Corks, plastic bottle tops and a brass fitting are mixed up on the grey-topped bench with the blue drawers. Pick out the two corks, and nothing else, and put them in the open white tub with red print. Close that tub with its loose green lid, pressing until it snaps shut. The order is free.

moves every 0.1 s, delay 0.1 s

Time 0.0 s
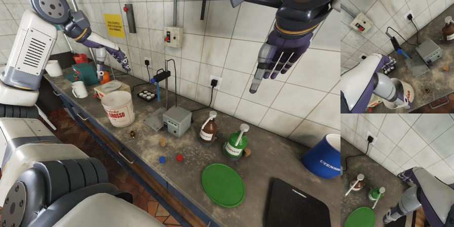C541 R558537331500600500563500577096t515488623i521606624m504606625r487607622l472604602e595510251 L446546369500600500437500422096t515512623i521394624m504394625r487393622l472396602e387558318

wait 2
Li501500500r500511501l500502501
Li502500500m501500500r500542494l502524507
Li502500500m502500500r502563467l506554496
Lr503551448l507561468
Lr502523457l505538455
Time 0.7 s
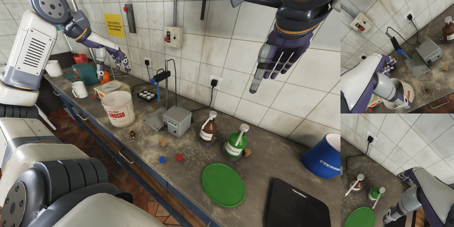C541 R558537331500600500563500577096t515488623i521606624m504606625r487607622l472604602e595510251 L446546369500600500437500422096t515512623i523395624m505394625r488450602l476438605e387558318

Ll501511465
Ll500500486
Lr500500498l500499494
L500501500r500500498
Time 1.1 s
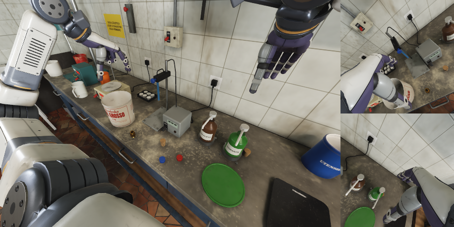C541 R558537331500600500563500577096t515488623i521606624m504606625r487607622l472604602e595510251 L446546369500600500437500422096t515512623i523394624m506394625r490461570l478462563e387558318

L499503501r500500498
L498508501500501501500r500500498
L497513502500502502500r500500498
L497519503499503503500e499512497
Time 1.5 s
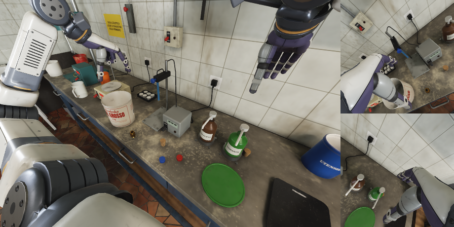C541 R558536331500600500563500577096t515488623i521606624m504606625r487607622l472604602e595510251 L446547369500600500437500423096t515512623i523394624m506394625r490461568l478461560e386559317

L497525503499504503500r500499499e500515497
L498531504499505503500r500499499e498519493
L500536503499506503500e499521493
L503541502499508503500e501524494
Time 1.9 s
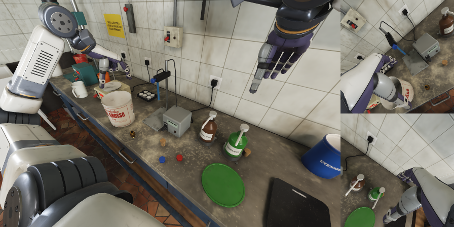C541 R558537331500600500563500577096t515488623i521606624m504606625r487607622l472604602e595510251 L445557371496600499433496426096t515512623i523394624m506394625r490460567l478461560e386564316

L507544500499510503500e502526494
L512547500499512502500e505529495
L517549498499514501500e508532496
L523548495499515501500e511533498
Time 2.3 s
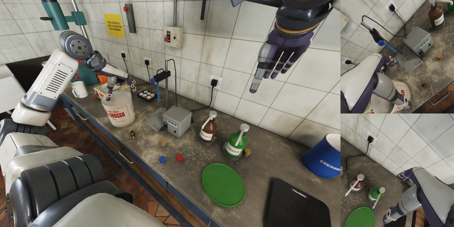C541 R558536331500600500563500577096t515488623i521606624m504606625r487607622l472604602e595510251 L447573371492600498424492435096t515512623i523394624m506394625r490460566l478461560e387574313

L529546492499517500500e513532500
L535544490500518499500e516532501
L540541489501519498500e518531502
L543536487502519498500e520529504
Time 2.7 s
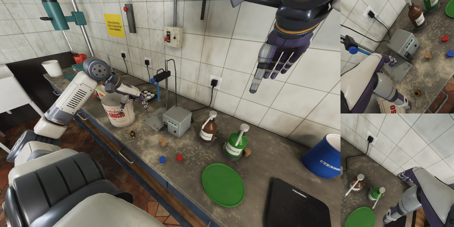C541 R558536331500600500563500577096t515488623i521606624m504606625r487607622l472604602e595510251 L458592368491600499412492454096t515512623i523394624m506394625r490460566l478461560e391587313

L543531485502519497500e521527505
L542526484502518497500e520524505
L539520484503516497500e519520505
L535516485503515497500e518517504
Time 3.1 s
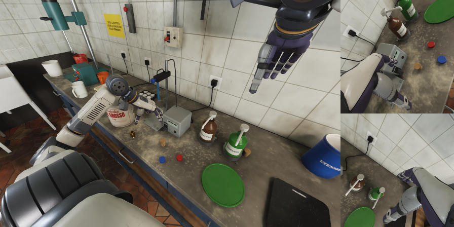C541 R558537331500600500563500577096t515488623i521606624m504606625r487607622l472604602e595510251 L474605363494600504403495478096t515512623i523394624m506394625r490460566l478461560e399597315

L529511487503512497500e515514504
L523508489502510497500e512510503
L516505492501506498500e508507502
L509503496501504499500e505504501
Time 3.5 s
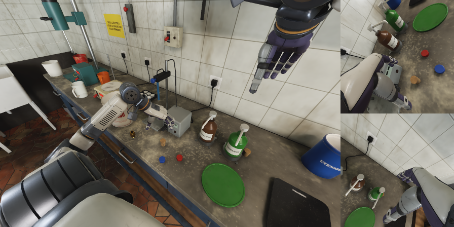C541 R558536331500600500563500577096t515488623i521606624m504606625r487607622l472604602e595510251 L487610357499600508400499495096t515512623i523394624m506394625r490460566l478461560e405602316

hold
hold
hold
L499512500t500491501i500513501m500509500
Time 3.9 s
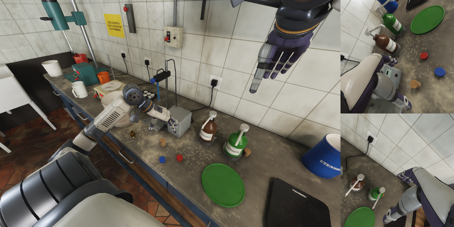C541 R558536331500600500563500577096t515488623i521606624m504606625r487607622l472604602e595510251 L489610356500600509400500499096t515512623i523394624m506394625r490460566l478461560e407603317

L499524499t500488501i500515501m500512500
L498535499t500487501i501513500m500512500
L498538499t500488500i501511500m500512500
L499538499499499500500t500487500i500511500m500512500
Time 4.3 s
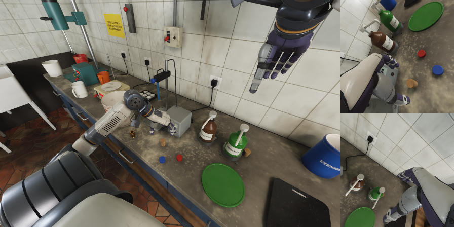C541 R558536331500600500563500577096t515488623i521606624m504606625r487607622l472604602e595510251 L489620356500600509400500499076t515499624i524410625m506406625r490460566l478461560e406608310

L500533500t500488500i500505500m500512500
L500526501t500495500i500505500m500505500
L500519500t500497500m500504500
L500510500t500495500i500505500m500503500r500500499l501500499
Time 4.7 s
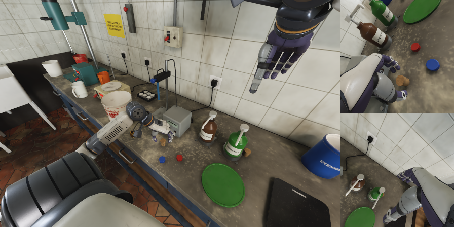C541 R558536331500600500563500577096t515488623i521606624m504606625r487607622l472604602e595510251 L488631356500600508400500498054t515487624i524418625m506418625r490460566l478461560e406611306

L500504500t500498500i500501500m501502500r501500500
L500500500t500492499i499504499m500505499r500500499
Lt500501500i500499500m501500500r500500501
Li500498500m500499500
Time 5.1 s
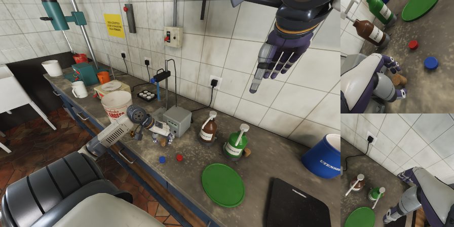C541 R558536331500600500563500577096t515488623i521606624m504606625r487607622l472604602e595510251 L488634356500600508400500498044t515482624i523423625m506423625r490460566l479461559e406612305

Lt500491500i500511500m500511500
Li500512500m500512500
Lt500488500i500512500m500512500
Lt500499500i500501500m500501500r500500499
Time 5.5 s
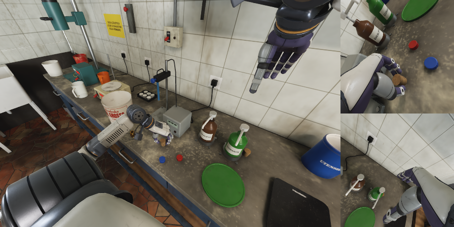C541 R558536331500600500563500577096t515488623i521606624m504606625r487607622l472604602e595510251 L488634356500600508400500498028t515475624i524432625m506432625r490460567l479461559e406612305

Lt500496499i500502499m500502499r500500498l500500499
Lt501492498i499503499m500504498r500500497l500500497
L499495500t501489497i499505499m500506498r500500497
L498486501r500500497l501500497
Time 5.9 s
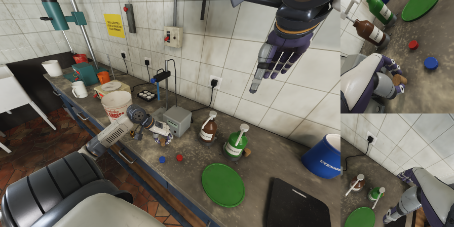C541 R558536331500600500563500577096t515488623i521606624m504606625r487607622l472604602e595510251 L488634356500600508400500498022t516471624i523435625m507433625r490460564l479461557e406611305

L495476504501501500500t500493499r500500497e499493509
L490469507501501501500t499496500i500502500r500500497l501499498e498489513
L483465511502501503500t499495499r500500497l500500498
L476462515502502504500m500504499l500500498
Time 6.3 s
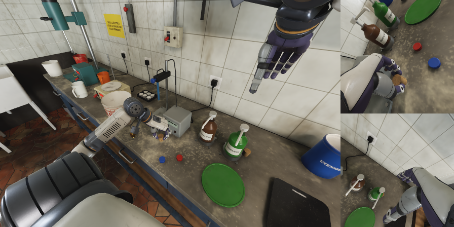C541 R558536331500600500563500577096t515488623i521606624m504606625r487607622l472604602e595510251 L486624358499600509400499499023t515472624i523436625m507434625r490460561l479460555e405609308

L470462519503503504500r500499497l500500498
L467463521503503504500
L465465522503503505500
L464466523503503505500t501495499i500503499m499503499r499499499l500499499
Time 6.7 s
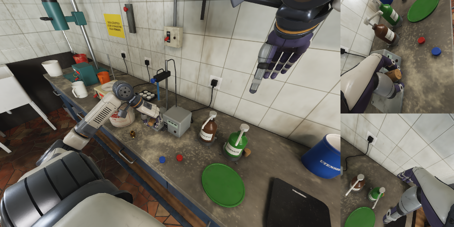C541 R558536331500600500563500577096t515488623i521606624m504606625r487607622l472604602e595510251 L474609366494599514400494502016t515468623i523437625m507437624r490459558l479460552e401600314

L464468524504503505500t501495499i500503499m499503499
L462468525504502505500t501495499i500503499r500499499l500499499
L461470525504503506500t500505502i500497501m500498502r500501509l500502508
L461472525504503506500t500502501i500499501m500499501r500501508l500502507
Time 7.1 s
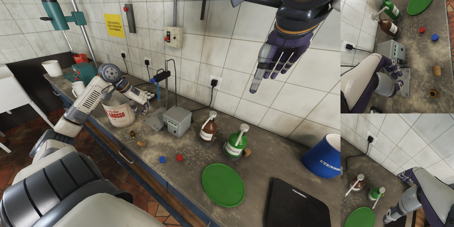C541 R558536331500600500563500577096t515488623i521606624m504606625r487607622l472604602e595510251 L459597376489598519401487505008t516462622i523440624m506440623r490458557l478459552e398591319

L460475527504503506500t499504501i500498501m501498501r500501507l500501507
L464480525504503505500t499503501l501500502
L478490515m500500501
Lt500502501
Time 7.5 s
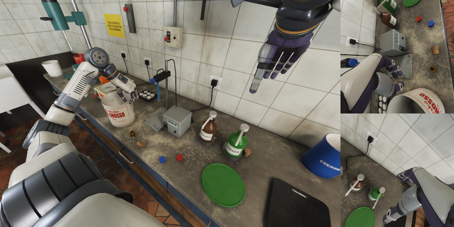C541 R558536331500600500563500577096t515488623i521606624m504606625r487607622l472604602e595510251 L444588386483595525402480509015t515468624i523438625m506437625r490460566l479461559e396582322

Li501500500
hold
L505500499501499499500t500512500i500488500m500488500
L513501496503496497500t500517500i500483500m500483500
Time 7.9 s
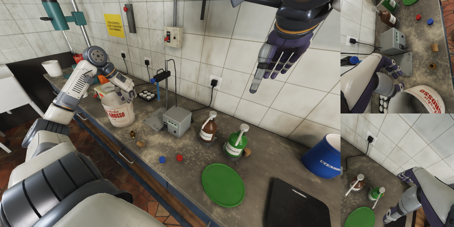C541 R558536331500600500563500577096t515488623i521606624m504606625r487607622l472604602e595510251 L444587386483595525402480508021t515471625i524436625m506435626r490460566l479461559e396581322

L524503493506493496500
L534504490508491494500
L541505488509489493500
L547505487510486492500
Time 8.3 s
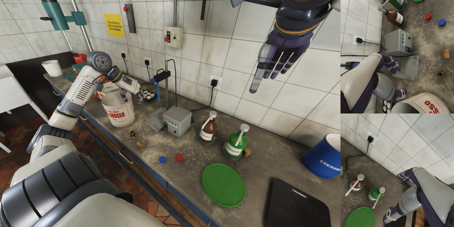C541 R558536331500600500563500577096t515488623i521606624m504606625r487607622l472604602e595510251 L454588383486594531401486498049t515485625i524421625m506421626r490460566l479461559e397586321

L549506486511485491500
L550508484511485491500
L548509483510485491500
L546511483509484490500
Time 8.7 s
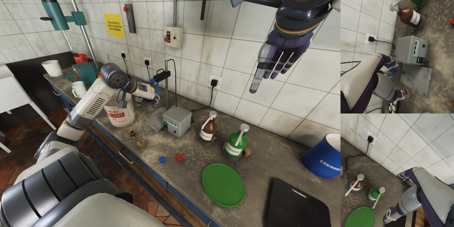C541 R558536331500600500563500577096t515488623i521606624m504606625r487607622l472604602e595510251 L473591378488590542403498477050t515486625i524421625m506421626r490460566l479461559e400593319

L538515484505483490500
L526521485500483490500
L510526487493484491500
L494530489488487492500
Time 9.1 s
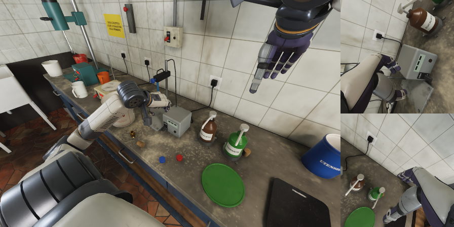C541 R558536331500600500563500577096t515488623i521606624m504606625r487607622l472604602e595510251 L486597372490589544411512455050t515486625i524421625m506421626r490460566l479461559e404599318

L479532489485489493500
L469535487483490494500
L465534486484490495500
L466532486486491496500
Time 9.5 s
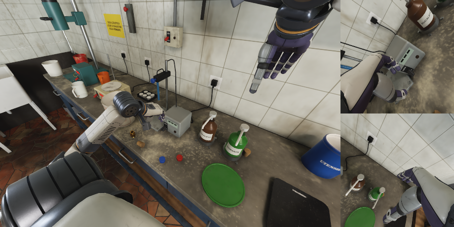C541 R558536331500600500563500577096t515488623i521606624m504606625r487607622l472604602e596510251 L476612365494598520422508438050t515486625i524421625m506421626r490460566l479461559e403610303

L470528486490493496500
L475524488492494497500
L482517491494496498500
L492508496
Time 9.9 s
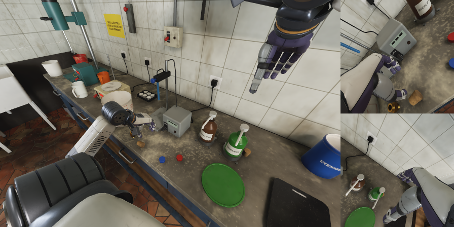C541 R558536331500600500563500577096t515488623i521606624m504606625r487607622l472604602e596510251 L466622360497600508427504431050t515486625i524421625m506421626r490460566l479461559e401615289

hold
hold
hold
L494506497499498500500
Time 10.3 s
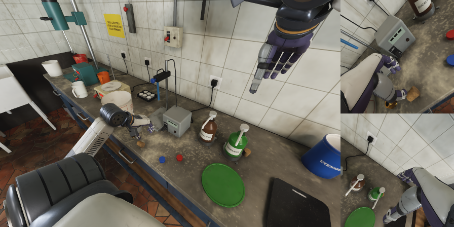C541 R558537331500600500563500577096t515488623i521606624m504606625r487607622l472604602e595510251 L466623360497600507428503431050t515486625i524421625m506421626r490460566l479461559e401615288

L489513494497497499500
L486520492496496498500
L486522492496497498500
L488523493497497499500
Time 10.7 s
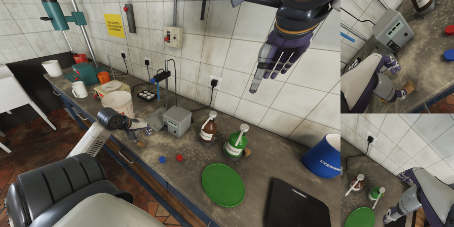C541 R558536331500600500563500577096t515488623i521606624m504606625r487607622l472604602e595510251 L462628358499600503430501428050t515486625i524421625m506421626r490460566l479461559e401616283

L492521496498498499500e504506482
L496518498e505506488
L498514499e504504492
hold
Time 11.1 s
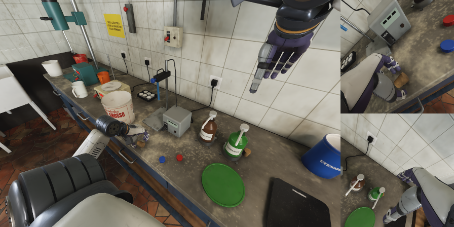C541 R558536331500600500563500577096t515488623i521606624m504606625r487607622l472604602e595510251 L459636356500600500432500427050t515486625i524421625m506421626r490460566l479461559e402618275

L499503500
hold
hold
hold
Lt500487500i500512500m500512500
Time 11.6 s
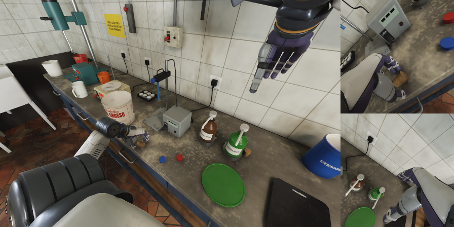C541 R558536331500600500563500577096t515488623i521606624m504606625r487607622l472604602e595510251 L459637356500600500432500427050t515486625i524421625m506421626r490460566l479461559e402619274

hold
Lt500487500i500512500m500513500
Lt500498499i500501500m500502499
Lt501494499i499503500m500503499r500500499l500499499
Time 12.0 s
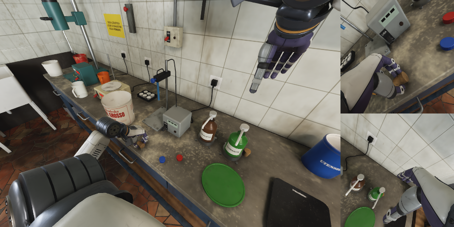C541 R558536331500600500563500577096t515488623i521606624m504606625r487607622l472604602e595510251 L459637356500600500432500427025t515473625i524433625m506434626r490460566l479461559e402619274

Lt501490497i499504499m500504498r500500497l500500497
L500495500t501489497i499506498m500506498
L499486501r500500497l501500497
L497476503500501501500i500506499r500500497
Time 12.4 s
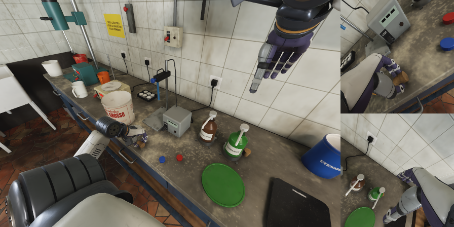C541 R558536331500600500563500577096t515488623i521606624m504606625r487607622l472604602e595510251 L459635356500600501432500427022t515471624i523434625m506435625r490460563l479461556e402618275

L495468506500503502500l501499498
L491462511500505504500r500500497l500500498
L486458516500507505500
L481456520501508507500r500499497l500500498
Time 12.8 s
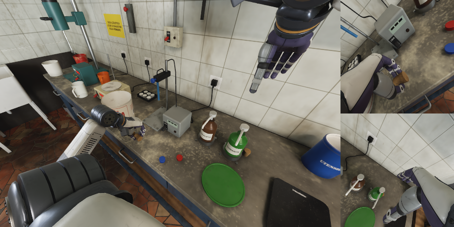C541 R558536331500600500563500577096t515488623i521606624m504606625r487607622l472604602e595510251 L456623359496600501429498430022t515472624i524434625m506435625r490460560l479461554e399614283

L479456522501509507500
L478456524501510508500
L477458524501511508500r499499499l500499499
L476459526502512509500
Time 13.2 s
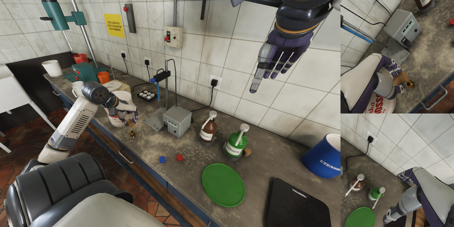C541 R558536331500600500563500577096t515488623i521606624m504606625r487607622l472604602e595510251 L447606368487599503421492439022t515472624i524434625m506435625r490459557l479460552e393603298

L475462527502512509500
L473465530501512510500r500499499l500499499
L471469532501513510500
L470477533502514511500
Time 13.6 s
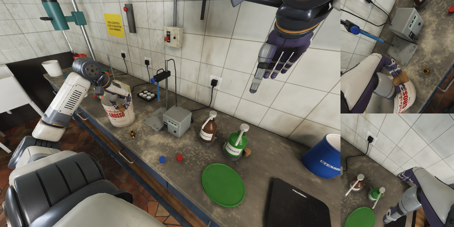C541 R558536331500600500563500577096t515488623i521606624m504606625r487607622l472604602e595510251 L437591379476597508413482453022t515472624i524434625m506435625r490458557l478459551e391589310

L470487534502514511500
L473498533502513510500
L476507530502512509500
L481514526502510508500
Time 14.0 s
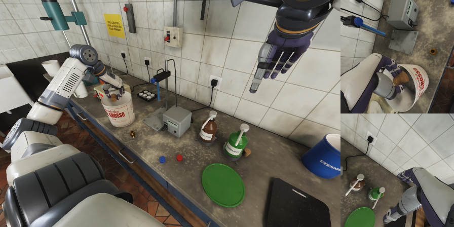C541 R558536331500600500563500577096t515488623i521606624m504606625r487607622l472604602e595510251 L425587393465592516409471469022t515472624i524434625m506435625r490458556l478459551e390576317

L485517520501508507500
L490514514501506505500
L495508507
hold
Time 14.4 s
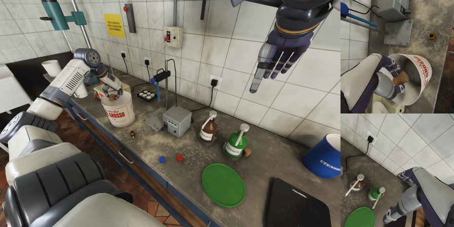C541 R558536331500600500563500577096t515488623i521606624m504606625r487607622l472604602e595510251 L420592400460589521409464478022t515472624i524434625m506435625r490458556l478459551e390572319

hold
hold
hold
L500512503500499502500
L499525507500497504500
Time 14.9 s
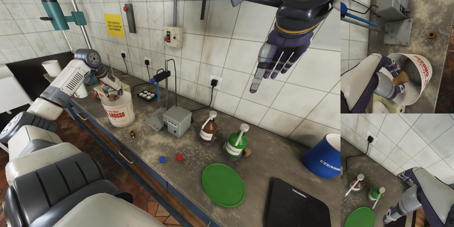C541 R558536331500600500563500577096t515488623i521606624m504606625r487607622l472604602e595510251 L420592401459589522409464478022t515472624i524434625m506435625r490458556l478459551e390572319

L497538511500495505500
L496544514500495506500e499495500
L494548514500495506500e500492503
L493549514500495505500
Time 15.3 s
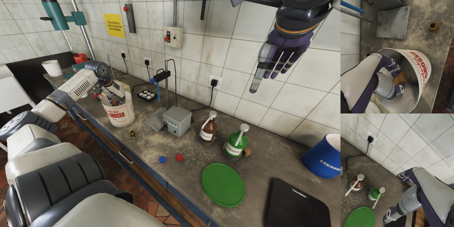C541 R558536331500600500563500577096t515488623i521606624m504606625r487607622l472604602e595510251 L418608405451585519414457473022t515472624i524434625m506435625r490458556l478459551e390572319

L494547511500496503500
L496543509501498502500
L497536505501499501500
L498530503e502494505
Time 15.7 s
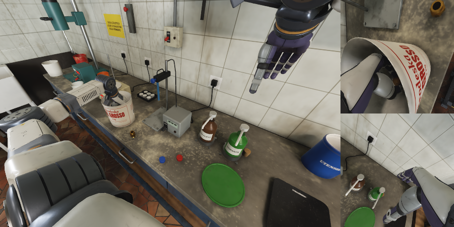C541 R558537331500600500563500577096t515488623i521606624m504606625r487607622l472604602e595510251 L416626409447583516417453469022t515472624i524434625m506435625r490458556l478459551e391569321

L499524501500500500500e502495504
L500518500
L501510500
hold
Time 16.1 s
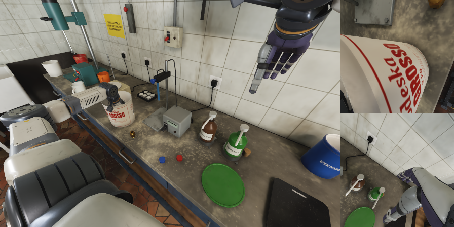C541 R558537331500600500563500577096t515488623i521606624m504606625r487607622l472604602e595510251 L415634409446583516418453469022t515472624i524434625m506435625r490458556l478459551e392567323

hold
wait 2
Ri501500500r500492501l500499501
Ri502500500m501500500r500462496l502480507
Rm502500500r502437471l505448498
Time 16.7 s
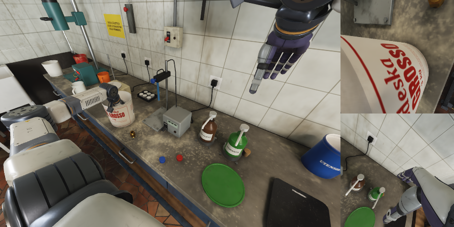C541 R558537331500600500563500577096t515488623i521606624m504606625r487605622l472604602e596510251 L415635409446583516418453469022t515472624i524434625m506435625r490458556l478459551e392568323

Rm502500500r502447450l507438471
Ri501500500r502474452l505459452
Rr501496473
Rl500500483
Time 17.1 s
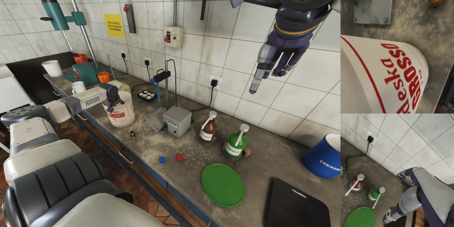C541 R558537331500600500563500577096t515488623i523605624m506606625r489540572l479538569e596510251 L415635409446583516418453469022t515472624i524434625m506435625r490458556l478459551e392568323

Rr500500497
R503504501500499500500t500511501i500485501m500488500l500501498 Lt500495499i499503499m500502499
R508512502500498501500t500512501r500500499 Lt500501500i500501500m500501500
R515522504501497501500t500514501i500488500m500488500 L500494500t500502500i500498500m500498500
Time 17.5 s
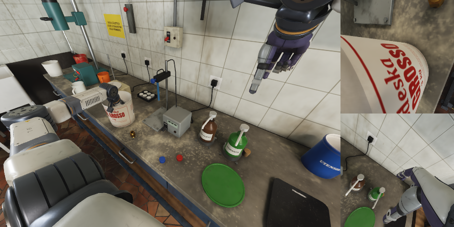C541 R558537331500600500563500578096t515490624i524601625m506604625r490540566l478539561e596510251 L415635409447583516418453469022t515472624i524434625m506435625r490458556l478459551e392568323

R520530505501495502500t500512500i500489500m500488500 L501484500t500504500i500495500m500495500
R524536506501494502500t500513500i500489500m500488500l501500500 L501474500t500510500i500488500m500488500r500501502l500501501
R527541507501493502500t500511500i500495500m500488500 L501467499500500499500i500490500m500490500r500503503l501503503
R530545507502492502500t500504500i500496500m500495500 L501459499499499498500i500494500r500501506l501502505
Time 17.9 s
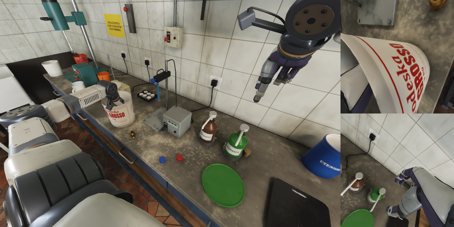C541 R565548333498600501558501581062t515508624i524583626m506586625r490540566l478539560e603518248 L415630409447583516418453468033t515477624i524428625m506429625r490458557l478459551e391567322

R531548508502492503500t500499500i500499500m501500500 L502451498498499496500r500500504
R530548508502492503500t500506499i500495499m500497499r500500499l500500499 L504446496497498493500r500501503l500500502
R529548507502492502500t500502500i500499500m500498500r500501500 L507444493495497489500r500500502l500500502
R527548506502492502500t500508499i500496499m500495499r500500499 L510447488493497486500r500500502
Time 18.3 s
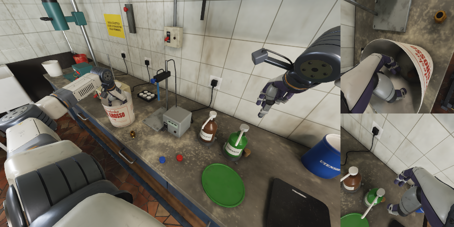C541 R577566336494600503549501587052t515513624i524579625m507581625r490540566l479539560e613531244 L416611408451586514415457468046t515483624i524422625m506423625r490460562l479461556e391567322

R525548506502492503500t500499500i500501500m500500501r500500501 L513452483492497483500r500500502
R524551506501492503500m500501500 L517460476491497482500r500500502l501500502
R522553506501491503500l500500501 L521469470490496482500r500500502
R518552505501491502500 L526478466490497482500e499517494
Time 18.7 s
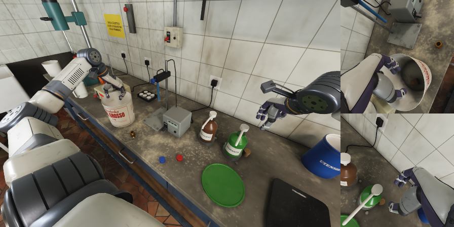C541 R587585338490599504539501592047t515516624i524578625m506579625r490540566l479539559e619544239 L422592402471596503409473468046t515484624i524422625m506423625r490460564l479461558e392567323

R515552504501491502500 L530484463490497482500l500500501e499523491
R511549502501492502500 L533490460490497482500e500528489
R508544502501493502500 L535494458490497482500
R505539501501494502500 L537497456489497482500
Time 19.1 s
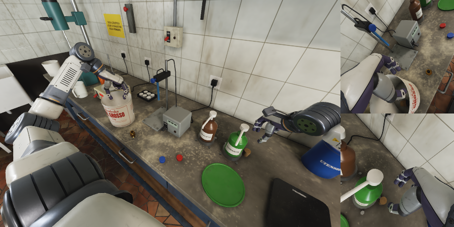C541 R593605340487599503527501596049t515515624i524579625m506580625r490540566l478539560e620556236 L434585387495599490406492467046t515484624i524422625m506423625r490460566l479461559e391575320

R503533501501495502500 L538498456489497482500
R502523500501497501500 L537500457490498482500
R501511500 L537501459490498483500
L534501462491498484500e508532481
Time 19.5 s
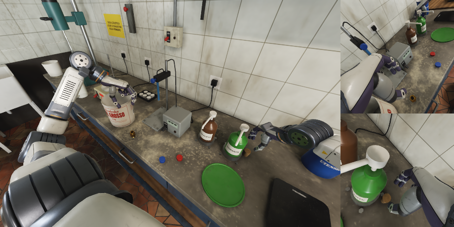C541 R594619340484599503520500598049t515515624i524579625m506580625r490540566l478539560e620563235 L449584369519596477407509463046t515484624i524422625m506423625r490460566l479461560e394590314

L530501467492498486500
L525501472493498488500
L520501477494499491500
R500500501 L514500485496499494500
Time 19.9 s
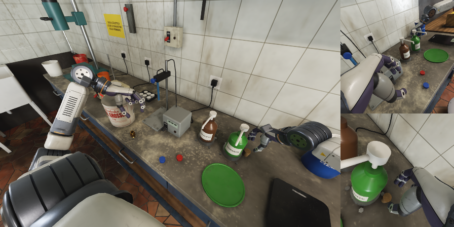C541 R595620340484599503520500598049t515515624i524579625m506580625r490540566l478539560e620564235 L462584355537587468411522459046t515484624i524422625m506423625r490460566l479461560e397601307

L507501492
L502500498
L500500500500500499500
hold
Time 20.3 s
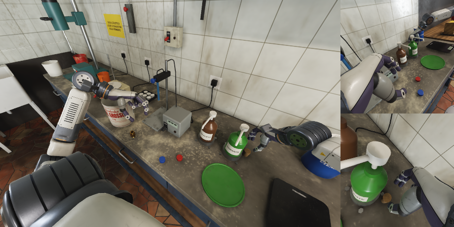C541 R594620340484599503520500598049t515515624i524579625m506580625r490540566l478539560e620564235 L466584351542584465413525457046t515484624i524422625m506423625r490460566l479461560e398605305

hold
R500512500500498500500
R499524500500496501500
R499533500
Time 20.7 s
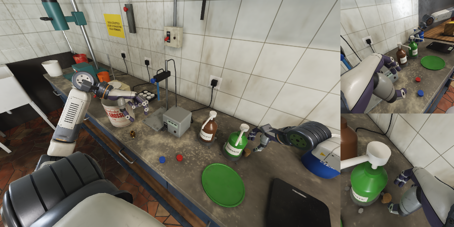C541 R595620341484599503520500598049t515515624i524579625m506580625r490540566l478539560e620564235 L466584351542584465413526457046t515484624i524422625m506423625r490460566l479461560e399605305

R499530501500498501500
R498525500
R499520500500499500500
R499511500
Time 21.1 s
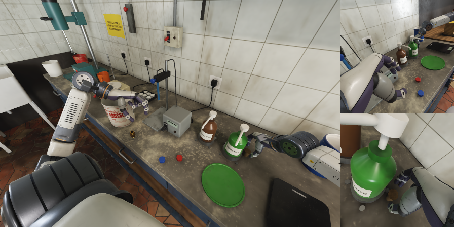C541 R594632340483598502516501599049t515515624i524579625m506580625r490540566l478539560e618570236 L466584351542584465413526457046t515484624i524422625m506423625r490460566l479461560e399605305

hold
R500500500
hold
hold
Rt500512500i500489500m500488500
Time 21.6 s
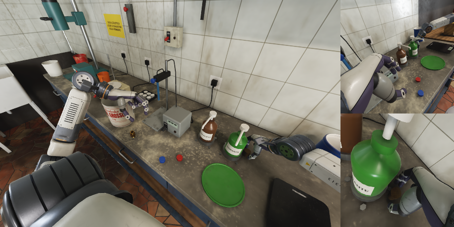C541 R594635340483598502516500599049t515515624i524579625m506580625r490540566l478539560e618572236 L466584351542584465413526458046t515484624i524422625m506423625r490460566l479461560e399605305

hold
Rt500511500i500489500m500488500
Rt500501500i500499500m500499500
Rt500503499i500498500m500498499r500500498l501500499
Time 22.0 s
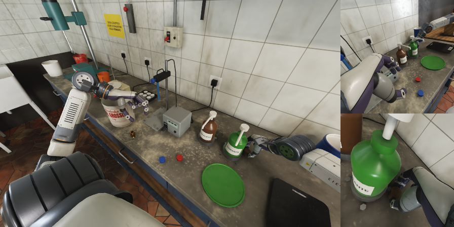C541 R594635340483598502516500599026t515526624i524567625m506567625r490540566l478539560e618572236 L466584351542584465413526458046t515484624i524422625m506423625r490460566l479461560e399605305

Rt501508498i499496499m500496498r500500497l501500497
Rt501510498i499494499m500494499r500500497
Rm500496499r500500497l501500497
R500495500t500508498i500495499m500496499r500500497
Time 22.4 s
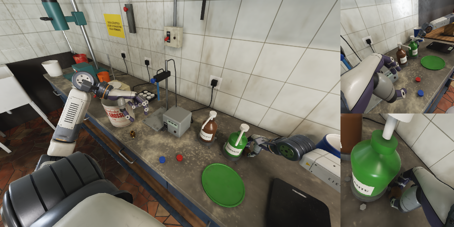C541 R594635340483598502516500599022t515529624i523566625m506565625r490540564l479539557e618572236 L466584351542584465413526458046t515484624i524422625m506423625r490460566l479461560e399605305

R500485499t500509498i500494499r500500497l500500498
R501472496500501499500m500496499r500500497l500500498
R502462492498502499500m500495499r500500497l500500498
R503455487497503498500
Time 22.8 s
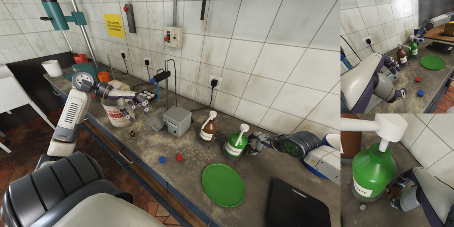C541 R594626339484599502517501599022t515528624i524566625m507565625r490540560l479540554e620567234 L466584351542584465413526458046t515484624i524422625m506423625r490460566l479461560e399605305

R502449483495505498500r500501498l500501498
R497446479494506497500
R491446478493507497500
R483448479493507496500t501510498r500501498l500501499
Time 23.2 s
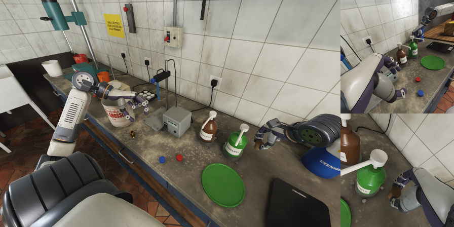C541 R594608332487599497523506597022t515528624i524566625m507565625r490541558l479540552e622558232 L466584351542584465413526458046t515484624i524422625m506423625r490460566l479461560e399605305

R476448482492508496500
R467452486491508496500e489461517
R460457492491507496500r499502499l500501499
R453463498490507496500
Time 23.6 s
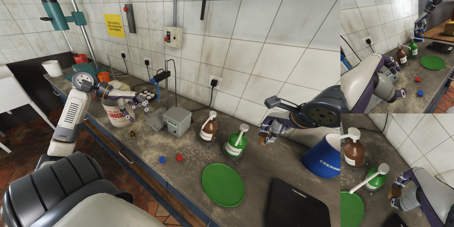C541 R584589326491599488534514593021t515528624i524566625m507565625r490541556l478541552e621545234 L466584351542584465413526458046t515484624i524422625m506423625r490460566l479461560e399605305

R449470505490507497500
R446475510491506497500
R444480513491505497500
R445483514491505497500
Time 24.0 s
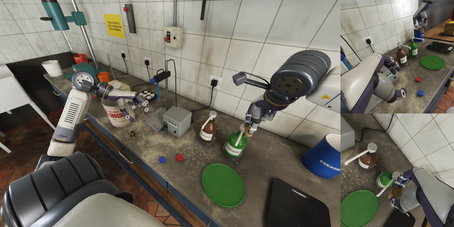C541 R561576328494597475544525586021t515528624i524566625m507565625r490543556l478542551e605530253 L466584351542584465413526458046t515484624i524422625m506423625r490460566l479461560e399605305

R447486514492505498500
R453489513493505498500
R460491512494504498500 L500500500
R467493510495503498500e461485517
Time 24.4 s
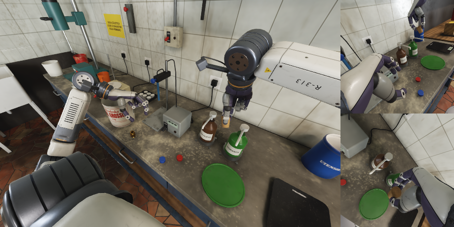C541 R543571333495594466550532580021t515528624i524566625m507565625r490543556l478542551e587525266 L466584351542584465413526458046t515484624i524422625m506423625r490460566l479461560e399605305

R473495508497502499500e467483511
R482496505498502499500
R491498502
hold
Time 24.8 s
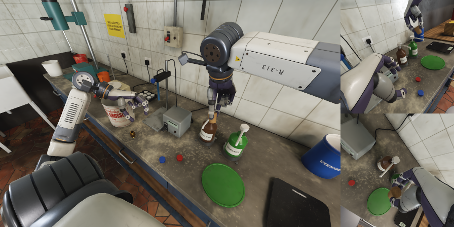C541 R535569335496593463553534578021t515528624i524566625m507565625r490543556l478542551e578521270 L466584351542584465413526458046t515484624i524422625m506423625r490460566l479461560e399605305

hold
hold
hold
B500503502
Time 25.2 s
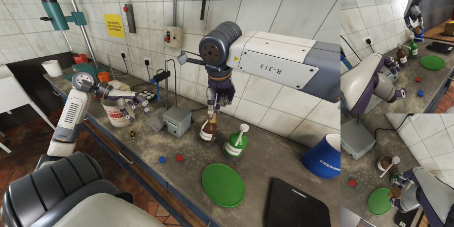C541 R535569335495593463553534578021t515528624i524566625m507565625r490543556l478542551e577521270 L466584351542584465413526458046t515484624i524422625m506423625r490460566l479461560e399605305

B500510508
B500521517
B500533526
Rt502510498m499495498 B501543533
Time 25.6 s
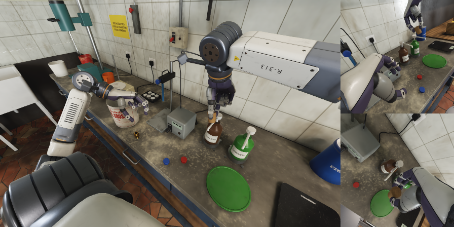C540 R534569335495593463553534578021t515528624i524566625m507565625r490543556l478542551e578521269 L466583351542584465413526458046t515484624i524422625m506423625r490460566l479461560e399605305

B503552540
B504559546
B506562549
B509565552
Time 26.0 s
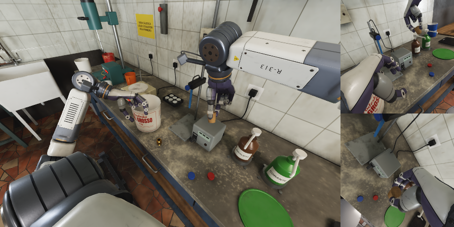C541 R535569335495593463553534578021t516528624i524566625m506564625r490543556l478542551e580521265 L466584351542584465413526457046t515484624i524422625m506423625r490460566l479461560e402605304

B512565551
B514564551
B515560548
B516554544
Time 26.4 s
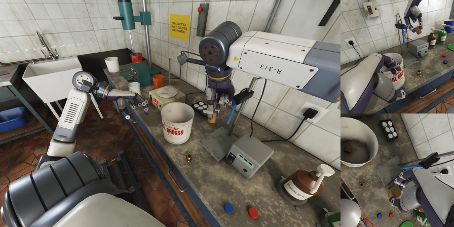C541 R535569335496593462553534578021t516528624i524566625m506564625r490543556l478542551e580521265 L466584351542584465413526457046t515484624i524422625m506423625r490460566l479461560e402605303

B516545538
B514537532
B511527523
B507517514
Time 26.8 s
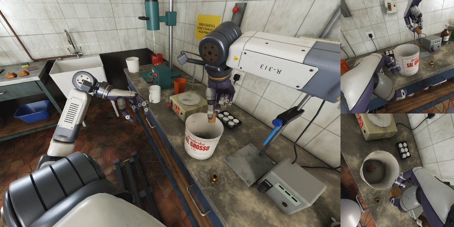C541 R535570335496592462553534578021t516528624i524566625m506564625r490543556l478542551e579521267 L466584350543583465413526457046t515484624i524422625m506423625r490460566l479461560e401605303

Rt500510497 B503507506
hold
hold
hold
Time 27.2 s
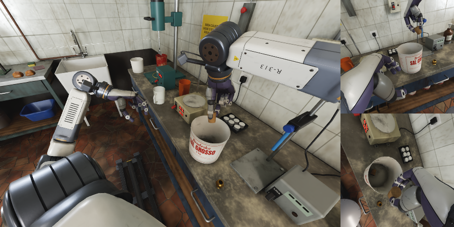C541 R535569335496593462553534578021t516529624i524566625m506564625r490543556l478542551e577521270 L466584351542584465413526458046t515484624i524422625m506423625r490460566l479461560e399605305

hold
hold
R500507503
R502514505
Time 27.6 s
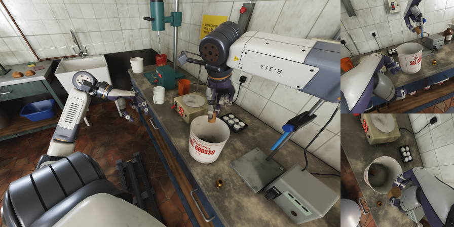C541 R535569335496593463553534578021t516529624i524566625m506564625r490543556l478542551e578521269 L466584351542584465413526457046t515484624i524422625m506423625r490460566l479461560e399605304

R502523508
R501527511500500499500
R501530512
R501529511500499499500
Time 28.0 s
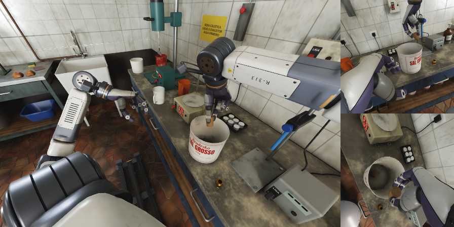C541 R535578339496593462553534578021t516529624i524566625m506564625r490543556l478542551e577525272 L466584351542584465413526458046t515484624i524422625m506423625r490460566l479461560e399605305

R501526509e498521508
R502522507e500522507
R501513504t499510498m501496499e501515504
R500505502e500506502
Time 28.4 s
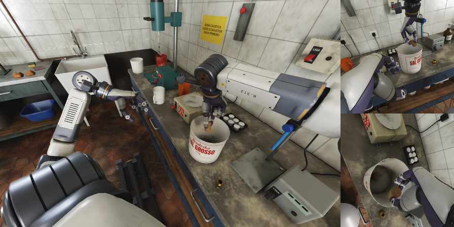C541 R536588342497592462552534578021t516529624i524566625m506564625r490543556l478542551e576533275 L466584351542584465413526458046t515484624i524422625m506423625r490460566l479461560e399605305

hold
hold
hold
Rt501506498i499497499m500497499
hold
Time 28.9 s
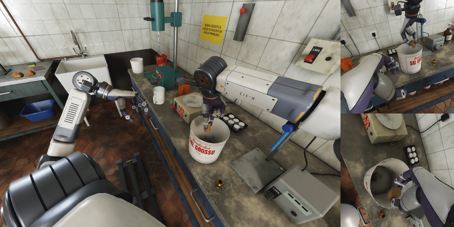C541 R536589342497593462553534578021t514528624i524566625m507565625r490543556l478542551e576534275 L466584351542584465413526458046t515484624i524422625m506423625r490460566l479461560e399605305

R501500499
hold
hold
hold
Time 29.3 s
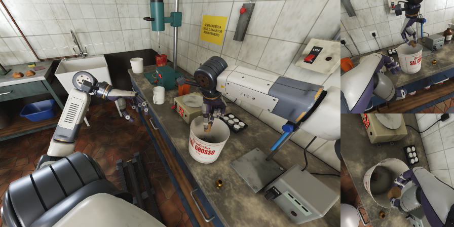C541 R536589342497593462553534578022t515528624i524566625m507565625r490543556l478542551e576534275 L466584351542584465413526458046t515484624i524422625m506423625r490460566l479461560e399605305

R502512501
R503526502
R505539503e505531504
R507546503e506540504
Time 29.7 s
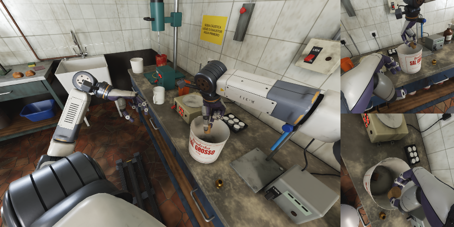C541 R537593342497593462553533578022t515528624i524566625m507565625r490543556l478542551e577536275 L466584351542584465413526458046t515484624i524422625m506423625r490460566l479461560e399605305

R509551503e507547502
R509553502500501501500e506542500 Le500500500
R508550501e504542498
R506545501e502535497
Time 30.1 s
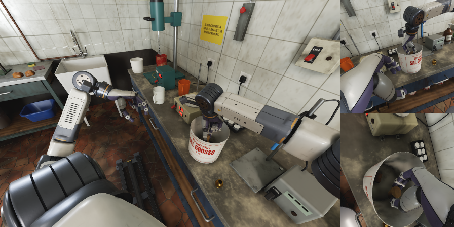C541 R539612343496592462553534578022t515528624i524566625m507565625r490543556l478542551e579553276 L466584351542584465413526458046t515484624i524422625m506423625r490460566l479461560e399605304

R504539500e500530497
R502533500e499525497
R501524500e498523497
R500518500e498519497
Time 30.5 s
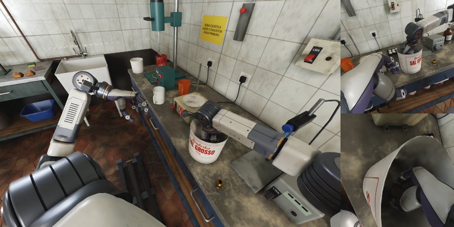C541 R541628343496592462553534578022t515528624i524566625m507565625r490543556l478542551e579565275 L466584351542584465413526458046t515484624i524422625m506423625r490460566l479461560e399605304

R500510500e498510499
Re499503500
hold
hold
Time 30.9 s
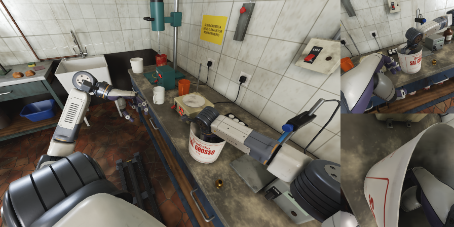C541 R542633343496592462553534578022t515528624i524566625m507565625r490543556l478542551e579570275 L466584351542584465413526458046t515484624i524422625m506423625r490460566l479461560e399605305

Lt500501501i499499501m500501500
Lt500507502i498492502m499510497
Lt500517502i495482501m499527479
Lt500523499i495478498m499529463
Lt500520497i494481496m500520459
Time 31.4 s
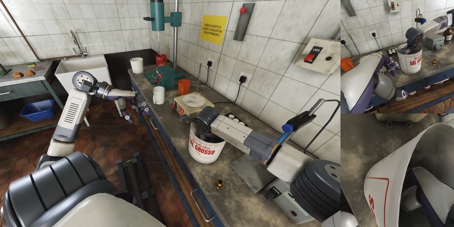C541 R542633344496592462553534578022t515528624i524566625m507565625r490543556l478542551e579570275 L466584351542584465413526458052t515492626i522413628m506436619r490460566l479461560e399605305

Lt500512497i498489497m500508473
Rt502507498m499496498r500500501 Li497495498m501502487
Li498499500m501501494
Lm501500497
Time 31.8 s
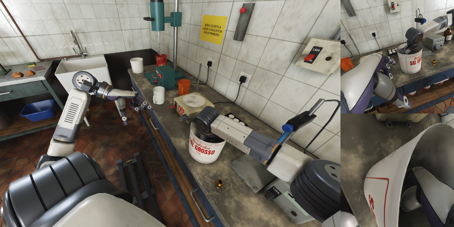C541 R542633344496592462553534578022t515528624i524566625m507565625r490543556l478542551e579570275 L466584351542584465413526458071t515511623i517394624m505456577r490460566l479461560e399605305

hold
Rt499507499m500497499
hold
hold
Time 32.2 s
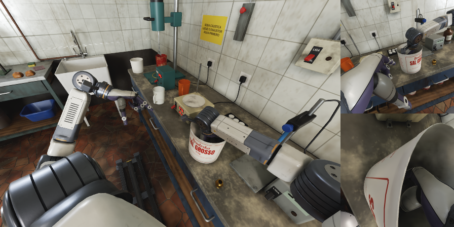C541 R542633344496592462553534578022t516528624i524566625m506564624r490543557l478542551e579570275 L466584351542584465413526458072t515512623i515394624m506456574r490460566l479461560e399605305

hold
hold
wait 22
Rt499507498
hold
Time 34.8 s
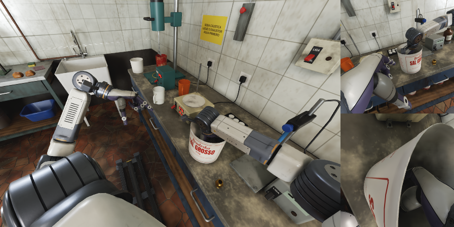C541 R542633344496592462553534578022t515528624i524566625m506564625r490543557l478542551e579570275 L466584351542584465413526458072t515512623i515394624m506456574r490460566l479461560e399605305

hold
hold
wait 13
Rt500504499i500498499m500498499
Rt500501500i500499500m500499500
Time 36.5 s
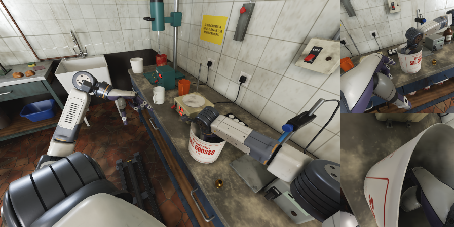C541 R542633344496592462553534578022t515528624i524566625m506564625r490543557l478542551e579570275 L466584351542584465413526458072t515512623i515394624m506456574r490460566l479461560e399605305

Rt500498500i500502500m500502500
Rt500496500i500504500m500504500
Rt500491500i500510500m500511500r500499502l500499501
Rt500489500i500511500m500512500r500500503l500499502
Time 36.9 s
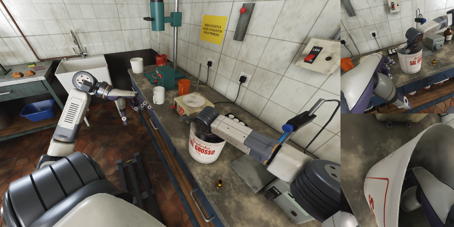C541 R542633344496592462553534578026t515526624i524568625m506566625r490543557l478542551e579570275 L466584351542584465413526458072t515512623i515394624m506456574r490460566l479461560e399605305

Rt500492500r500498505l501498505
Ri500503500m500504500r500499504l501499503
Rr500500503l501498504
Rr500500503l501498503
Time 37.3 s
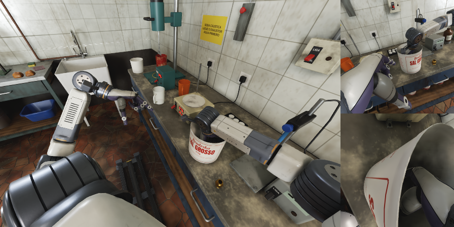C541 R542633344496592462553534578047t514516624i524578625m506578625r490541561l478540555e579570275 L466584351542584465413526458072t515512623i515394624m506456574r490460566l479461560e399605305

R500495500r500500502 L504499499498500500500
R500485500r500500502l500500502 L511498498495499499500
R500473500r500500502 L521497496492498497500
R500463500 L529495495488496496500
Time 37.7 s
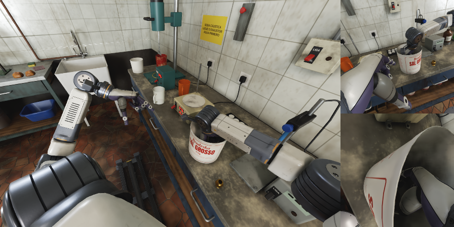C541 R542631344496592462553534578048t514515624i524578625m506578625r490541564l479538558e579569275 L468583350543582463414525456072t515512623i515394624m506456574r490460566l479461560e399605305

R500455501501500499500r500499501l500500501 L536494493485496495500
R500448502502500499500 L541494492483495495500
R501443500503500498500e505461500 L545493490481495495500e503500506
R504442496505501498500e510457495 L547493490481494495500e505497511
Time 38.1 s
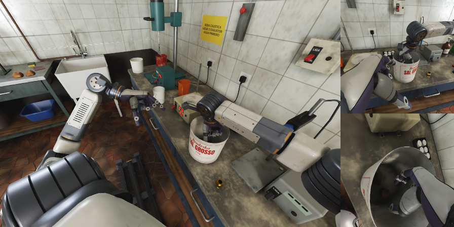C541 R541614344497593464553532578048t514515624i524578625m506578625r490541566l478539559e580560275 L481581347549572450417521448072t515512623i515394624m506456574r490460566l479461560e400604308

R511445487507501499500e521452487 L550493488480494495500
R519456473508501500500e537464475 L552493487481494495500
R526465461509502502500e548474465 L555493485481493496500
R529475453509502503500e552488459 L557494483483493498500
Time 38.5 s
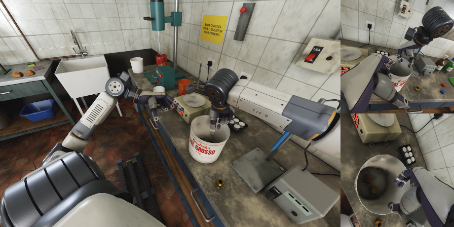C541 R545593339498596472555524580048t515515624i524578625m506578625r490540566l478539560e589542270 L501577342557553438422510438072t515512623i515394624m506456574r490460566l479461560e403602313

R530482450509501504500 L556496480486493500500
R529487448509501505500 L556497477490494503500e519485531
R530490447509501505500 L555499474494494507500e529485537
R531492447509500506500 L554500471499495512500e544490541
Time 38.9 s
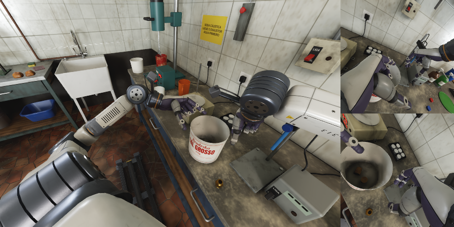C541 R557584318492599487555515582048t515515624i524578625m506578625r490540566l478539560e613540247 L526575333562540433429495430072t515512623i515394624m506456574r490460566l479461560e411597327

R534493448508500506500 L552502468503495515500e559495540
R535494450508499507500e534518428 L548504465507496517500e571497537
R538494453508499507500e528522421 L543506464509496517500e578495531
R542495455508499507500 L538507463511496518500
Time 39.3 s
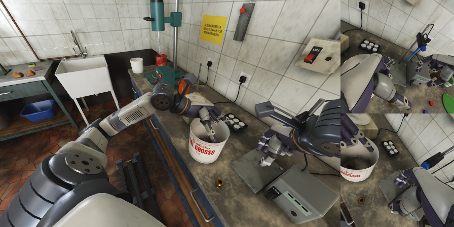C541 R568582301486599498554510583048t515515624i524578625m506578625r490540566l478539560e624543227 L543577322558553438434485426072t515512623i515394624m506456574r490460566l479461560e429595338

R545494458508499507500 L534508461512496517500
R547494461508498507500 L529509458513496516500
R547494463508498508500 L524511456514496514500
R546495466508498508500 L518513455515495511500e571476499
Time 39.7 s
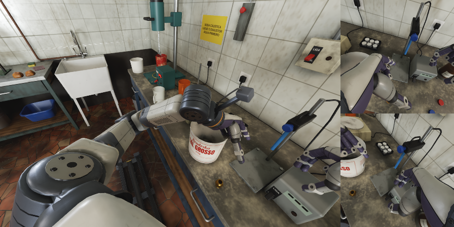C541 R585579285476597509552505585048t514515624i524578625m506578625r490540566l478539560e629551191 L556581307546574450442483421072t515512623i515394624m506456574r490460566l479461560e461591346

R542495471507498507500 L512513457515495508500e561466498
R537495476506499505500 L507512461514495506500e552458499
R531496481505499504500 L503510467512496505500e546460495
R525497484504499504500 L502509474509497503500e537467492
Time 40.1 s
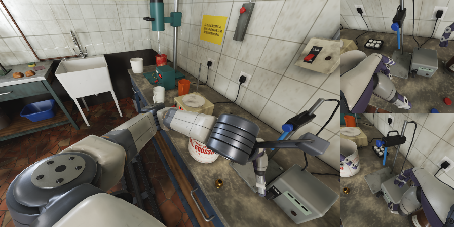C541 R601577273467593517549501587048t515515624i524578625m506578625r490540566l478539560e622553164 L561586291539587470449493414072t515512623i515394624m506456574r490460566l479461560e486579345

R518498489 L501507482506498502500e525476494
R509499494501500501500 L500504491503499501500
L500501498501500501500
hold
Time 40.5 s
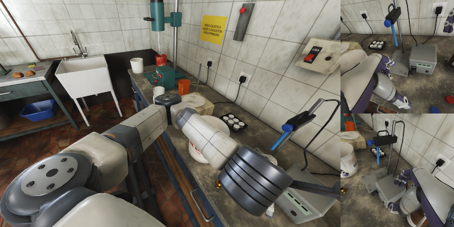C541 R608576268463591521549500587048t514515624i524578625m506578625r490540566l478539560e617553156 L562589283538590480452501412072t515512623i515394624m506456574r490460566l479461560e497569343

hold
hold
hold
L500500499
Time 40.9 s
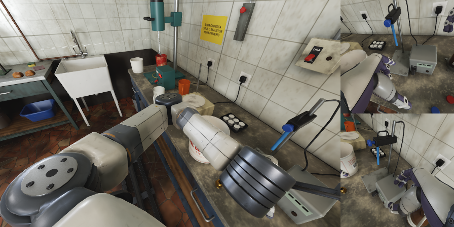C541 R608576268464591521549500587048t514515624i524578625m506578625r490540566l478539560e618553156 L562589283537591480452500412072t515512623i515394624m506456574r490460566l479461560e498569342

L500500499
hold
R500501500
hold
hold
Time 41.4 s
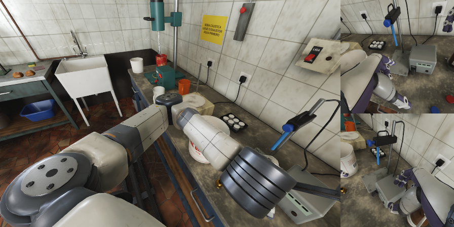C541 R608576268464591521549499587048t515515624i524578625m506578625r490540566l478539560e618553156 L562589283537591480452500412072t515512623i515394624m506456574r490460566l479461560e498569342

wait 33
Rt501497501i499505501m500494498
Rt500488502i496514502m499480487
Rt500480500i494521500m499468468
Rt500478498i494518498m500475460
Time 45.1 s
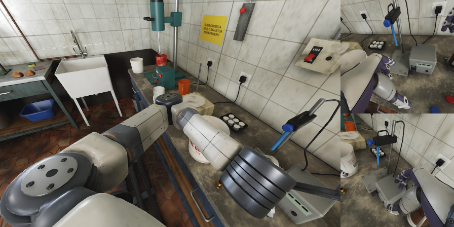C541 R608576268464591521549500587054t515507626i521589627m505564616r490540566l478539560e617553156 L562589283537591480452500412072t515512623i515394624m506456574r490460566l479461560e498569342

Rt501484498i495513497m501487469
Rm501496485
Rt500497499m501498493
Rm500500494
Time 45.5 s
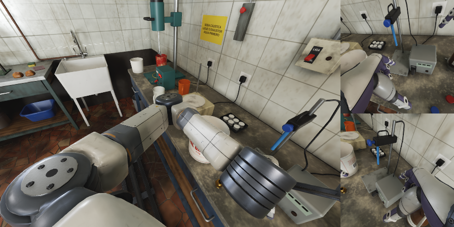C541 R608576268464591521549500587070t515489623i516605624m506544579r490540566l478539560e617553156 L562589283537591480452500412072t515512623i515394624m506456574r490460566l479461560e498569342

hold
Rm500500498
B500499499
B498496493
B495490481
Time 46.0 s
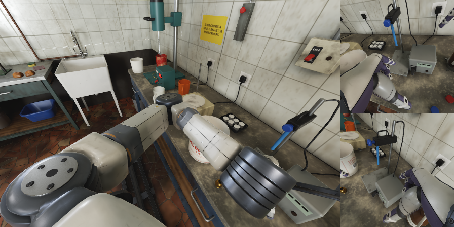C541 R608576268464591521549500587071t515488623i515606624m506544574r490540566l478539560e618553155 L562589283537591480452500412072t515512623i515394624m506456574r490460566l479461560e498569342

L501500498 B492482465
B489475450
B487468439
B487463431
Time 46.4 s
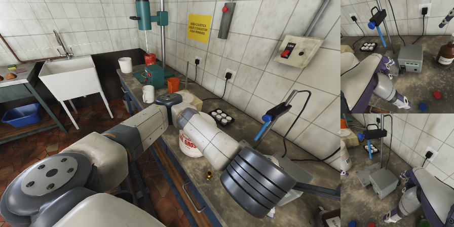C541 R608576268464591520549500587071t515488623i515606624m506543574r490540566l478539560e618553155 L562589282537590479452500413072t515512623i515394624m506456574r490460566l479461560e498569342

B488461428
B491462429
B494465436
B496470445
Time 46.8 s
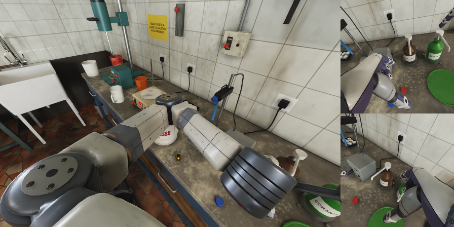C541 R608576268464591521549499587071t515488623i515606624m506543574r490540566l478539560e617553156 L562589283537591480452500413072t515512623i515394624m506456574r490460566l479461560e498569343

B498477458
B499486473
B499494488
hold
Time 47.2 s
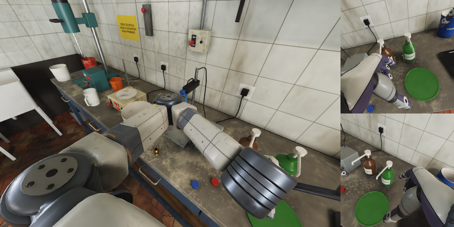C540 R608576268463591521549499587071t515488623i515606624m506543574r490540566l478539560e617553156 L562589283537591480452500412072t515512623i515394624m506456574r490460566l479461560e497569343

hold
hold
hold
hold
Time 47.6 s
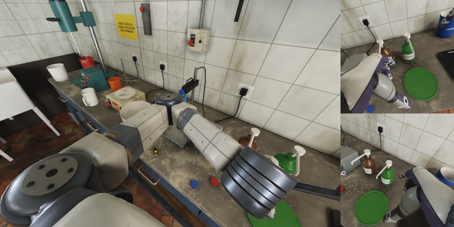C541 R608576268464591521549500587071t515488623i515606624m506543574r490540566l478539560e618553155 L562589283537591480452500412072t515512623i515394624m506456574r490460566l479461560e498569342

L500500499
hold
hold
hold
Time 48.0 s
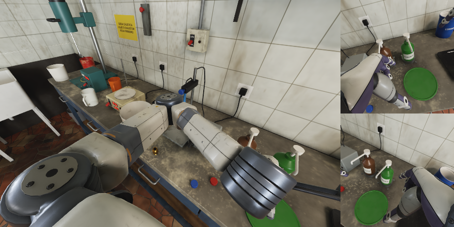C541 R608576268464591521549500587071t515488623i515606624m506543574r490540566l478539560e618553156 L562589283537591480452500412072t515512623i515394624m506456574r490460566l479461560e498569342

hold
hold
hold
hold
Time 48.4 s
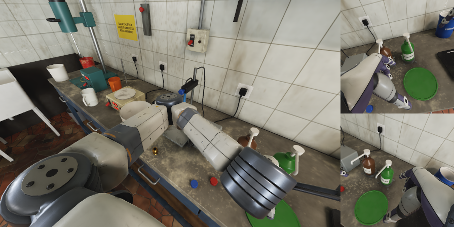C541 R608576268464591521549500587071t515488623i515606624m506543574r490540566l478539560e617553156 L562589283537591480452500412072t515512623i515394624m506456574r490460566l479461560e498569342

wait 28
R500509500 L502509502e496496503
R500519500 L505518505e492490506
R500531500 L507528508500500501500e490487507
R500537501 L508534509e489495507
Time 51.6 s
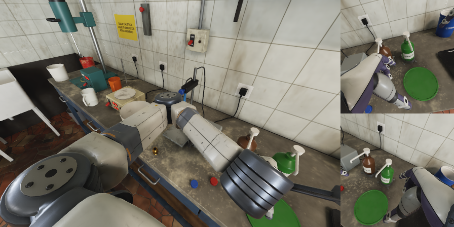C541 R608579268464591521549500587071t515488623i515606624m506543574r490540566l478539560e617553155 L563592283537591480452500413072t515512623i515394624m506456574r490460566l479461560e497567343

R500545501 L508541511e488509504
R500550500 L508546511e487522502
R500553500 L507547511e488525500
R500553501 L506544509500500499500e488528498
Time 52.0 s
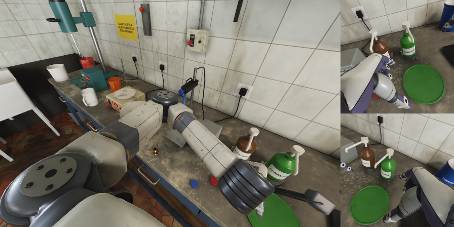C541 R608596268464591521549500587071t515488623i515606624m506543574r490540566l478539560e616555154 L566607287536591480452500412072t515512623i515394624m506456574r490460566l479461560e492569345

R500550501 L504538507e489526497
R500545500500500500500 L503533504
R500539500 L501527502
R500534500 L501521501
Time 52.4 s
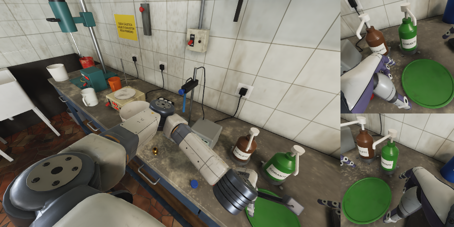C541 R608616268463591521548500587071t515488623i515606624m506543574r490540566l478539560e617558155 L568623290537591480451500413072t515512623i515394624m506456574r490460566l479461560e488579344

R500527500 L500512501
R500521500
R500512500
hold
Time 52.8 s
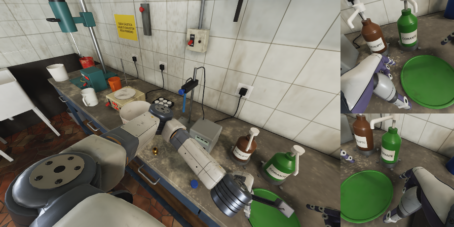C541 R608627268463591521548500587071t515488623i515606624m506543574r490540566l478539560e618561158 L568629290537591480452500413072t515512623i515394624m506456574r490460566l479461560e487582344

hold
hold
R500500500
hold
L500499501
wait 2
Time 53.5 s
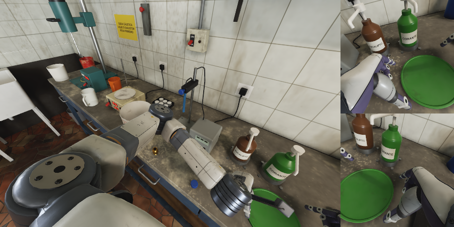C541 R608629268463591521549500587071t515488623i515606624m506543574r490540566l478539560e618561158 L568629291537591480452500413072t515512623i515394624m506456574r490460566l479461560e487582344

hold
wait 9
R498509501 L502510498
R495519502 L504519497e504509494
R495525502 L504525496e503511494
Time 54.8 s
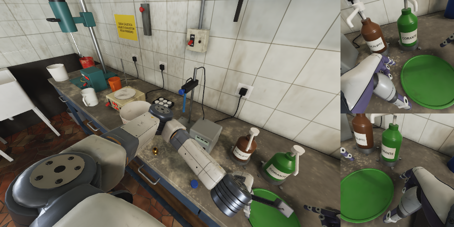C541 R608631269463591521549500587071t515488623i515606624m506543574r490540566l478539560e619561158 L569631290537591480452500413072t515512623i515394624m506456574r490460566l479461560e487583344

R497523502 L503523498e501510495
R499518501 L501519499e500508496
R499514500 L500514500e499507497
R499508500 L500508499
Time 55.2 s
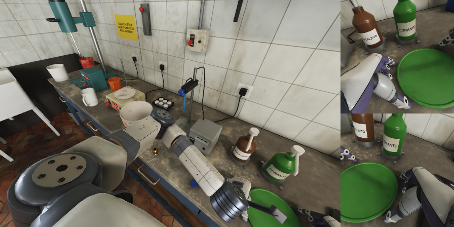C541 R606639269463591521548500587071t515488623i515606624m506543574r490540566l478539560e619565161 L569639290537591480452500412072t515512623i515394624m506456574r490460566l479461560e487587341

hold
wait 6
Lt498499500
R501502499501500500500t499502500
Li501501500
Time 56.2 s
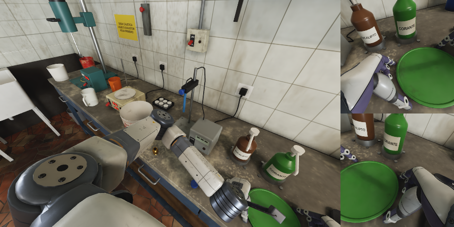C541 R606640269463591520548500588072t516487623i515606624m506543574r490540566l478539560e620566162 L570640290537590479451500413073t516513623i515394623m506456574r490460566l479461560e487588341

Rt499503500 Lt498498500
Rt499505501
Rt499506501 Li500501500
hold
Lt498498500i499502500
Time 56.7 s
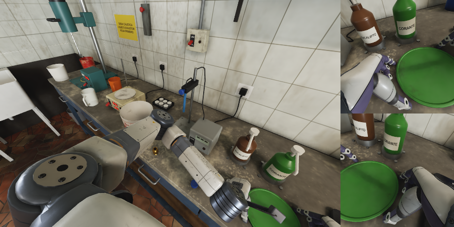C541 R606640269463591520548500588071t516488622i515606624m506543574r490540566l478539560e620566162 L570640289537590479451500413072t515512622i516395623m506456574r490460566l479461560e487588341

Rt498505501 Lt498497500i499503501
Lt498496500i499505501
L500503501t498495501i500507502
Li500508502
Li500509503
Li500509503
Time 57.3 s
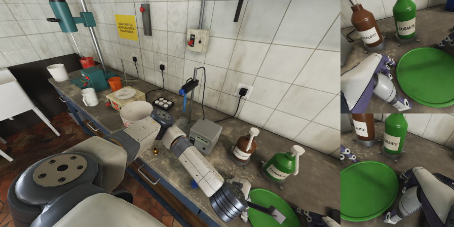C541 R606640269463591520548500588071t516488622i515606624m506543574r490540566l478539560e620566162 L570640290537590479451500413070t516512622i516398624m506456574r490460566l479461560e487588342

Li499510502
Rt498505501 Li499509502
hold
Rt497505501
Lt497497500
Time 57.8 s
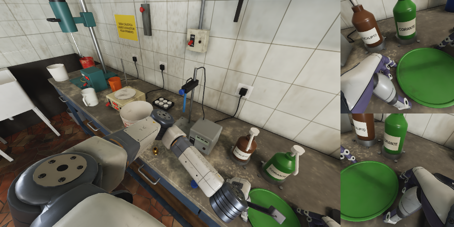C541 R606640269463591520548500588071t516489622i515606624m506543574r490540566l478539560e620566162 L570639290538590480452501413066t515511623i516402626m506456574r490460566l479461560e488588342

Li499506501
Lt497497501
Lt497497500i498505500
Li498504500
Li498503500
hold
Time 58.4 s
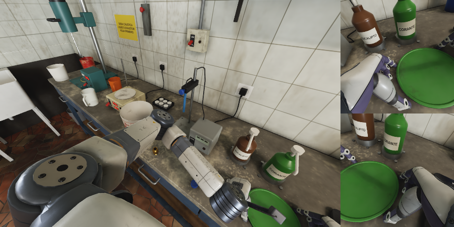C541 R606640269463591520548500588071t516489622i515606624m506543574r490540566l478539560e620566162 L570639290538590480451501413066t515510622i515402625m506456574r490460566l479461560e488588342

Li499504501
Lt498498501i499505501
hold
Rt497505501 Li499505501
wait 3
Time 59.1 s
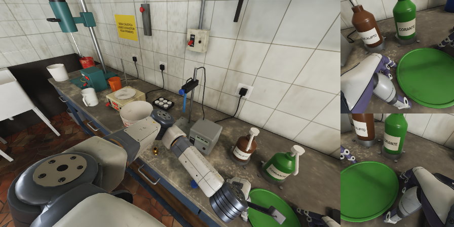C541 R606640269463591520548500588070t515489623i515606624m506543574r490540566l478539560e620566162 L570639290538590480451501413066t515510623i515403626m506456574r490460566l479461560e488588342

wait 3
Lt498498500
hold
Rt497504501
Lt499497500i500504500
hold
Rt497504500 Lt499497501
Li499504501
Li499506502
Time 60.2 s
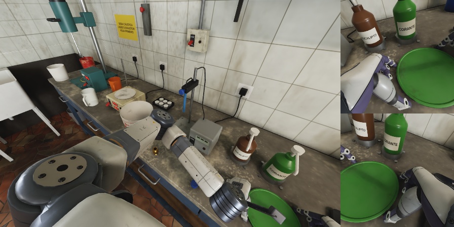C541 R606640269463591520548500588071t515489622i515606624m506543574r490540566l478539560e620566162 L570639290538590480451501413066t516510623i516402625m506456574r490460566l479461560e488588341

Rt496504501
Lt498498500i499506501
hold
Li499504500
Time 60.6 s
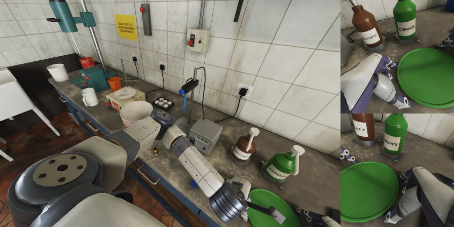C541 R606640269463591520548500588071t515488623i515606624m506543574r490540566l478539560e620566162 L570639290538590480452501413065t516510623i516403626m506456574r490460566l479461560e488588341

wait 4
Li499505501
Li499506501
hold
hold
hold
Li498506501
Rt497504500
hold
hold
Rt495504500
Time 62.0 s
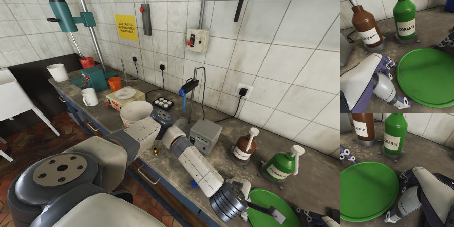C541 R606640269463591520548500588070t516489622i515606624m506543574r490540566l478539560e620566162 L570639290538590480451501413065t515510623i515403626m506456574r490460566l479461560e488588342

Rt496505501
hold
Li499506501
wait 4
Rt496505501
hold
hold
Rt497504500
hold
hold
Rt496504500
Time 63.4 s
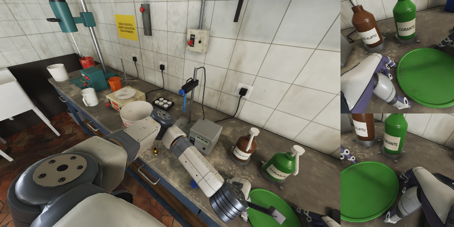C541 R606640269463591520548500588070t515489622i515606624m506543574r490540566l478539560e620566162 L570639290538590480451501413065t515510623i515403626m506456574r490460566l479461560e488588342

hold
hold
hold
hold
Rt497503500 Li500506501
hold
hold
hold
Li499506501
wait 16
Li498506501
hold
hold
hold
hold
hold
Li499505501
hold
hold
hold
Li499504500
hold
Li499503500
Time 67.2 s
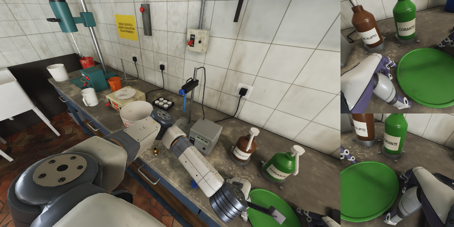C541 R606640269463591520548500588071t515489622i515606624m506543574r490540566l478539560e620566162 L570639290538590480451501413065t515510623i515403626m506456574r490460566l479461560e488588342

hold
Li499504501
Li499505501
hold
hold
hold
Li500505501
Lt499498500i500506501
hold
hold
Li499506501
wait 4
Lt498498500
hold
hold
hold
R499502502 L504504498
R496501504 L507503497
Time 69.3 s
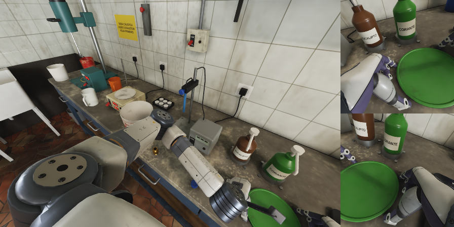C541 R606640269463591520548500588071t515489622i515606624m506543574r490540566l478539560e620566162 L570639290538590480452501413065t515510623i516403626m506456574r490460566l479461560e488588342

R494501504 L508503496
R495502504t500503501 L507503497t500499500
R496502503 L506504497
R496501503t503503501 L505502497i502504501
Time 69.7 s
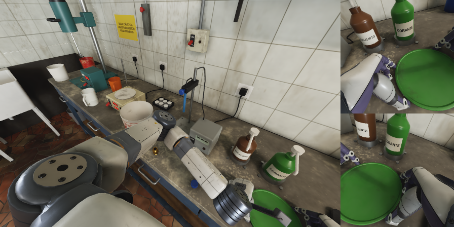C541 R605639270463591520548500588071t510489621i514606623m506543574r490540566l478539560e620566162 L572639289538591481452501412063t513509622i513405626m506456574r490460566l479461560e490588340

R498495500t505503501 L505496495t502499500
R500487498t506503501 L506488493t503499500i503504501
R503477493t507502501i502498501 L508477489t504500500i504504501e514490498
R504469488501501500500t508502501 L509469485t505500501i505504502e519486497
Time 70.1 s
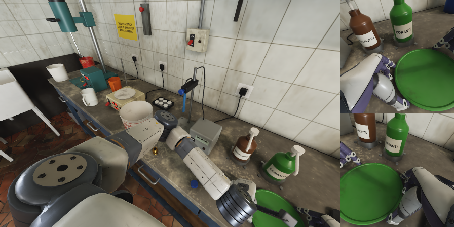C541 R605636269463591520548500588070t509490622i514607623m506543574r490540566l478539560e619565161 L573636287537591481452501412063t512508622i513403625m506456574r490460566l479461560e491588339

R507462483501502500500t509502501i503497501 L512463481500503500500t506500501e523483495
R509457480501503501500t509502501i503497502 L516457478500504500500i505506502e526481493
R510454478500503501500t509502501 L518454477499505500500t505499500i505506501e527479492
R510452478500503501500t509502501i503496502 L518451478499505499500i505505501e527477490
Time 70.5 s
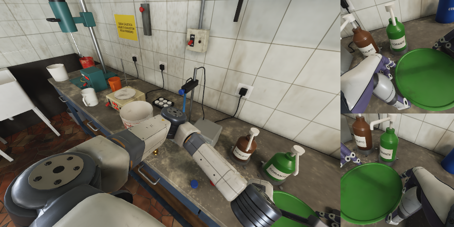C541 R609620261464591522552500586071t511489622i514607623m506543574r490540566l478539560e613555149 L578620280536591479450500414066t515509623i514402626m506456574r490460566l479461560e501580337

R509449481501504501500t510502501 L517449481500505499500e524475492
R507448486501504501500t511502501 L515447485500505499500e521472493
R504447494500504500500i504495502 L513446493500505500500e513471499
R501447503500504500500t511502501 L510446502499506500500i504507502e504471504
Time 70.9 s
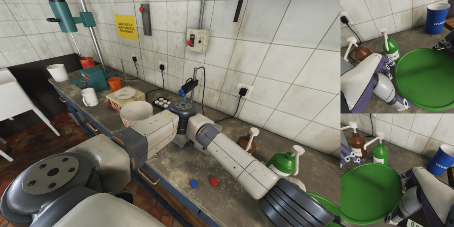C541 R613602255465591524556500583071t512489622i515607623m506543574r490540566l478539560e607550142 L583602275535591478446501416066t515509622i515401625m506456574r490460566l479461560e508572335

R495450517500504501500t511503501 L504449516499506499500e490473513
R488456529500503501500 L497456528499506499500i504508502
R480465539500503501500t511503501 L489465537500505499500
R474473544500503501500 L483473542500505499500
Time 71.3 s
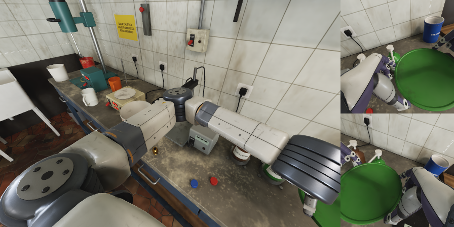C541 R612584261467591525560500580072t514488622i516606624m506543574r490540566l478539560e610551145 L583584284534591475441500419066t514510622i515401625m506456574r490460566l479461560e505562339

R469482546500503501500t511503501 L478481543500505499500
R466488546501503500500e529505561 L474487543
R463494545501503500500i502496501 L471493542500504500500
R460498544t511504501 L468497541500504500500
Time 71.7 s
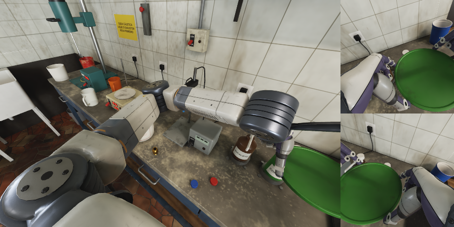C541 R602577278468591527563500577072t514487622i516605624m506543574r490540566l478539560e622555164 L574577301533591474438500421066t514510622i515401625m506456574r490460566l479461560e488560348

R458502543500502501500t511504501 L466502539500504499500e440507512
R457504542500502501500t511504501i502495502 L464505538500504499500e437507508
R456507540500502500500i502493502 L463507536e438506503
R455509538501502500500i502492503 L462509533500503500500e438506499
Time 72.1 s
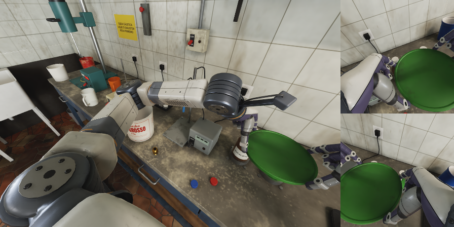C541 R588578294468591527565500576072t515487622i515605623m506543574r490540566l478539560e628557189 L560578318532591473435500424066t514510622i515401625m506456574r490460566l479461560e464562354

R455511536i503491503 L461511531e439506494
R456511534t511504501i503490503 L462512528e439504491
R458512531i503490503 L464512525500502499500
R461512528i503489503 L467512521
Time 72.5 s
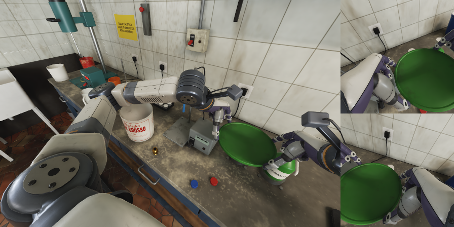C541 R571583308469591528567499575072t515486622i515603624m506543574r490540566l478539560e627559218 L543583333532591473434500425066t513510622i515401625m506456574r490460566l479461560e434564351

R466511524 L472511517
R470510520t510506501i503489503 L476509513
R475509516t510506501i503489503 L481508509
R480507513 L486507506
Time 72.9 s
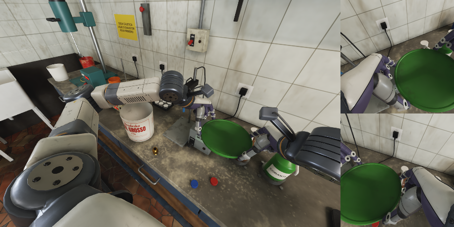C541 R561586315469591528567499575072t516486622i515602625m506543574r490540566l478539560e623561229 L533586340532591473434500425067t513510622i515401625m506456574r490460566l479461560e423563347

R487504508t510505501 L493504501i505508502
L499501498
hold
Rt509505501
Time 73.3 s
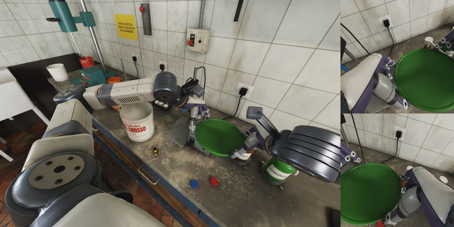C541 R557588317469591529567499575072t516486622i515602625m506543574r490540566l478539560e621562235 L530588343532591473434500425067t513510622i516401625m506456574r490460566l479461560e417563344

Li504508502
hold
hold
Rt508505501i504489502
hold
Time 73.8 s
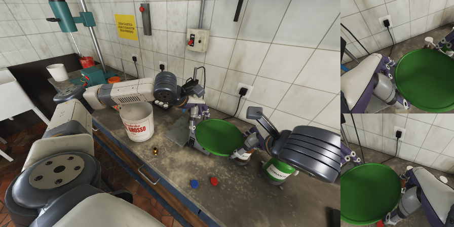C541 R557588317469591529567499575072t516486622i515602625m506543574r490540566l478539560e621562235 L530588343531591473434500425066t513510622i516401625m506456574r490460566l479461560e417563344

Ri504489503
hold
Rt508505501
hold
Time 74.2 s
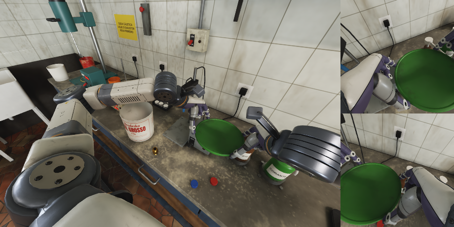C541 R557588317469591529567499574071t515486622i516602625m506543574r490540566l478539560e621562235 L530588343532591473434500425067t513510622i516401625m506456574r490460566l479461560e417563344

hold
hold
Rt507505501 Li503508502
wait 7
Li504507502
hold
hold
Ri503489502
hold
hold
hold
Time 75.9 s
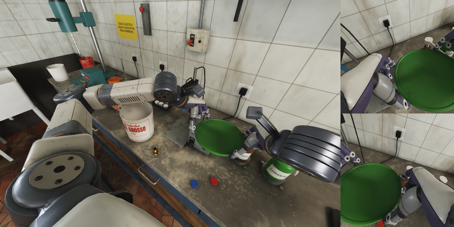C541 R557588317469591529567499574071t515487622i516603624m506543574r490540566l478539560e621562235 L530588343532591473434501425067t513510622i516400626m506456574r490460566l479461560e417563344

Li505506502
hold
Rt507505501
hold
Ri502489503 Li503506501
Rt506505501 Li503505501
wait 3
Li503506502
Ri503488503
Rt506504501 Li503507502 B500501503
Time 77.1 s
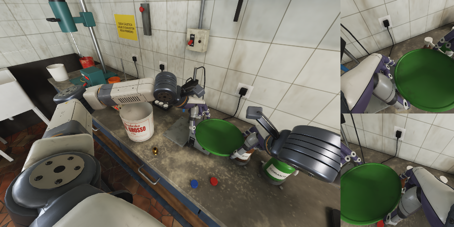C541 R557588317469591529567499574071t514487622i515603624m506543574r490540566l478539560e621562235 L530588342532591473434500425068t513510622i516399625m506456574r490460566l479461560e417563344

Li502507502 B500505513
B500511527
Rt506505501 B501518542
L499500498499501499500 B501523554
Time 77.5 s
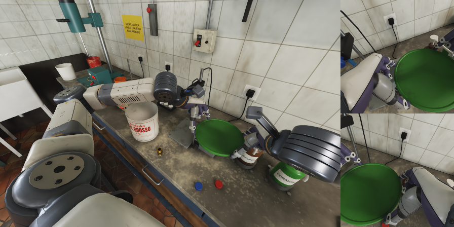C540 R557588318469590529567499574071t514487622i515603624m506543574r490540566l478539560e620562236 L530588343531591473434501425067t513510622i515400625m506456574r490460566l479461560e416563345

Li503506501 B501527563
R495499502500500500500 Li503505501 B503530570
B506531573
Rt506504501 B507531575
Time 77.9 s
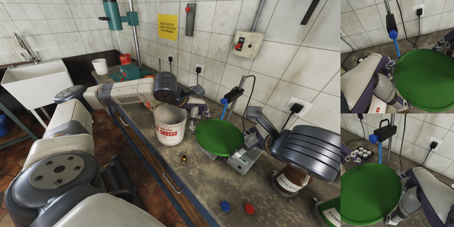C541 R557588318469591529567499574071t513487622i515603624m506543574r490540566l478539560e622562230 L530588342532591473434500425068t513510622i515400625m506456574r490460566l479461560e421563345

B508529572
Li504507502 B509527568
B509523559
Rt506505501 Li504508502 B509519549
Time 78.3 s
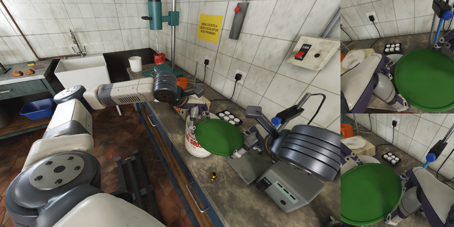C541 R557588317469591528567499574071t513487622i515603624m506543574r490540566l478539560e621562235 L530588342532591472434500425067t513510622i515400625m506456574r490460566l479461560e417563344

Ri504489503 B507513537
Li503508502 B504508523
Li504509502
Ri503488503
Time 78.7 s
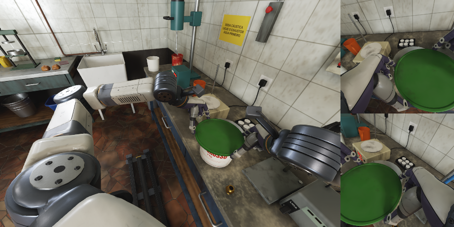C541 R557588317469591528567500574071t513487622i516603624m506543574r490540566l478539560e621562234 L530588342532591472434500425067t513511622i515400625m506456574r490460566l479461560e417563343

hold
Li503508502
hold
hold
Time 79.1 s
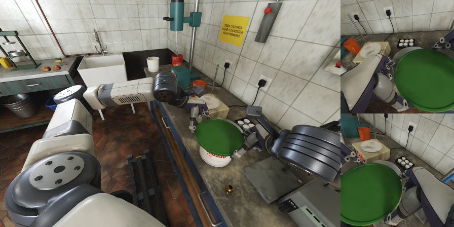C541 R557588318469591529567499574071t513487622i516603624m506543574r490540566l478539560e620562236 L530588342532591473434500425067t513511622i515401625m506456574r490460566l479461560e416563344

hold
Li504508502
hold
hold
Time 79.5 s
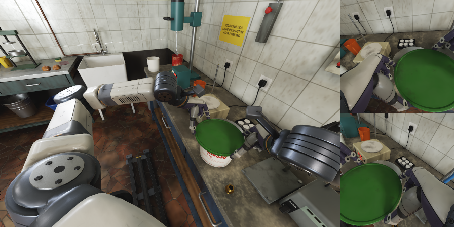C541 R557588317469591529567499574071t513487622i516603624m506543574r490540566l478539560e620562235 L530588342532591473434500425067t513511622i515400625m506456574r490460566l479461560e417563344

hold
hold
hold
hold
Ri502488503
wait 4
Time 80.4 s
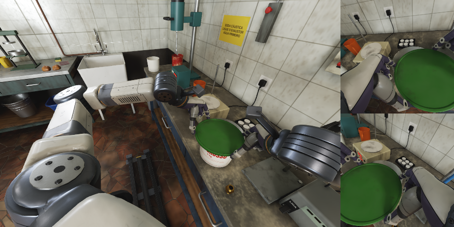C541 R557588317469591529567499574071t513487621i515603624m506543574r490540566l478539560e620562235 L530588342532591472434500425067t513511622i515400625m506456574r490460566l479461560e417563344

Ri503488503
hold
hold
hold
hold
hold
hold
hold
hold
Li504508502
hold
Rt507504501
hold
hold
hold
hold
hold
hold
hold
Ri504488503
hold
hold
hold
hold
hold
Ri503488503
hold
hold
hold
hold
hold
hold
hold
hold
Ri502488503
hold
hold
hold
hold
hold
hold
hold
hold
Ri503488503
hold
hold
hold
hold
hold
hold
Ri504488503
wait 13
Ri503488503
hold
hold
hold
hold
hold
hold
hold
hold
hold
Ri502488503
hold
Rt508504501
hold
hold
Ri503489503
hold
hold
hold
hold
hold
hold
hold
hold
Ri504489503
hold
hold
hold
hold
Rt507505502
hold
hold
Li503508502
Rt507506501
hold
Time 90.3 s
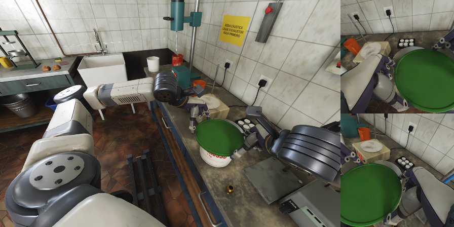C541 R557588317469591529567499574071t513486621i516602625m506543574r490540566l478539560e620562235 L530588342531591472434500425068t513511622i515401625m506456574r490460566l479461560e417563344

hold
R504501509t506505501 L509501504500501500500
R510504517500499501500 L516503512
R517507525 L522506519
R519510527501499502500 L524508521500501500500
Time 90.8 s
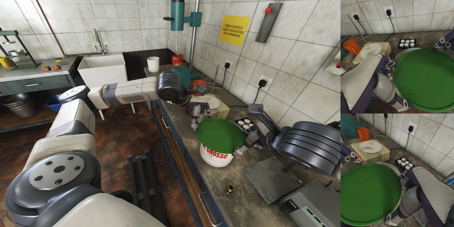C541 R561589321469591528567500574071t513487621i516602625m506543574r490540566l478539560e621562235 L533589346531591473434500425067t513511622i515401625m506456574r490460566l479461560e420564346

R517511526i503489502 L523510520501501500500
R513512521 L520511516501501500500
R509512516i502489502 L516511511
R505511512i502489503 L512510506
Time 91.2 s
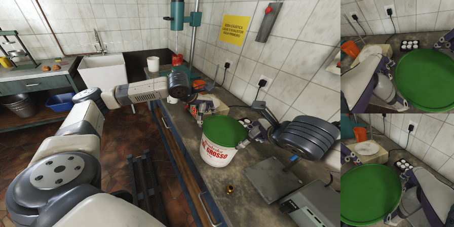C541 R568593330468590529567500574071t513487621i516603624m506543574r490540566l478539560e620565234 L540593355530592473434500425067t514511622i515401625m506456574r490460566l479461560e427567348

R501507508 L508507502
Li504508502
hold
hold
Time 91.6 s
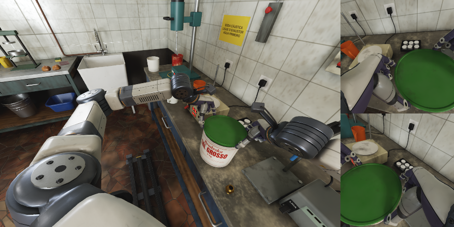C541 R570596332468590529567500574071t513487621i515603624m506543574r490540566l478539560e620566234 L542595357530592473434500425067t514511622i515401625m506456574r490460566l479461560e429568349

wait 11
Li503508502
hold
hold
hold
hold
hold
hold
R496502501500500501500 L502502495500501500500
R496504501500500502500 L502504495499502501500
R495506500500501502500i503489503 L503505496499503501500
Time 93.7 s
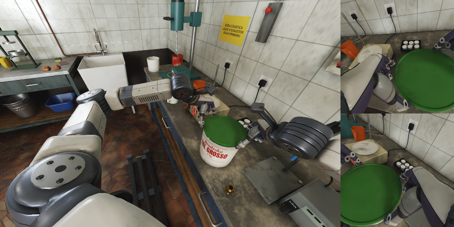C541 R570596332468590529567500574071t513487621i515603625m506543574r490540566l478539560e620566235 L542596357530592474434500425067t514511622i515401625m506456574r490460566l479461560e429568349

R495505499500504501500 L505505498499506500500
R492503497500509500500 L508503500500511499500
R489501495500514500500 L510501502500516499500
R487501494500517501500 L512501503500519499500
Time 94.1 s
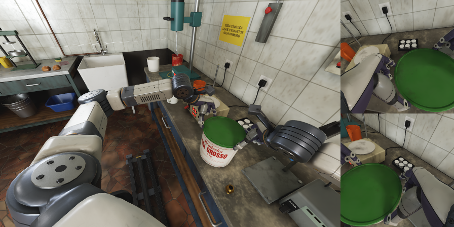C541 R569598331470590532573501568071t513487621i516603625m506543574r490540566l478539560e620568235 L543597358527592471428499431068t514511622i515401625m506456574r490460566l479461560e430569349

R487501495500518501500 L513501503499519500500
R487501495500518501500 L514501502499520500500
R488501496500516500500 L513500500499518499500e519500505
R494501499500507500500 L506501497500509499500
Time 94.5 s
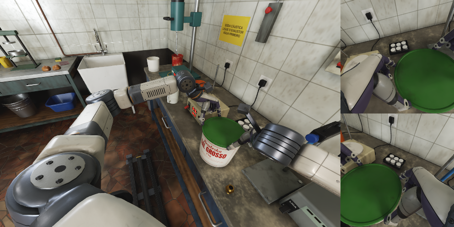C541 R564598328478590539588501547071t513487621i516602625m506543574r490540566l478539560e615569244 L547597360518592464412499452067t518510622i515401626m506456574r490460566l479461560e437570351

R500501503500499500500i501489502 L499503495500499500500
R503501504500494500500 L497504494500495500500i504507502
R503502504500495501500 L498504494500496500500
hold
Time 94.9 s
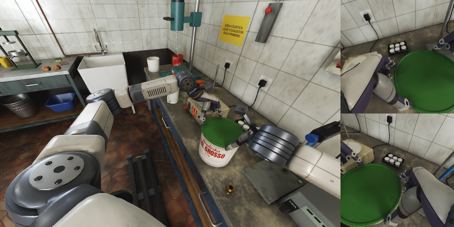C541 R565599328478590538587500550071t513486621i516601625m506543574r490540566l478539560e615569244 L547597360519592465414499449066t518510622i516401626m506456574r490460566l479461560e437569351

hold
R500500503500500500500 Lt500498500i503507501
Ri501490502 L501504495i503506501
hold
Lt500498501
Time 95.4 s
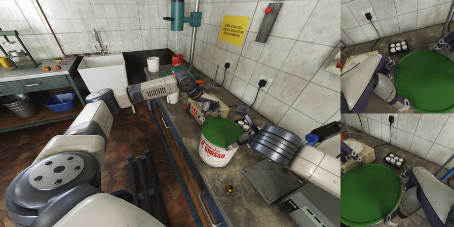C541 R565599328477590538586501551071t513486621i516601625m506543574r490540566l478539560e616569242 L547597360520592466415499448067t518510622i516401625m506456574r490460566l479461560e436569351

hold
Rt506506502 Li503508502
R499500502
Ri500490503 Lt500498500
R499500502 Li502508502
Ri500490502 Lt499498500
hold
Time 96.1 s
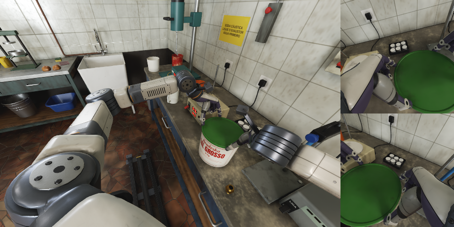C541 R565599328477590538586501551071t513486621i515601625m506543574r490540566l478539560e616569242 L547597360519592466415499448067t518510622i516401625m506456574r490460566l479461560e436569351

Ri501492501
Rt506506501i501492502
hold
Rt506505501i502490502
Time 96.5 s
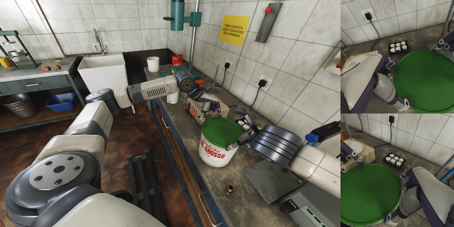C541 R565599328477590538586501551070t513487621i515602625m506543574r490540566l478539560e616569242 L547597360520592466415499448067t517510622i515401625m506456574r490460566l479461560e436569351

hold
Ri502490502
hold
Li503508502
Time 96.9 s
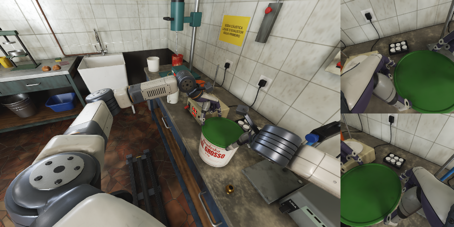C541 R565599328477590538586501551071t513486621i515601625m506543574r490540566l478539560e616569242 L547597360520592466415499448067t517511622i515401626m506456574r490460566l479461560e436569351

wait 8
Lt499498501
hold
hold
Lt499497500
hold
hold
hold
hold
hold
hold
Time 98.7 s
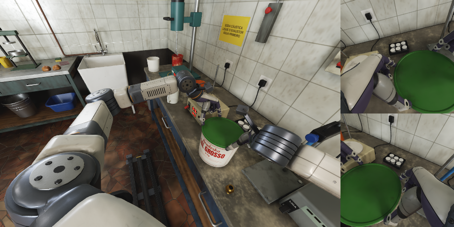C541 R565599328477590538586501551071t513486621i515601625m506543574r490540566l478539560e616569242 L547597360520592466415499448067t517510622i516400625m506456574r490460566l479461560e436569351

Li504507502
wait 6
Li503507502
hold
hold
Li503506501
hold
hold
hold
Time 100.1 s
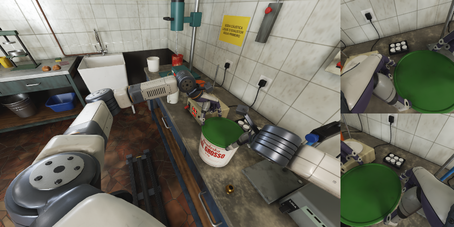C541 R565599328477590538586501551071t513486621i515601625m506543574r490540566l478539560e616569243 L547597360520592466415499448067t517510622i516400625m506456574r490460566l479461560e436569351

Li502506502
Li502507502
Lt499498501i502508502
hold
R500500502i501490502 L501504497
R502500499 L499502500i503508502
R504500495 L496501504
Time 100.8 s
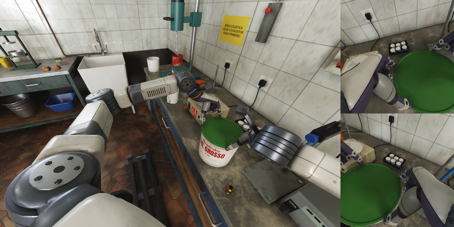C541 R565599328477590538586501551071t513486621i516601625m506543574r490540566l478539560e616569242 L547597360520592466415499448067t517510623i515401625m506456574r490460566l479461560e436569351

R507500490 L493500509t498498500
R509498487 L491499513500501499500
R505494489499500499500i500504500 L490497511499501498500
R498489493498500498500t497498501i499512498 L491494506498501497500t499503500i498492498
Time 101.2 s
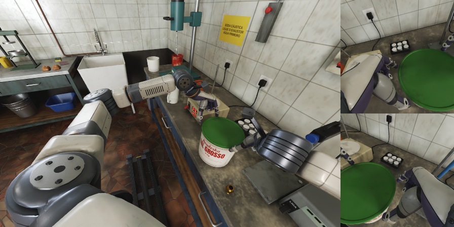C541 R567598324477589538586501551061t519491622i516592627m506543574r490540566l478539560e618569239 L544597364520592465414499449061t515508623i518408627m506456574r490460566l479461560e434569350

R495485500i499512497 L495491500t500504500i498488497
R494485505t497498500 L500489496i498488497
R494491510i500503499 L506491490
R493497513t499499500 L509496486
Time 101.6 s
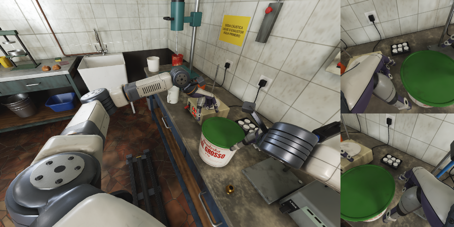C541 R566593324478591537586500551069t516489623i515602625m506543574r490540566l478539560e617565240 L543593363522590463414500449071t515512623i516395624m506456574r490460566l479461560e433568350

R494500510 L507500490
hold
R499500501 L500500500
hold
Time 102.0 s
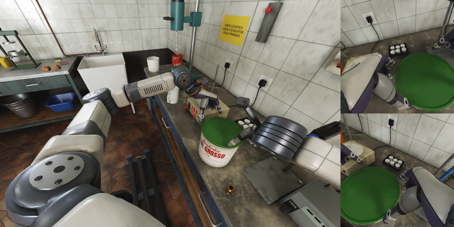C541 R564593327478591537586500551072t515487623i516605624m506543574r490540566l478539560e615564244 L545593360522591464414500449072t515512623i516395624m506456574r490460566l479461560e434568350

hold
hold
hold
R500500501
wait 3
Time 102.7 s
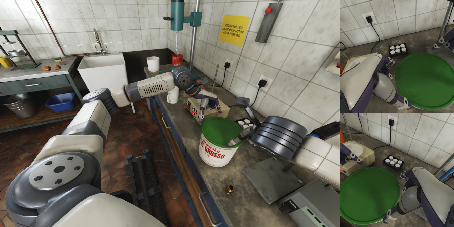C541 R564593328478590537586500551072t515488623i516605624m506543574r490540566l478539560e615564244 L545593360522591463414500449072t515512623i516395624m506456574r490460566l479461560e434568350

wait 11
R495503509 L506503490
R490506516 L511506482
R490509515 L510509483
R495511508 L506510491
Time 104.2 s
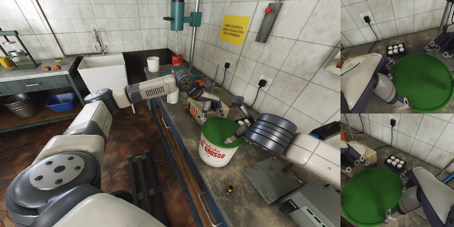C541 R562594332478590537586500551072t515488623i516605624m506543574r490540566l478539560e613565247 L547594356521591463414500450072t515512623i516395624m506456574r490460566l479461560e435569350

R499512503 L502511497
R500512500 L501512499
R500513500 L500515499
R500516501i499500500 L500518499i499500500
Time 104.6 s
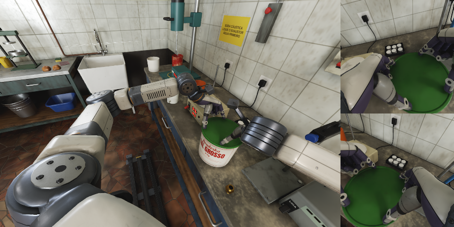C540 R561597333478590538586500551072t516487623i517606624m506543574r490540566l478539560e612567249 L549597355522591464414501449073t516513622i516394624m506456574r490460566l479461560e436571351

R500517501 L500518500t499498501
R499516502498500499500t498501500i498500500 L500518500
Ri497499500 Lt495495501
R499516503t495501500i496499500 Lt494494502
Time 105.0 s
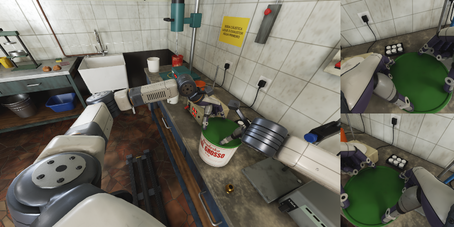C540 R562598334478590538586500551072t518487623i517606624m506543574r490540566l478539560e613567249 L549598355523591464414501449077t519516622i516393623m506456574r490460566l479461560e436571352

Lt493493502i499503501
R499511502t495501500i496499500 L501512501t492492502
R499503502t494501500 L501504501t492492502
R500496501t493501500i495498500e499499502 L500496503t491491502i499504502e498494501
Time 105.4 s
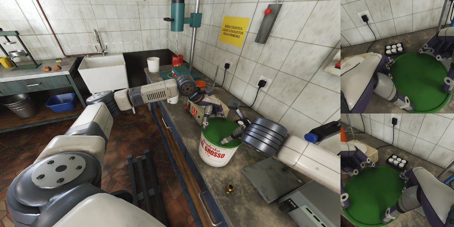C540 R561598334478590537586500551072t518488623i516607623m506543574r490540566l478539560e613567249 L549597355522590464414501449076t519515622i516392623m506456574r490460566l479461560e436571351

R503490498 L498491506t491491502
R507489489t496501499 L493490512i499503501
R513493477t500499500i501500500 L486494521t498498500i500499499
R514505476t503499500i503501500 L485504522t504504499i500497499
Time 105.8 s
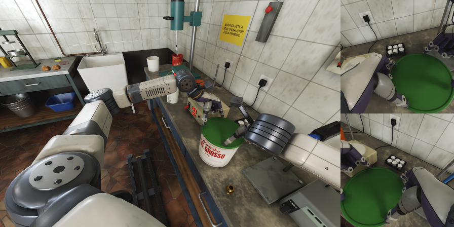C541 R562594330479591536586500551070t511489623i512605624m506543574r490540566l478539560e613566247 L546594357521591463414500449065t509507624i515398625m506456574r490460566l479461560e435569350

R509517486 L492517513t505506499
R501520500 L500520502t505505499
R495514510t501500500 L506514492
R492504512 L507504489
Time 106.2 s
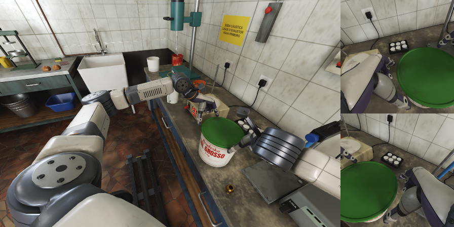C541 R565600326479591536586500551071t514488623i515605624m506543574r490540566l478539560e616568241 L544600361522591463414500449071t514512623i515395624m506456574r490460566l479461560e432570349

R494500508 L505500490
R497496504 L502497495
R498492502t503501501 L502492496i501500500
R498490502t505501501i502499501 L502490498t505499501i502500500
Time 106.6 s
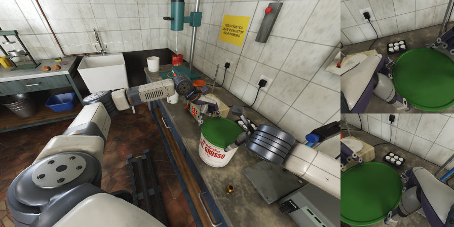C541 R564599328479591536586500551073t511487622i514607623m506543574r490540566l478539560e614568244 L545599359521591464414500449073t511513622i514394623m506456574r490460566l479461560e433571350

R498493501t506502501i502498501 Lt506498501
Rt507503501 Lt507498501
Rt508503501i502497501 L501499497t508497502i503498500
Rt509504502 Lt508496502
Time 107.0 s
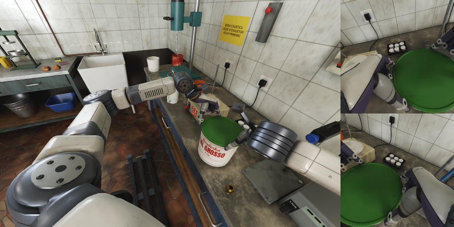C541 R563597328479591536586500551074t511485622i514606623m506543574r490540566l478539560e614567245 L545597359521591464414500449074t512515622i514396624m506456574r490460566l479461560e434570350

Rt509505502i503498501 Lt509495502i503497499
R499499501t509506503
Rt509507503 Lt511494502
Rt509508503
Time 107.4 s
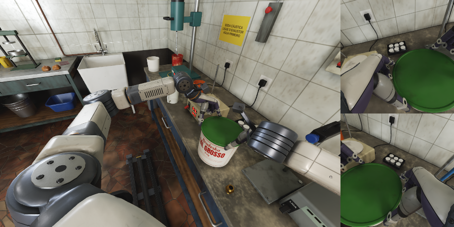C541 R564598328479591536586500551075t513484622i515605624m506543574r490540566l478539560e614567245 L545597359521591464414500450074t512514622i515395624m506456574r490460566l479461560e434570350

hold
Rt510509503 Lt511493503
Rt510509503
Rt510509503 Lt512493502
Rt510509503 Lt512492502
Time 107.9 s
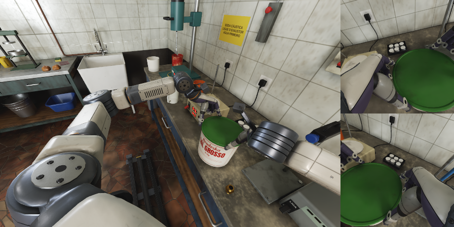C541 R564598328479591536586500551074t514486622i515606623m506543574r490540566l478539560e614567244 L545597359521591464414500450073t513514622i516394624m506456574r490460566l479461560e434570350

Rt511510503i502497501 Lt512492502i501499500
R498501502 L502501497t513492502
R498504502 L502505497t513493502
R498507502t511509503i502496502 L502507497t513495501
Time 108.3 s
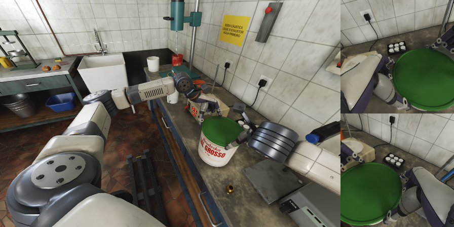C541 R564598328479591536586500551073t514487623i515607623m506543574r490540566l478539560e615567244 L545598359521591464413500450073t513512623i516392623m506456574r490460566l479461560e434570350

R497506502 L502506496t513496501i501503501
R498504500i502496502 L501503498t512497500
R501502496t512509503 L499502502
R505500491i501494502 L496500508i501504501
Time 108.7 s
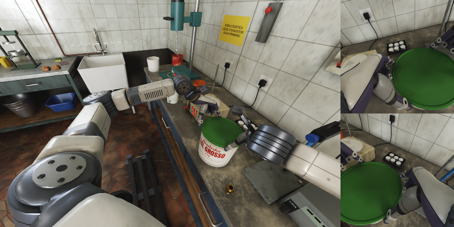C541 R564600328479591536586500551072t514488623i516607623m506543574r490540566l478539560e615568244 L545600359521591464413501450074t515513622i516392623m506456574r490460566l479461560e433571350

R509498487 L493498514t507497501
R510493483t505503500i499499500 L490492516t501497501i500503501
R508485483t503499500i499503499 L488484515t497500501i499499500
R505477483t492493498 L487477513t495502500
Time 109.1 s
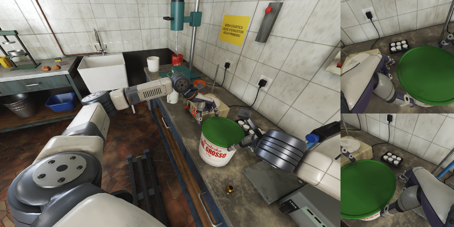C541 R566599323479591536586500551061t525496626i517602625m506543574r490540566l478539560e617568239 L542599364522591463414500450068t523510623i516396624m506456574r490460566l479461560e432570349

R505473483t490492498i499503499 L487473513t495503500e493487500
R505473483 L487473513
R505476484t496497499 L488476511t497501500
R504479486 L490479509
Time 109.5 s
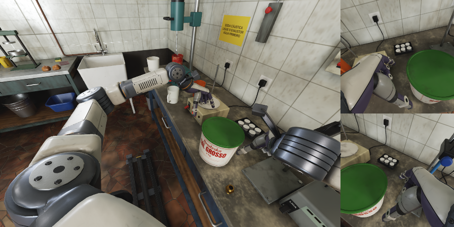C541 R569588316479591537586500551071t516488623i515606624m506543574r490540566l478539560e621561234 L537588369522591464414500449072t517512623i515395624m506456574r490460566l479461560e429565349

R503482488 L492482509
R502487492 L494488506t499500500
L497494503
hold
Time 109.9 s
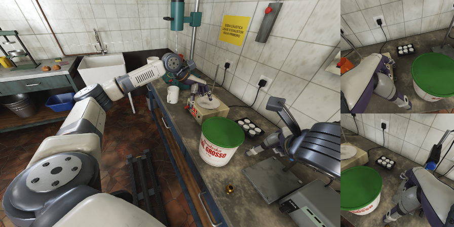C541 R570582312479591537586500551072t516488623i515606624m506543574r490540566l478539560e622558232 L534582372522591463414500449072t515512623i515395624m506456574r490460566l479461560e429564349

hold
hold
L500500500
hold
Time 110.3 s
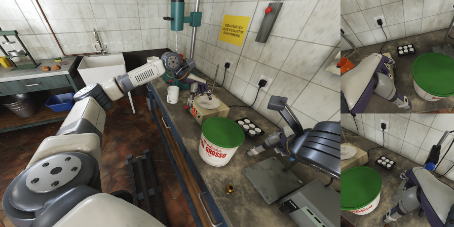C541 R570582312479591536586500551072t516488623i515606624m506543574r490540566l478539560e622558232 L534582372522591463414500449072t515512623i515395624m506456574r490460566l479461560e429564349

hold
hold
hold
hold
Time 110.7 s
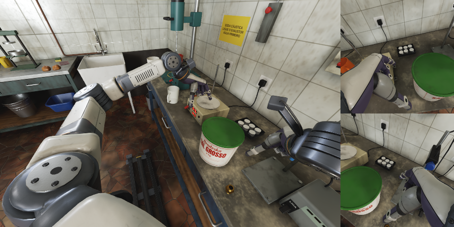C541 R570582312479591536586500551072t516488623i515606624m506543574r490540566l478539560e622558232 L534582372522591463414500449072t515512623i515395624m506456574r490460566l479461560e429564349

hold
hold
hold
hold
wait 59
done
